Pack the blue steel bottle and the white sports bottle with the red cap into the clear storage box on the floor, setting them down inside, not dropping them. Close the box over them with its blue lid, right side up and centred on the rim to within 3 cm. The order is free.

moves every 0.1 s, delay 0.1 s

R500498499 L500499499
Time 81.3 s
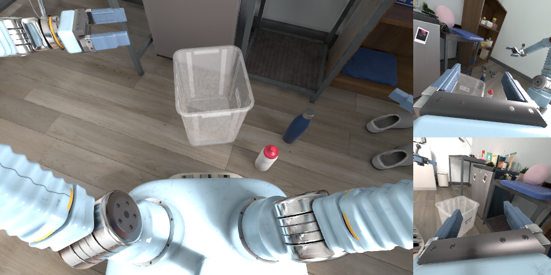C564 R613591333437507578571465561094e591538262 L453582363596507527527489404094e411539279 E499563

E491490
E470468
E447443
E435430
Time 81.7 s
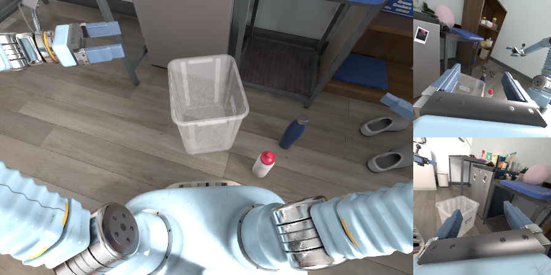C562 R610590333435507575569465563094e591537262 L450582358595507530531489405094e411538273 E496560

E444439
hold
hold
hold
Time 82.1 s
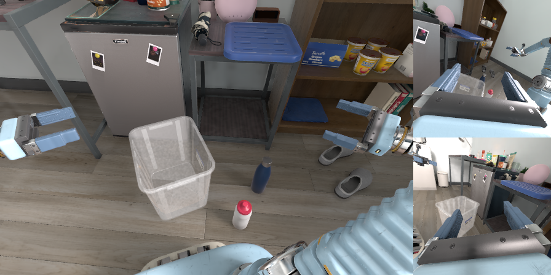C547 R583592354419507558553465577094e581539280 L421584341586507551551489415094e403541249 E483546

hold
hold
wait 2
R496508498498500498500
R492518497496499496500
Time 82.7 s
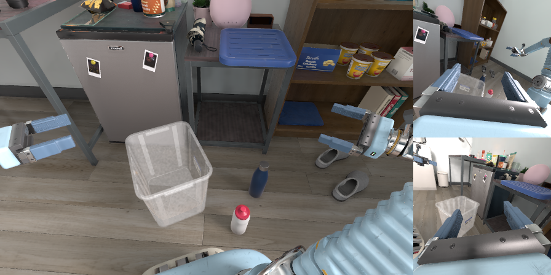C546 R581593355418507557551465578094e580540281 L419585339585507553553489416094e402541247 E483546

R486533494493499492500
R483544492491498490500
R479553490488498488500
R478556490487498487500
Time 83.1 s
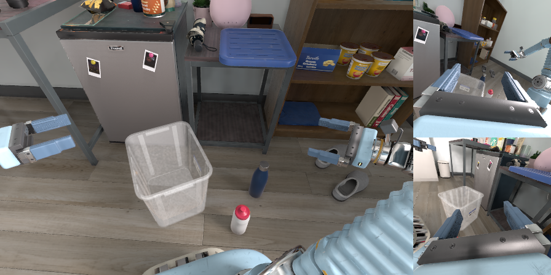C546 R575607353419521554546468583094e580540281 L419585339585507553553489416094e403541247 E483546

R477557489487498486500
R479557488487498486500
R479557488487498486500
R479557489487498486500
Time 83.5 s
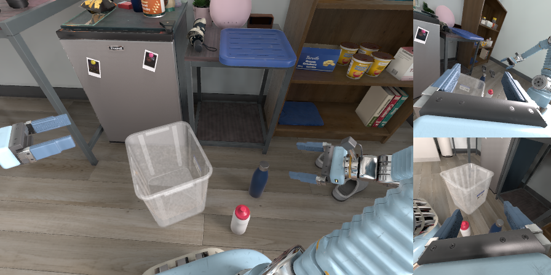C546 R567630349423544546539475589094e581541283 L419585339585507553553489416094e403541247 E483546

R479556489487498486500
R479556489487498486500
R480556488487498486500
R480556488487498487500
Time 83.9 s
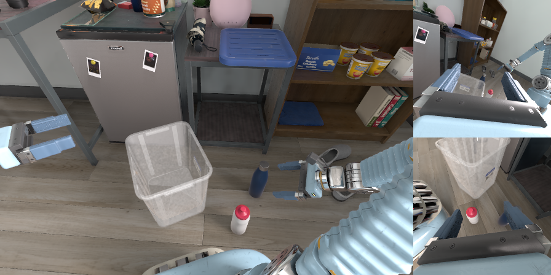C546 R558653345432564535533485593094e584544288 L419585339585507553553489416094e403541247 E483546

R480555488487498487500e515522527
R480554489488498487500 L500498500
R480553491489498488500
R481549492491499490500
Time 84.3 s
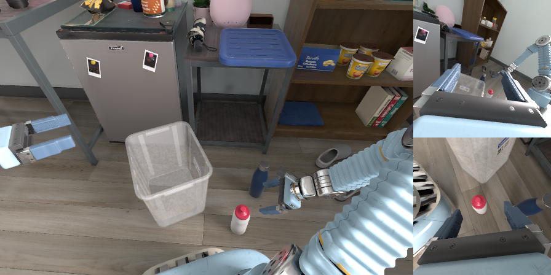C546 R550675341443579521528495596094e590552299 L419584339585507553553489416094e403541247 E483546

R484538496494499493500
R489525499
R494512501
R498504500
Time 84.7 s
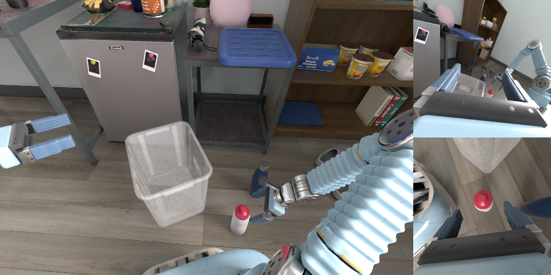C546 R545689339449585514527500596094e594564310 L419584339585507553553489416094e403541247 E483546

hold
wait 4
R501498500
hold
hold
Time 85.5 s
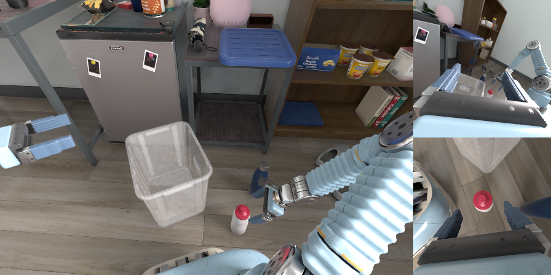C546 R544690339449585514527500596094e595565310 L419584339585507553553489416094e403541247 E483546

hold
R496506501
R492516502
R487526503
R485531504
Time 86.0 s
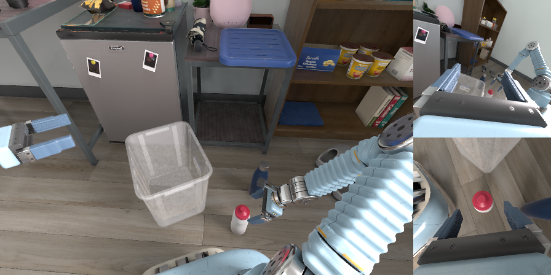C546 R543693340449585514527500596094e598569312 L419584339585507553553489416094e403541247 E483546

R484534505
R484533504
R486529504
R489522503
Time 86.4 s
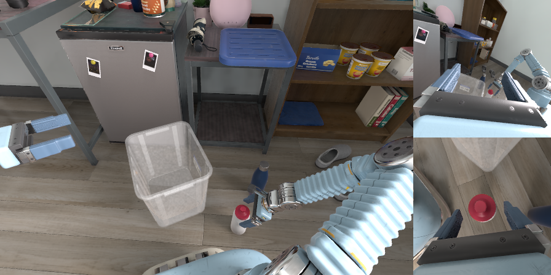C546 R537706341449585514527500596094e608590314 L419584339585507553553489416094e403541247 E483546

R494513502
hold
hold
R500498500500500500497
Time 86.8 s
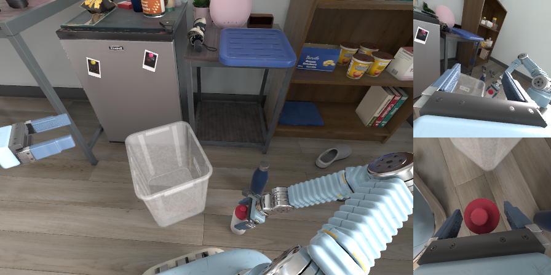C546 R534713342449585514527500596094e611601315 L419584339585507553553489416094e403541247 E483546

hold
R500499500500500500497
hold
R500498499501500500497
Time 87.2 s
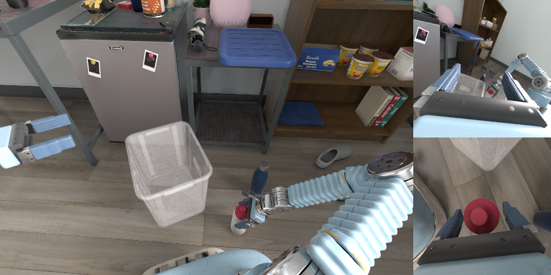C546 R534712342449585514527500596089e610600315 L419584339585507553553489416094e403541247 E483546

hold
R500498500500500500497
R500499500
R500499500500500500497
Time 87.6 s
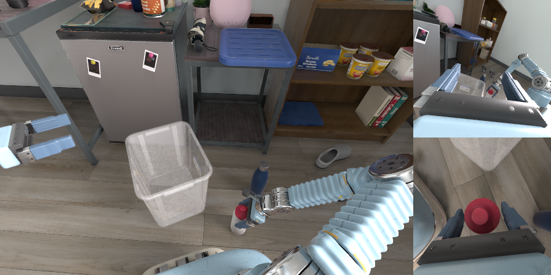C546 R534712342449585515527500596083e611601314 L419584339585507553553489416094e402541247 E483546

hold
R500498500500500500497
hold
R500499500500500500497
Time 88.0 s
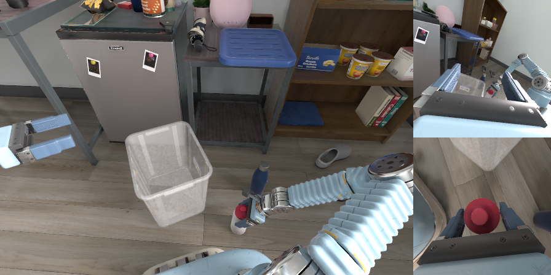C546 R534712342449585514527500596077e611601314 L419584339585507553553489416094e403541247 E483546

hold
R500499500500500500497
hold
R500498500500500500497
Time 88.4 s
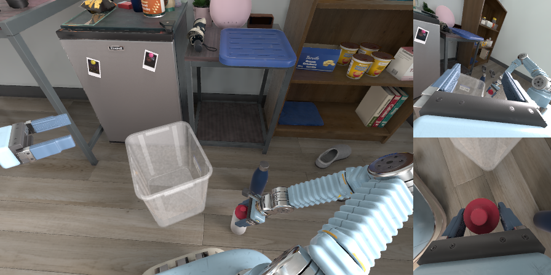C546 R534713342449585514527500596071e611601315 L419584339585507553553489416094e403541247 E483546

hold
R500498500501500500497
hold
hold
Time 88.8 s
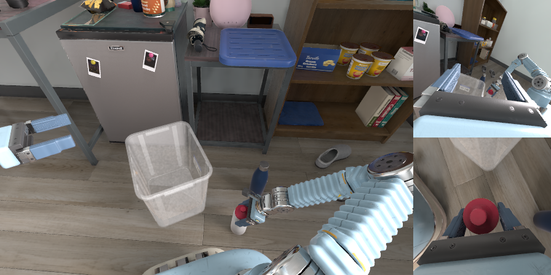C546 R534712342449585515527500596068e611601314 L419584339585507553553489416094e403541247 E483546

hold
R500490500
R500479501
R499463506500501500500
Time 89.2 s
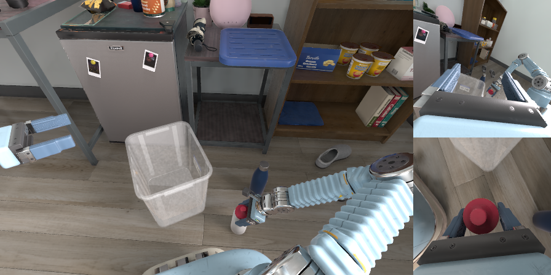C546 R534711342449585515527500596068e611600314 L419584339585507553553489416094e402541247 E483546

R496453511500502500500
R494447518500502499500
R493445522500503499500
R493443527500503500500
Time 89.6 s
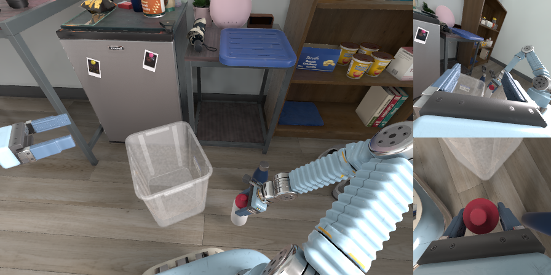C546 R532693347450585516529500596068e600578316 L419584339585507553553489416094e402541247 E483546

R492443527500503500500
R491443527500503500500
R490444526500503499500
R490444526501504499500
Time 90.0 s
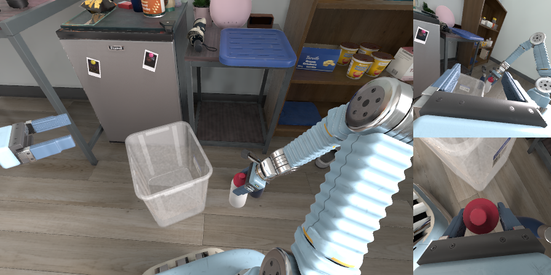C546 R530672358450585518534500594068e575552314 L419584339585507553553489416094e403541247 E483546

R489445527501504499500
R488446527
R486446527500503499500
R484446526500504499500
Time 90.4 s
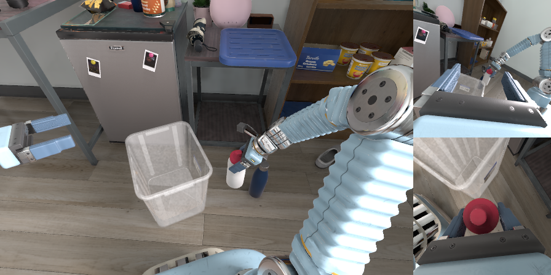C546 R525651368452585521537498593068e565542304 L419584339585507553553489416094e403541247 E483546

R481447526500505500500
R476448526501504500500
R472452525501504500500
R464457523501504500500
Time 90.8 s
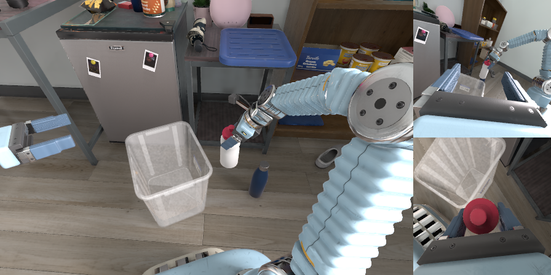C546 R518631378455586523542498591068e562538298 L419584339585507553553489416094e403541247 E483546

R458463521500505500500
R451470518500505501500
R446477515500504501500
R443486513500504501500
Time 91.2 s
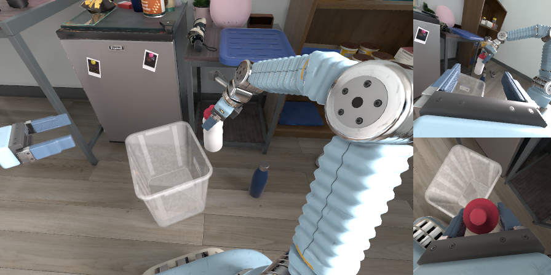C546 R501618386456586526548498588068e554538301 L419584339585507553553489416094e403541247 E483546

R441492511500504501500
R441497509500504501500
R441501507500503501500
R440504506500503502500
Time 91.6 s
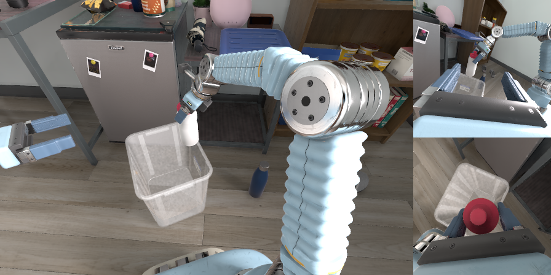C546 R478615390457586527552499585068e541540306 L419584339585507553553489416094e403541247 E483546

R440506506501503502500
R443507505501503501500
R448508504500503501500
R460509503500503501500
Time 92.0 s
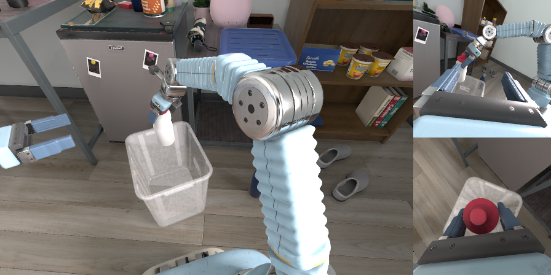C546 R455618393457585529556500583068e525545311 L419584339585507553553489416094e403541246 E483546

R473508502
R488505501
hold
hold
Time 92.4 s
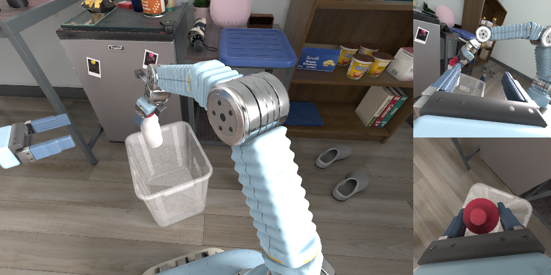C546 R445622393457585530557500582068e516549313 L419584339585507553553489416094e403541246 E483546

hold
R501498500
R501503500
R501512500
R501526500e500508510
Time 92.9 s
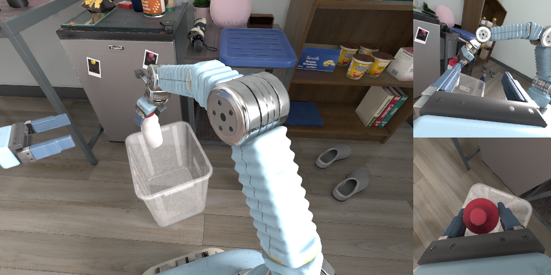C546 R445622394457585530557500582068e516549314 L419584339585507553553489416094e403541247 E483546

R501540500
R502551500
R502556500
R502559500
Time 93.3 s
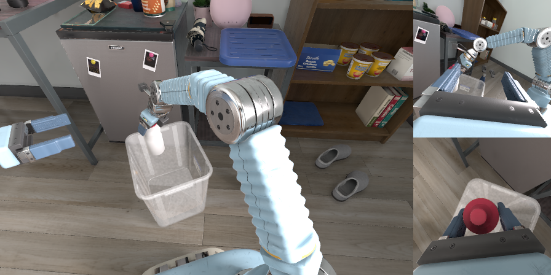C546 R445636394457585530557500582068e515553318 L419584339585507553553489416094e403541246 E483546

R502560500
R502559500
R502559499
R501559500
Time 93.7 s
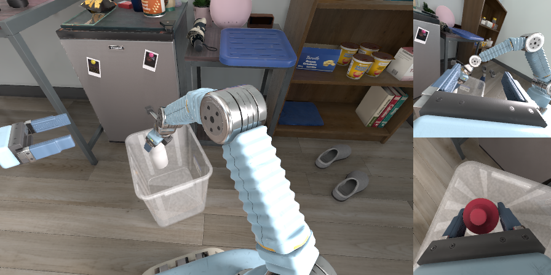C546 R446660394457585530557500582068e512563326 L419584339585507553553489416094e403541246 E483546

R502559500
R502559500
R501558500
R501555500
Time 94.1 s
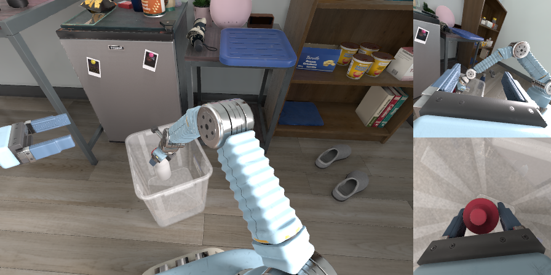C546 R446684394457585530557500582068e510577335 L419584339585507553553489416094e403541246 E483546

R501549500501500501500
R501538500
R502529500
R500519500
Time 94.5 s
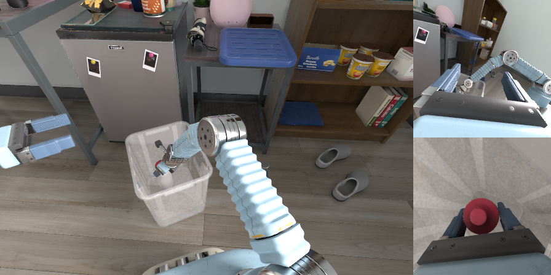C546 R447704394457585530557500582068e510593341 L419584339585507553553489416094e403541246 E483546

R500515500
R500509500
R501504500
hold
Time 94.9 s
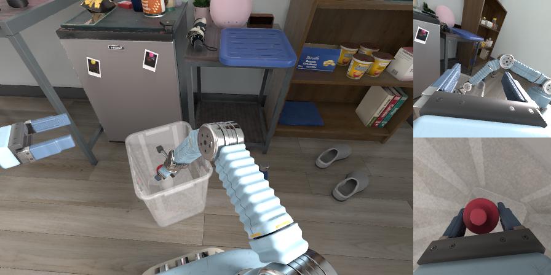C546 R446711394456585531557500582068e509599343 L419584339585507553553489416094e403541246 E483546

hold
R500498500
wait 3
R500499500500500500524
hold
hold
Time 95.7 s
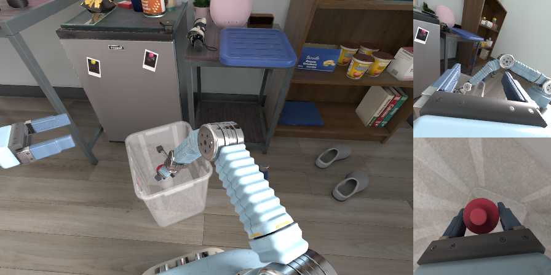C546 R446711395456585531557500582074e509599343 L419584339585507553553489416094e403541246 E483546

hold
R501495499
R502488498
R504476497
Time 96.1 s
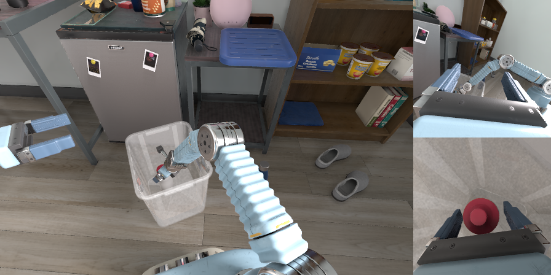C546 R446711394456585531557500582092e509599343 L419584339585507553553489416094e403541246 E483546

R506462496
R508450495
R511444492
R515442490500501500500
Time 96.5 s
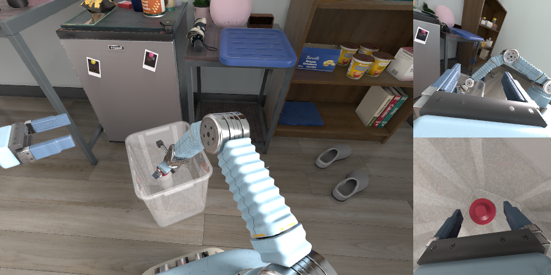C546 R448699393456584531557500582092e512587340 L419584339585507553553489416094e403541246 E483546

R518442488501502500500
R522444488
R526447487501502499500
R531450488501502499500
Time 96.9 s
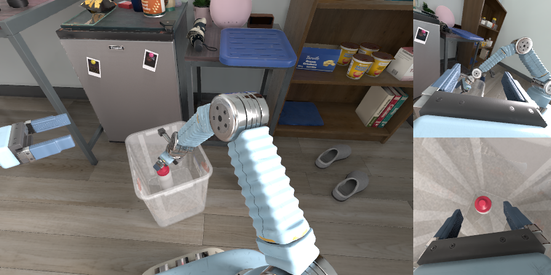C546 R455677389457584533559499581092e518567332 L419584339585507553553489416094e403541247 E483546

R536453488501503500500
R542457490501503501500
R547463491501503501500
R551471493500503500500
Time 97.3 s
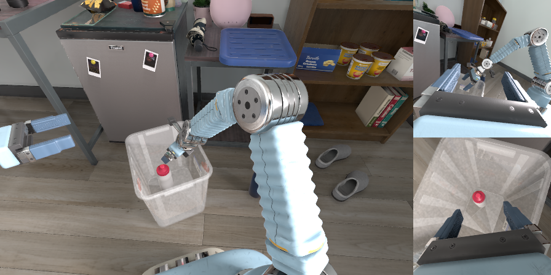C546 R468659384458583536562498579092e529551321 L419584339585507553553489416094e403541247 E483546

R555479494500503500500
R559486496500504500497
R561493497500504501500
R560499498500503501500
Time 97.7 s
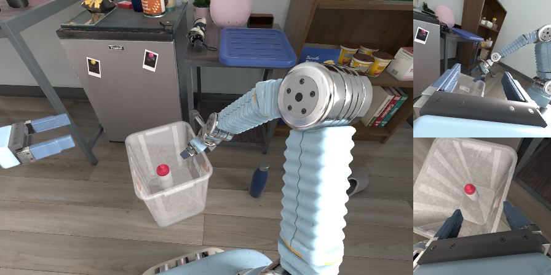C546 R489650382459583538565497576092e546544314 L419584339585507553553489416094e403541247 E483546

R560503499500503501500
R560506499500503501500
R559509499500503501500e545510493
R560511500500503501497e544512493
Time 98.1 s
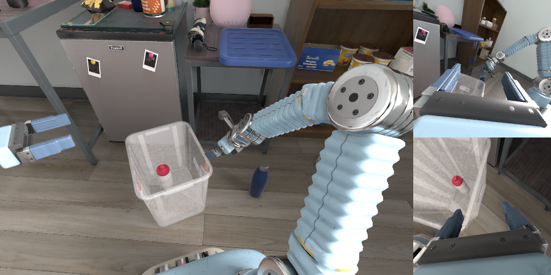C546 R512651381460582540569498573089e563545310 L419584339585507553553489416094e403541247 E483546

R559513500499504501500e541514493
R559515500499504501497e537515492 L500499499
R559517499500504501500
R559517499500503501497
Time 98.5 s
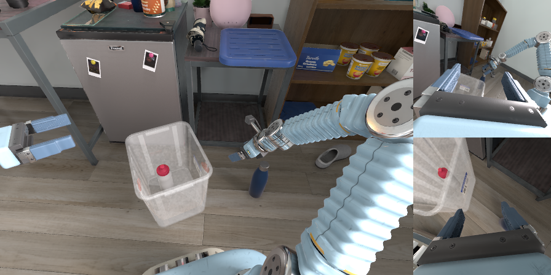C546 R534656381460582541572499570083e579550306 L419585339585507553553489416094e403541247 E483546

R559517500500504501500
R557519501500504501497
R552522502
R541523503500502500500
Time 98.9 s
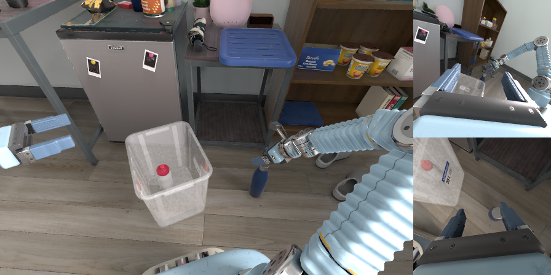C546 R557663381461581543575501566077e592557303 L419584339585507553553489416094e403541247 E483546

R523523505500502500500
R507518505
R499510503
R499502501500500499497
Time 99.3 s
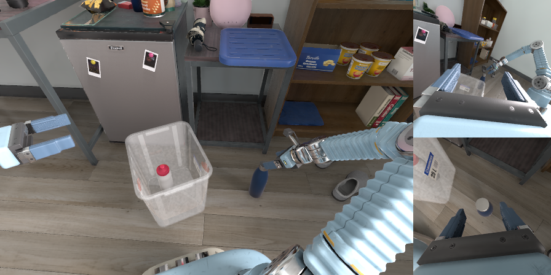C546 R568673383462581544576501565077e599565305 L419584339585507553553489416094e403541247 E483546

hold
hold
hold
hold
hold
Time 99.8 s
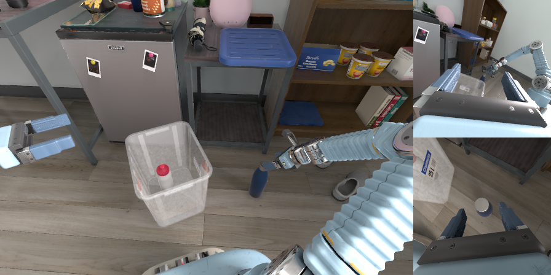C546 R567674384462581544576500565074e599565306 L419584339585507553553489416094e403541247 E483546

hold
R499497500
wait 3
R498504501
R496511504
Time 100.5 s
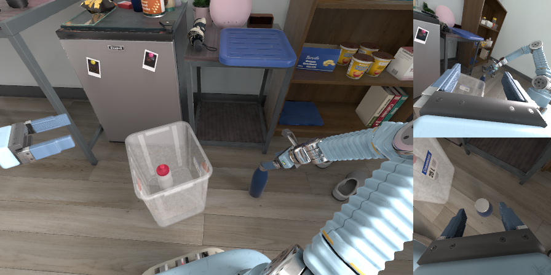C546 R567673384462581544576500565074e598565306 L419584339585507553553489416094e403541247 E483546

R493519506501500501500
R492523508
R491526508
R490525509
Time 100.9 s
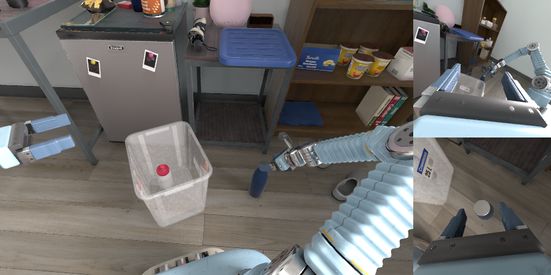C546 R565680386462581545576501565074e601571310 L419584339585507553553489416094e403541247 E483546

R492521507
R494515505
R497508503
hold
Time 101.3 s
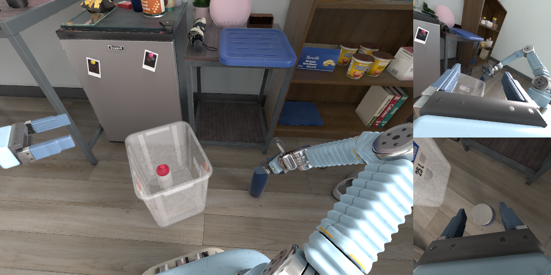C546 R562689389462581545576501565074e602579315 L419584339585507553553489416094e403541247 E483546

hold
R500498500501500500493
hold
R500498499500500500493
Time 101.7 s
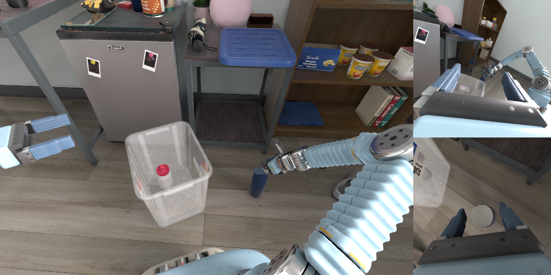C546 R561690389462581545576500565069e602580316 L419584339585507553553489416094e403541247 E483546

hold
R500498500500500500493
hold
R500498500500500500493
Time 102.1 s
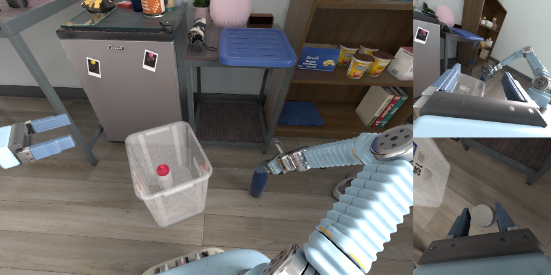C546 R562690389462581545576500565055e602580316 L419584339585507553553489416094e403541247 E483546

hold
R500498499500500500493
hold
R500499499500500500493
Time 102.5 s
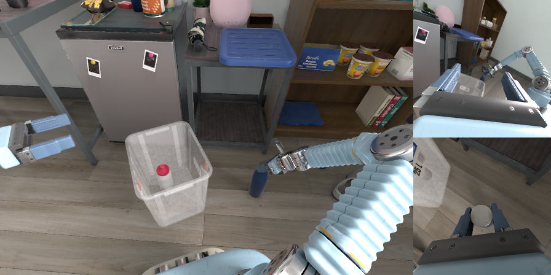C546 R562690389462581545576500565041e602580316 L419584339585507553553489416094e403541247 E483546

hold
hold
hold
R499490500
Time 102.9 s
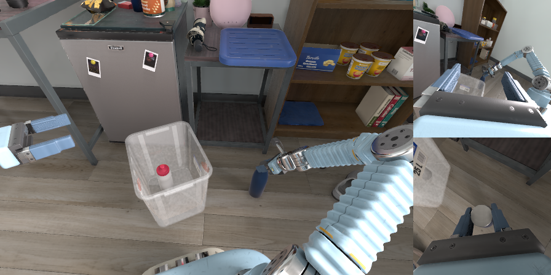C546 R562690389462581545576500565041e602580316 L419584339585507553553489416094e403541247 E483546

R498479500
R493462500501497500500
R488449499501494500500
R481443498501491499500e478460487
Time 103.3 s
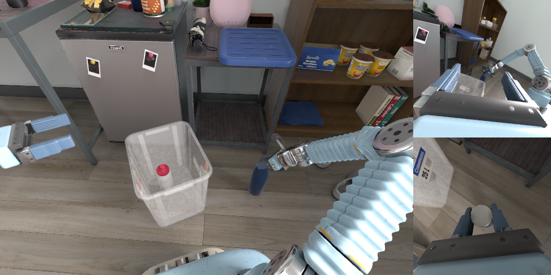C547 R562684388461581544576501565041e600577313 L421587340585507552552489415094e403544247 E483546

R476441498501489499500e476462487
R473442497501488499500e476466486
R472442498501487500500e476469486
R471443497501487500500
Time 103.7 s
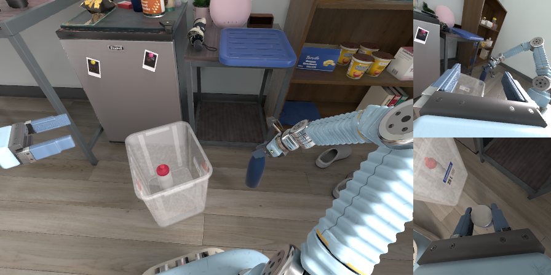C546 R551660388455581537565501576041e590559309 L419584339585507553553489416094e403541246 E483546

R471443498502487500500
R470444497502487500500
R470444497502487500500
R469444496501486499500
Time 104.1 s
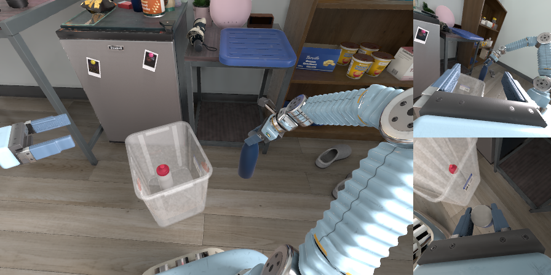C546 R540640387450581529550500586041e582549304 L419584339585507553553489416094e403541246 E483546

R469444497501486499500
R468446496502486500500
R467447496502487500500
R465448495502486500500
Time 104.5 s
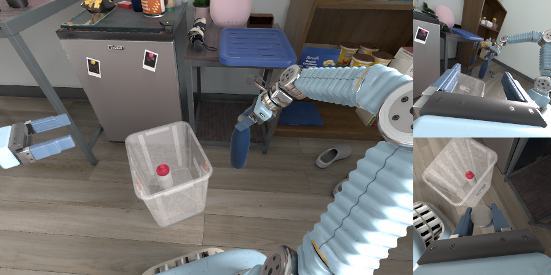C546 R527619385446582519533500594041e576544300 L419584339585507553553489416094e403541246 E483546

R463450494501485500500
R459454493501485500500
R455459491501485500500
R450465489501484501500
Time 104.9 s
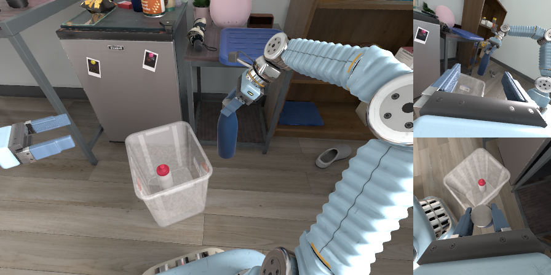C546 R513602382444583508514499599041e571543301 L419584339585507553553489416094e403541246 E483546

R447472488501484501500e488508523
R444481487500484501500
R443488485500485501500
R442494484500485502500
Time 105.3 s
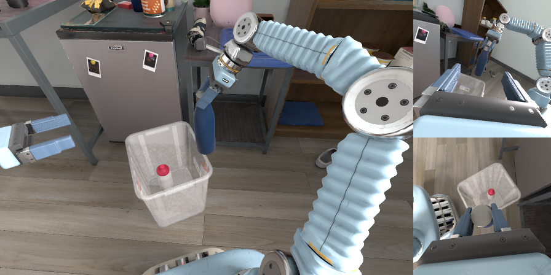C546 R492593378444583496492499600041e566546310 L419585339585507553553489416094e403541246 E483546

R442498484500486502500
R443503484500486502500
R444505483499486501500
R447507484499487501500
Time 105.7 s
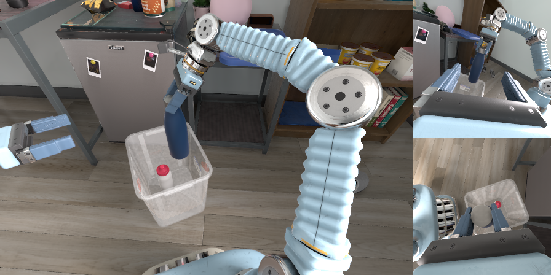C546 R469594372444582485473499596041e556550319 L419585339585507553553489416094e403541246 E483546

R450508485499488501500e466519523
R462509489500491501500
R475507492500494501500
R489503496
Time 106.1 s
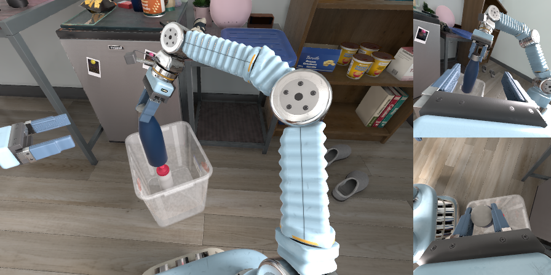C547 R453601367447581477460500592041e545559327 L421587340585507552552489415094e403544247 E483546

hold
hold
hold
hold
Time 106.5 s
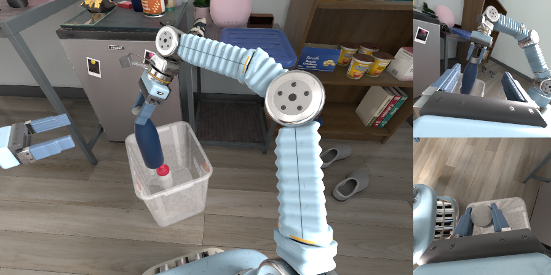C546 R449599366447581476458500591041e541557329 L419584339585507553553489416094e403541246 E483546

hold
R502497500
hold
R502497500
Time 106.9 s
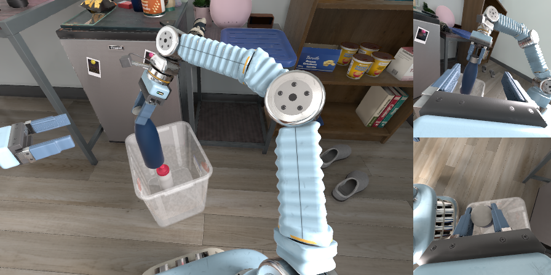C546 R449599366447581476458500591041e542557329 L419584339585507553553489416094e403541246 E483546

hold
hold
R501506500
R501517500
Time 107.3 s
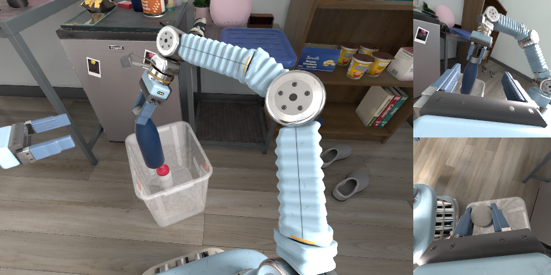C546 R450599366447581476458500591041e542557329 L419584339585507553553489416094e403541246 E483546

R502534500
R502544499
R502553499
R502556499e503520516
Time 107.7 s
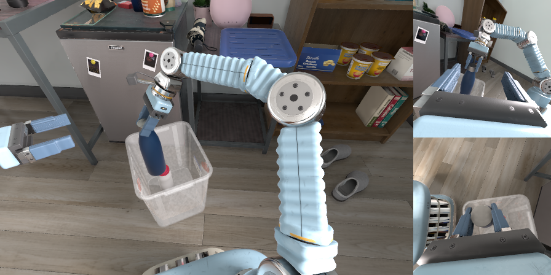C546 R450614366446581476458499591041e544559330 L419585339585507553553489416094e403541246 E483546

R502558499
R502558499
R501557499
R501558500
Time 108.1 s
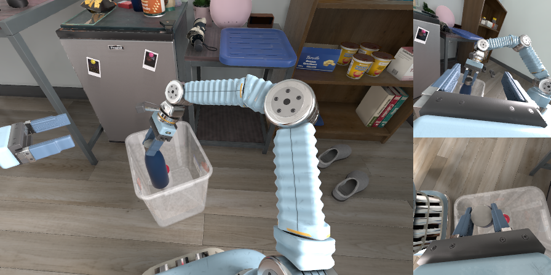C546 R450638366446581476458499591041e545567336 L419584339585507553553489416094e403541246 E483546

R501557500
R502558499e495533518
R502557499499499500500
R502556500
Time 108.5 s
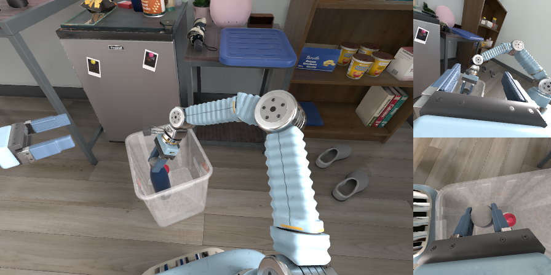C546 R450662366446581476458499591041e543577342 L419584339585507553553489416094e403541246 E483546

R501551500499500500500
R501543500
R501531499
R502522500
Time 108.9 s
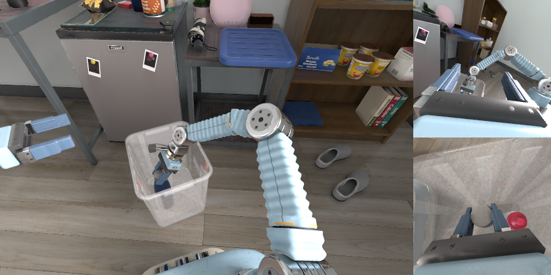C547 R452685367446581476459500591041e542593347 L421587340585507552552489415094e403544247 E483546

R501515500
R501511500
R500505499
hold
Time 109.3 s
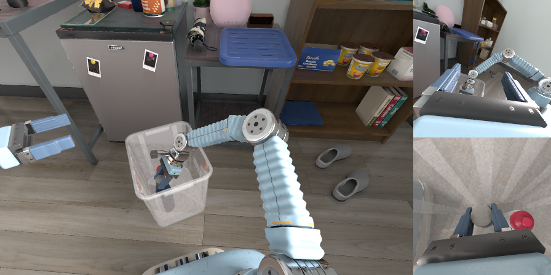C547 R452692367446581476459500591041e541599348 L421587340585507552552489415094e403544247 E483546

hold
hold
R501497500
hold
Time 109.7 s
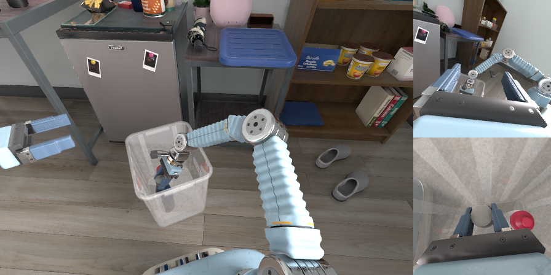C546 R450689366446581475458500591041e539596349 L419585339585507553553489416094e403541246 E483546

hold
hold
hold
hold
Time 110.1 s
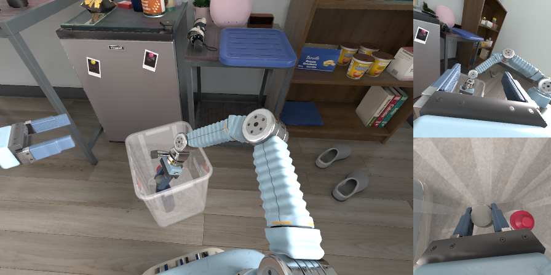C546 R450689366446581475457500591041e539596349 L419584339585507553553489416094e403541246 E483546

hold
hold
hold
R500498500500500500525
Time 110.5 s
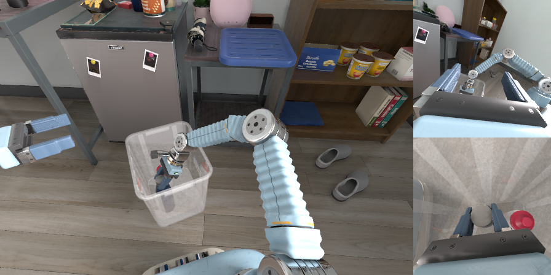C546 R450689366446581475457500591041e539596349 L419584339585507553553489416094e403541246 E483546

hold
hold
hold
R502495500
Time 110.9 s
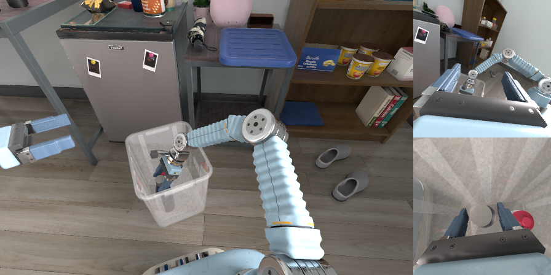C546 R450689366446581475457500591066e539596349 L419585339585507553553489416094e403541246 E483546

R503487500
R508474503501500500500
R514461507504501501500
R524454512508502502500
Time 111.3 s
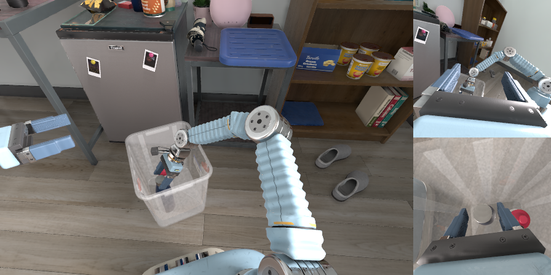C546 R452683367447581476458499591066e541593348 L419585339585507553553489416094e403541246 E483546

R533453516512502503500
R540458519514502503500
R544460520515503504500e543469477
R546461521516503504500e545473475
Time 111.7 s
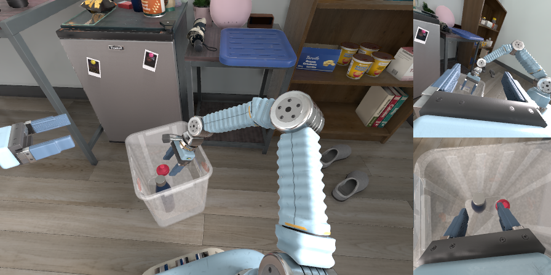C546 R465666373443582491461483590066e553577342 L419585339585507553553489416094e403541246 E483546

R546463521516503504500
R547464521515503504500
R548465521515503504500
R549465521515503504500
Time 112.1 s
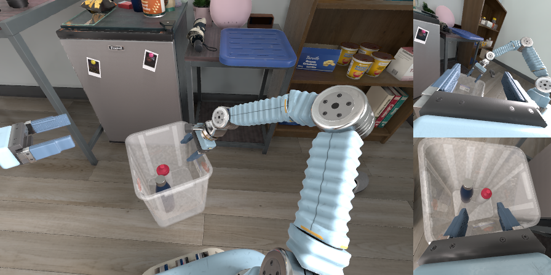C546 R483652381439578510466462586066e569567331 L419585339585507553553489416094e403541247 E483546

R548466521515503504500
R550467521515503504500
R550468521514503504500
R551469521514503504504e536506473
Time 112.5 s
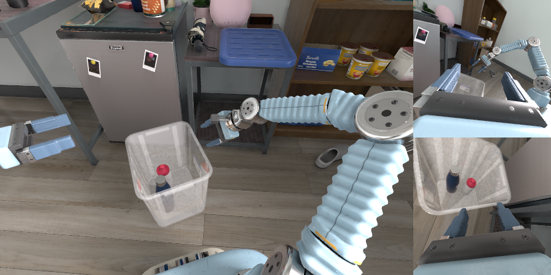C546 R502639390436571528472444578066e584562319 L419584339585507553553489416094e403541247 E483546

R551469522514503504500e535510474
R551470521515503504500e534514475
R551469521515503504500e532516477
R552469522515503504500e531520479
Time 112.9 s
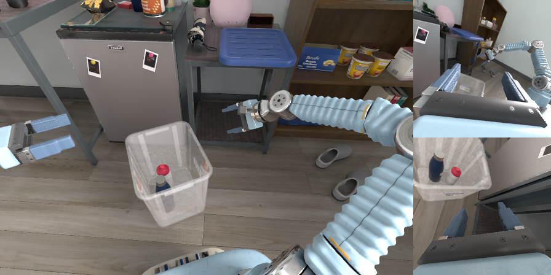C546 R522628398434561544478429566070e597565308 L419584339585507553553489416094e403541247 E483546

R552469522515503504500e529523481
R553470522515503504500e527526483
R552469521515503504500e525529486
R553469522515503504500
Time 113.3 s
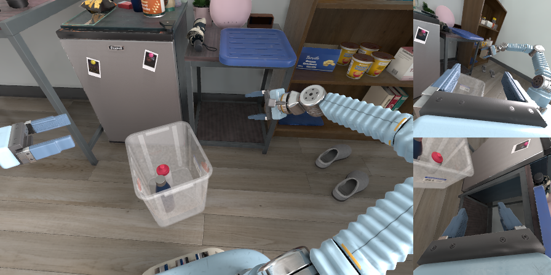C546 R542616406433548557483416552070e608572300 L419584339585507553553489416094e403541247 E483546

R553469522515503504500
R552470521516503504500
R552469521516504505500
R552469521517504505500
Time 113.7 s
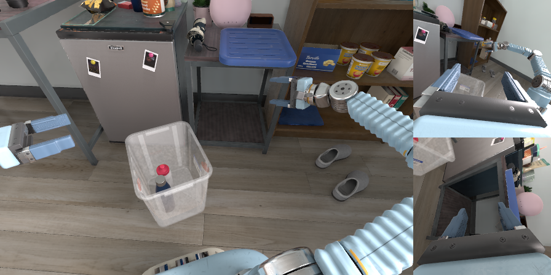C546 R562605414434532568489407534070e616584296 L419584339585507553553489416094e402541247 E483546

R552468521517504505500
R551469521518503504500
R547469522517503504500e499535519
R535475522514503504500
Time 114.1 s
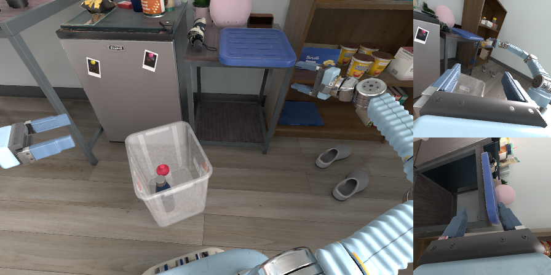C546 R583593423436512576496401512070e619597298 L419584339585507553553489416094e402541247 E483546

R517483521509503503500
R502490516505502501500
R497495509
R499498502501500500500
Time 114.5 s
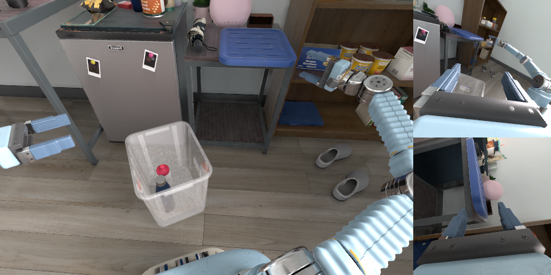C546 R589588430438501578499400501070e616604306 L419584339585507553553489416094e402541246 E483546

hold
hold
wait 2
R498497499
R497497499
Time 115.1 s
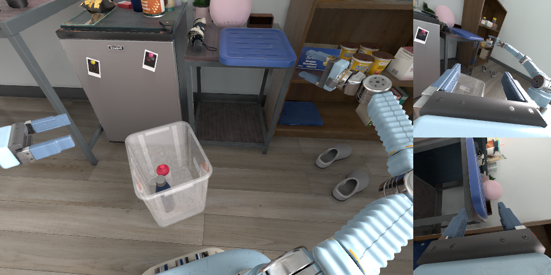C546 R589588430437501578499400500070e616605307 L419584339585507553553489416094e402541247 E483546

hold
hold
hold
R494501506
R489504513
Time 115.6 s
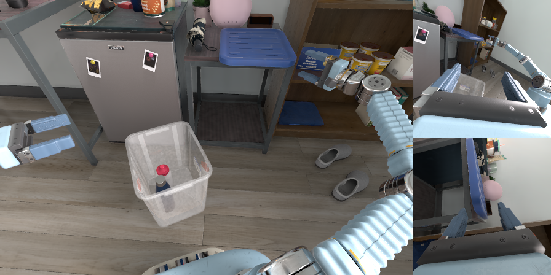C546 R588588430437501578499400501070e616604307 L419584339585507553553489416094e402541247 E483546

R481506521
R479506525500501501500
R477503527
R478501527
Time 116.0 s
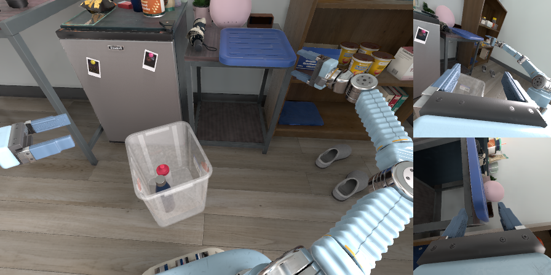C546 R583590437437501578500400500070e612606313 L419584339585507553553489416094e402541246 E483546

R480498523
R484498518
R491498510
R496498504
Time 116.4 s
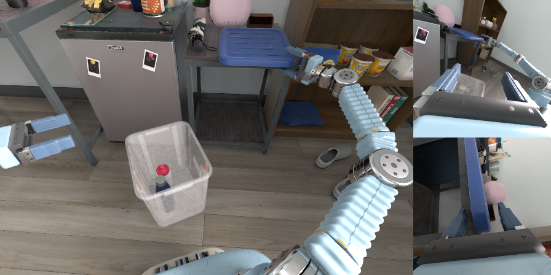C546 R575591447438500578500400501070e605606322 L419584339585507553553489416094e403541246 E483546

hold
R500497499500500500460
R500498499500500500460
R500498499501500500460
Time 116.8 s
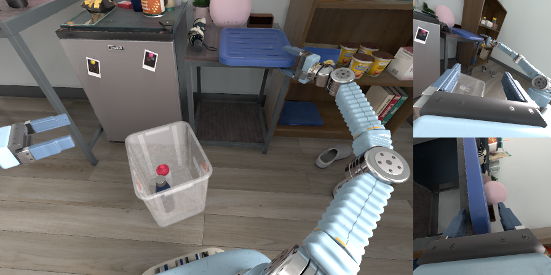C546 R574591448438500578500400501064e604606324 L419584339585507553553489416094e403541246 E483546

R500498499501500500460
R500498499500500500465
hold
hold
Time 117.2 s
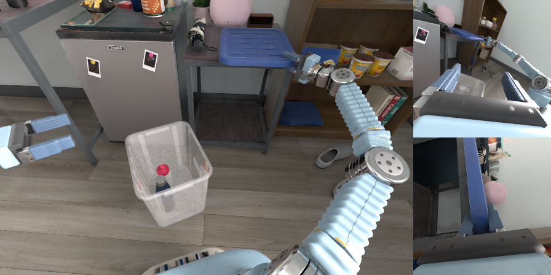C546 R574591448438500578500400500027e604606324 L419584339585507553553489416094e403541246 E483546

hold
hold
R499495494
R499493487501500500500
R499487479503500501500
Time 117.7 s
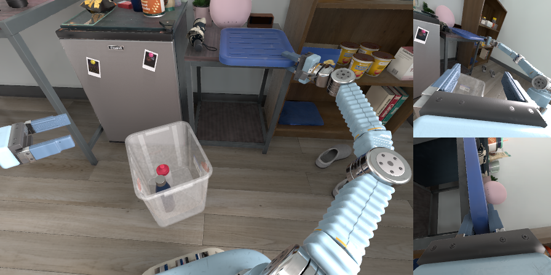C547 R577594446439500579500400500027e606609321 L421587340585507551552489415094e403544247 E483546

R498481474505500503500
R497470470508499506500
R498462467511499508500
R500464459510499507500
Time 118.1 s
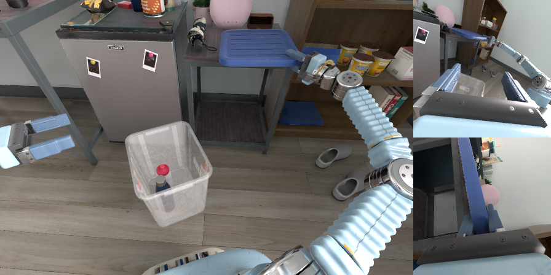C546 R573583437439492578505400493026e612605314 L419584339585507553553489416094e403541246 E483546

R502472450506499504500e523509460
R503482442503498502500e524504452
R502489440e521502451
R500495439501497500500
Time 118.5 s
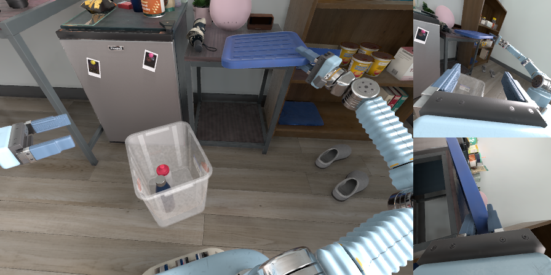C546 R574574418439482577511402485024e620609300 L419585339585507553553489416094e402541247 E483546

R497497438500496499500
R492500439500495499500
R486504440500494499500
R477510443500493498500
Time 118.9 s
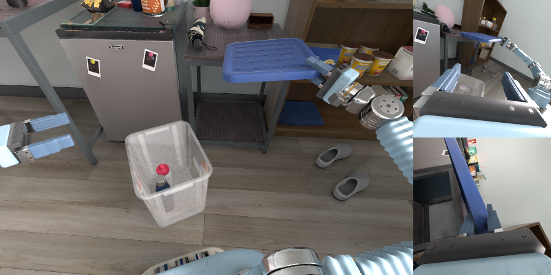C546 R573572394436480575512402484023e626609279 L419583339585507553553489416094e403541246 E483546

R471515447499492498500
R463522454497491498500
R459528461495490497500
R457533469496490497500
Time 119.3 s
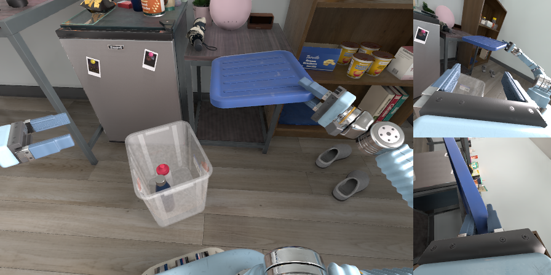C546 R561579375430481568512402485023e628617265 L419584339585507553553489416094e402541247 E483546

R457536475500492499500
R457539480500492500500
R457539483500492500500
R458541486500492500500
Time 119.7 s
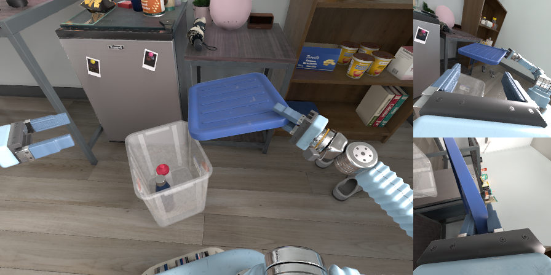C546 R545594366422485561511401489023e628621262 L419584339585507553553489416094e403541247 E483546

R459542488500492501500
R459543488500493500500
R459543488500493500500
R459542488500493500500
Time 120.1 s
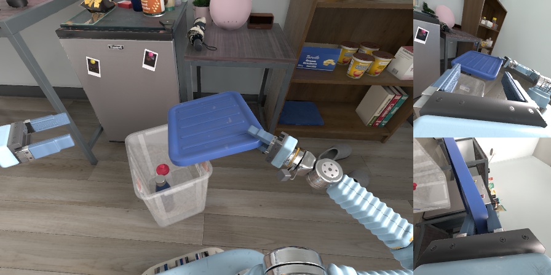C546 R529611361417486554511401491023e626632267 L419584339585507553553489416094e403541246 E483546

R460542489500492501500
R463539490500493501500
R467536491500494501500
R472530492500496500500
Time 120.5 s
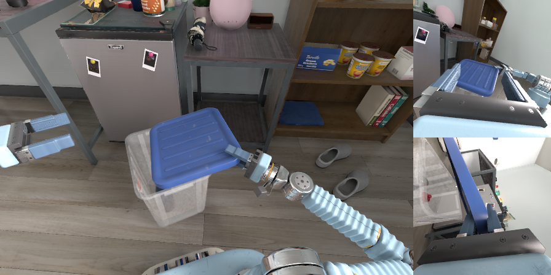C546 R514628357412486546512401493023e623644274 L419584339585507553553489416094e403541246 E483546

R478526493500497500500
R486519495501498501500
R493514497501498501500e489521496
R497507499e492515495
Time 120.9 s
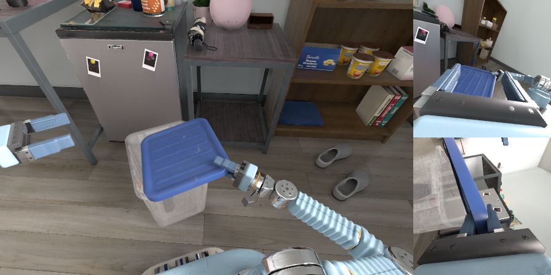C546 R506638355411487543512401494023e619651278 L419584339585507553553489416094e403541246 E483546

Re495508497
hold
hold
hold
R500498499501500502500
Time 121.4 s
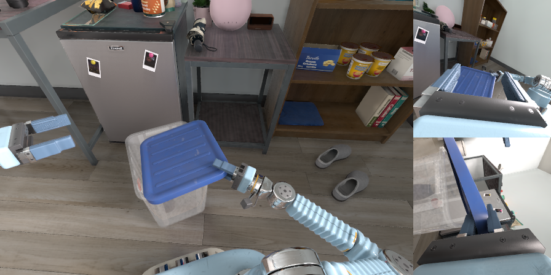C546 R505641355410487542511401494023e617655277 L419585339585507553553489416094e403541247 E483546

hold
R501498499501500504500
R501497499502499505500
R502498498503497508500
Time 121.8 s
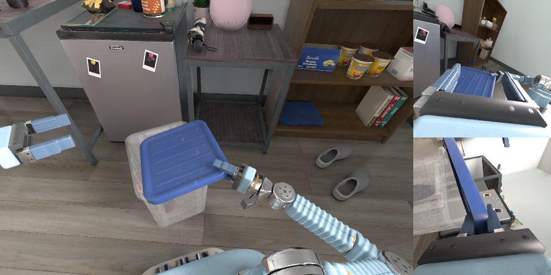C546 R505641355410486542513401493023e617656276 L419584339585507553553489416094e403541247 E483546

R501499496504496509500
R502501496504496511500
R501503496504497510500e481526490
R502509497503498508500e487517492
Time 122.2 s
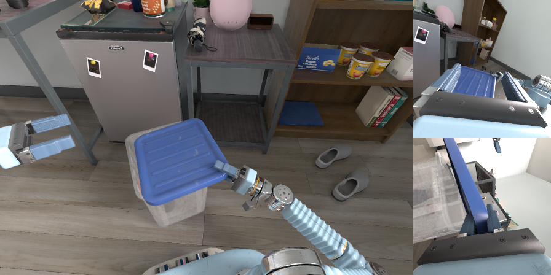C546 R506642354410475537523403491023e610668272 L419584339585507553553489416094e403541247 E483546

R501515498e493509494
R501520499500499502500e494507494
R500521499e496504496
R501522500e497503497
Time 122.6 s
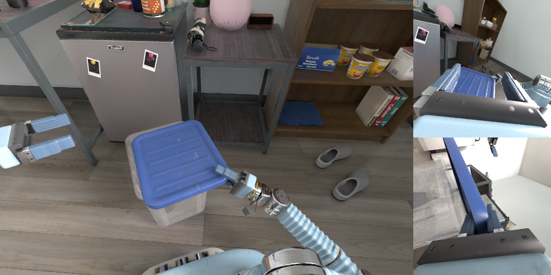C546 R507647353411468534530405489023e606672269 L419584339585507553553489416094e403541247 E483546

R501521499e498503497
R501520500e499501498
R500518500
hold
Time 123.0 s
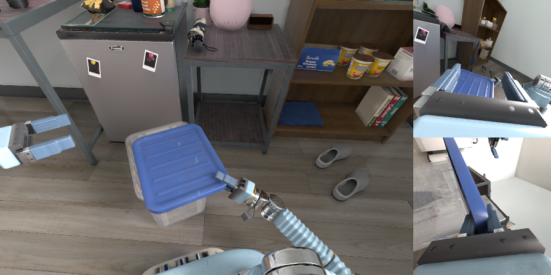C546 R507655353413463533534407486023e603676268 L419584339585507553553489416094e402541247 E483546

R499507501
hold
hold
hold
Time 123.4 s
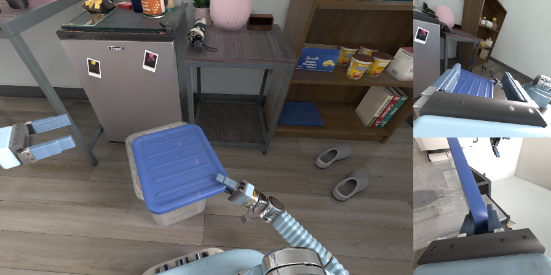C546 R507658353413463533534407487024e602677267 L419585339585507553553489416094e402541247 E483546

R499502500497499495526
hold
hold
hold
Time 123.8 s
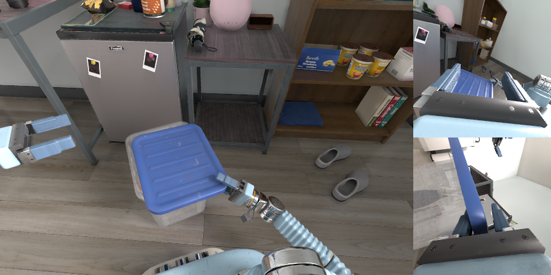C546 R507659353412466533532406488049e604675268 L419585339585507553553489416094e402541247 E483546

hold
hold
R502499498499501498500
R506500495498501496500e513486496
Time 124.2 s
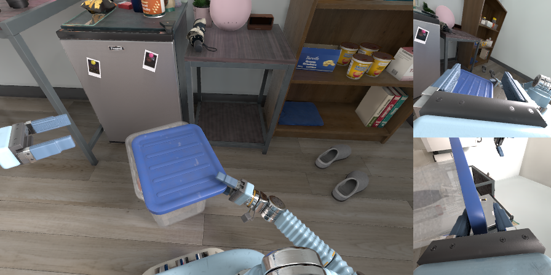C546 R507659353411468533530405489050e605674268 L419585339585507553553489416094e402541247 E483546

R512503490496502491500e525471493
R517505485494503487500e533456489
R520507481493503483500e534448484
R522507479492503482500e531443482
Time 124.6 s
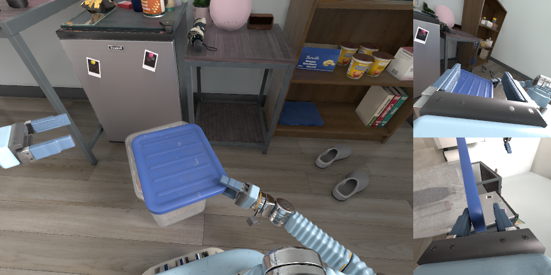C546 R512661349409482538517402495050e613664266 L419584339585507553553489416094e403541247 E483546

R520507482493503484500e524448485
R515505486495503488500e516459489
R509503491497502493500
R504500496
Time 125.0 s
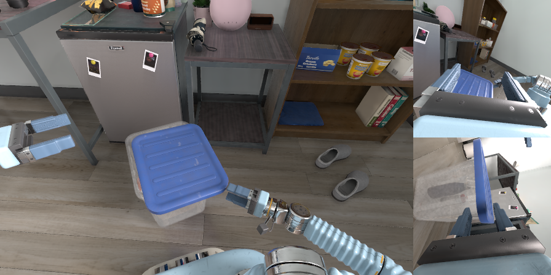C546 R519664342410504542497400503050e623644259 L419584339585507553553489416094e403541247 E483546

hold
hold
R500499500500499500462
hold
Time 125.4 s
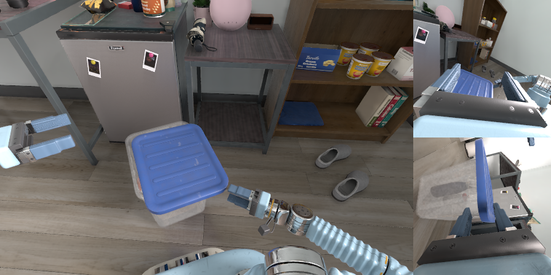C546 R519664342410505543496400504050e624642259 L419584339585507553553489416094e402541247 E483546

hold
R500498499
hold
hold
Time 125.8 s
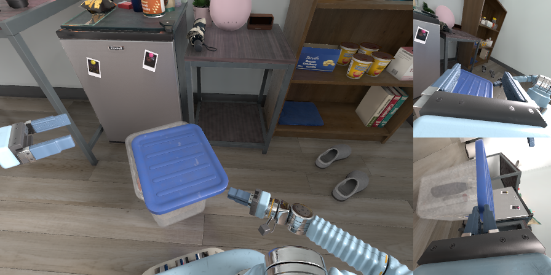C546 R519664342409505542496400504012e624641259 L419584339585507553553489416094e402541247 E483546

R497499502
R493499505
R488498508
R486498510
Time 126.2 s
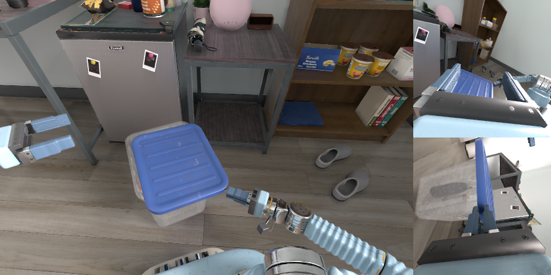C546 R518664343409505542496400504012e624642261 L419584339585507553553489416094e402541247 E483546

R485498511
R486499511
R486499511
R485499510
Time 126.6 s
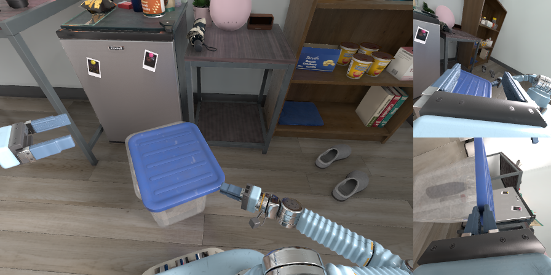C546 R513664347409505542496400504012e623644268 L419584339585507553553489416094e402541247 E483546

R485499511
R485500511500501499500
R485500511
R485500511
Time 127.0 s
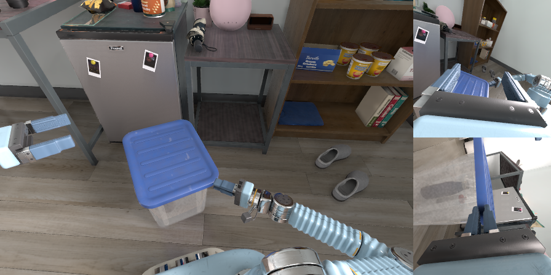C546 R506663351409505542496400503013e621647276 L419584339585507553553489416094e402541247 E483546

R486501510
R487502509
R491502506
R494502504
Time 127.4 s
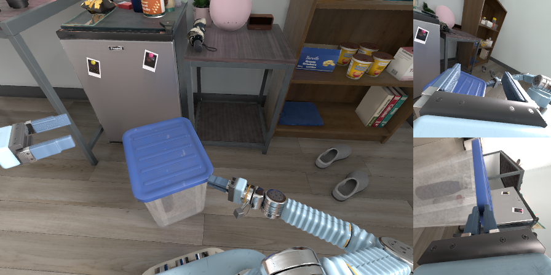C546 R501663355410504543497400503013e619649283 L419584339585507553553489416094e402541247 E483546

hold
hold
hold
R502502499
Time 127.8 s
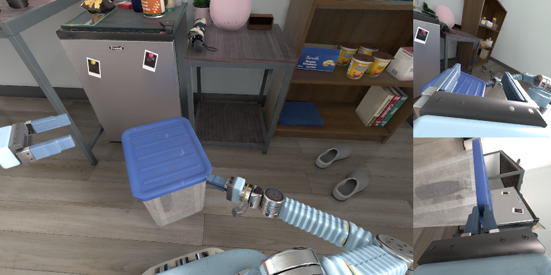C546 R500663355410504543497400503013e618649285 L419584339585507553553489416094e402541247 E483546

R504501498
R506500498
R506498497
hold
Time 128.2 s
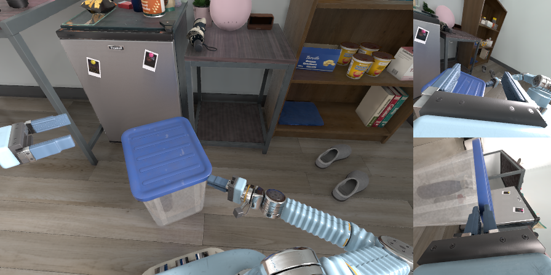C546 R502663355410505543496400503012e619649284 L419584339585507553553489416094e403541247 E483546

hold
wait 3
R501499500
hold
R501499500
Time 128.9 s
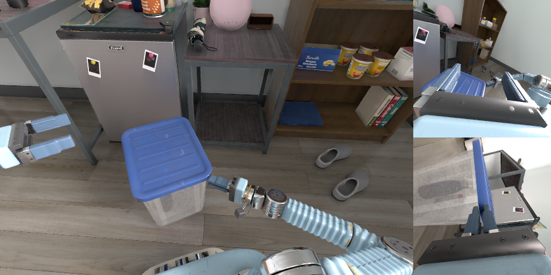C546 R503663354410505543496400504012e620648283 L419584339585507553553489416094e403541247 E483546

hold
hold
R496499501
R492498503
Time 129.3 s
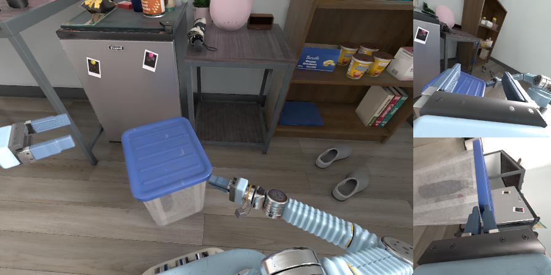C546 R503663354410505543496400504012e620648283 L419584339585507553553489416094e403541247 E483546

R491498505
R494497505
R497498503
hold
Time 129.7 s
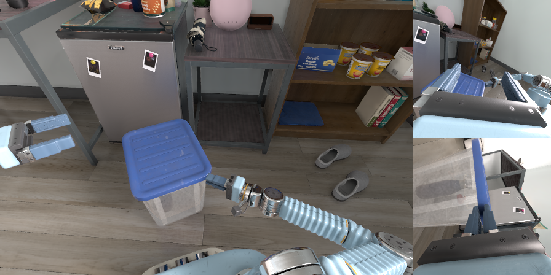C546 R500663356410505543496400504012e618649286 L419584339585507553553489416094e403541247 E483546

hold
R504495497500500500540
R509490494500500500540
R517483489500500500540
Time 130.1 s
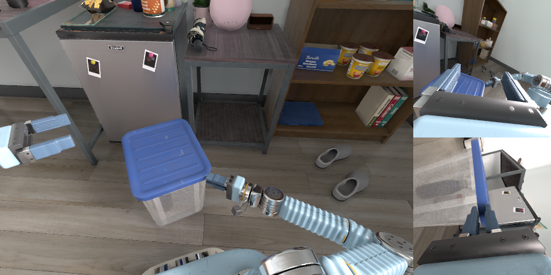C546 R501662356410505543496400504025e619648286 L419584339585507553553489416094e403541247 E483546

R523478485501499500528
R526475482
R525476482
R520480486
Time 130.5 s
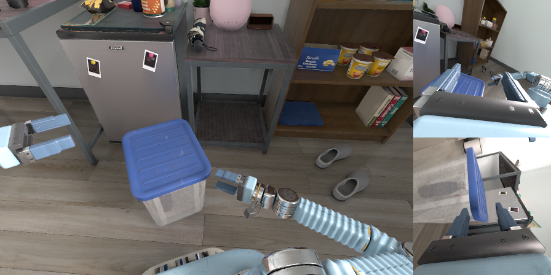C546 R510654350409505542495400503060e623640277 L419584339585507553553489416094e402541247 E483546

R515485490
R508492495500500501500
hold
hold
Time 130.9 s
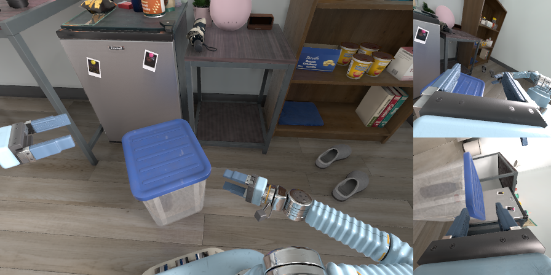C546 R515650347409505542496400503060e626634268 L419584339585507553553489416094e402541247 E483546

hold
hold
hold
R500498499
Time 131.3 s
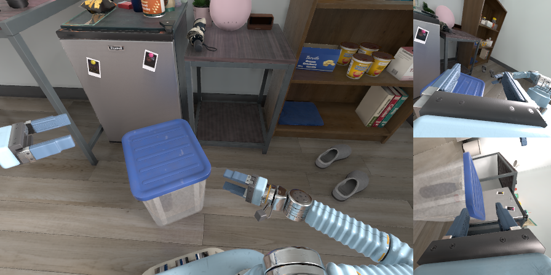C546 R515650347409505542496400503060e626634268 L419584339585507553553489416094e402541247 E483546

hold
hold
hold
hold
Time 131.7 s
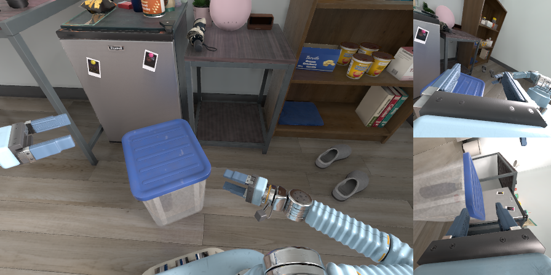C546 R515650347409505542496400503060e626634268 L419584339585507553553489416094e402541247 E483546

hold
hold
hold
hold
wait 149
done
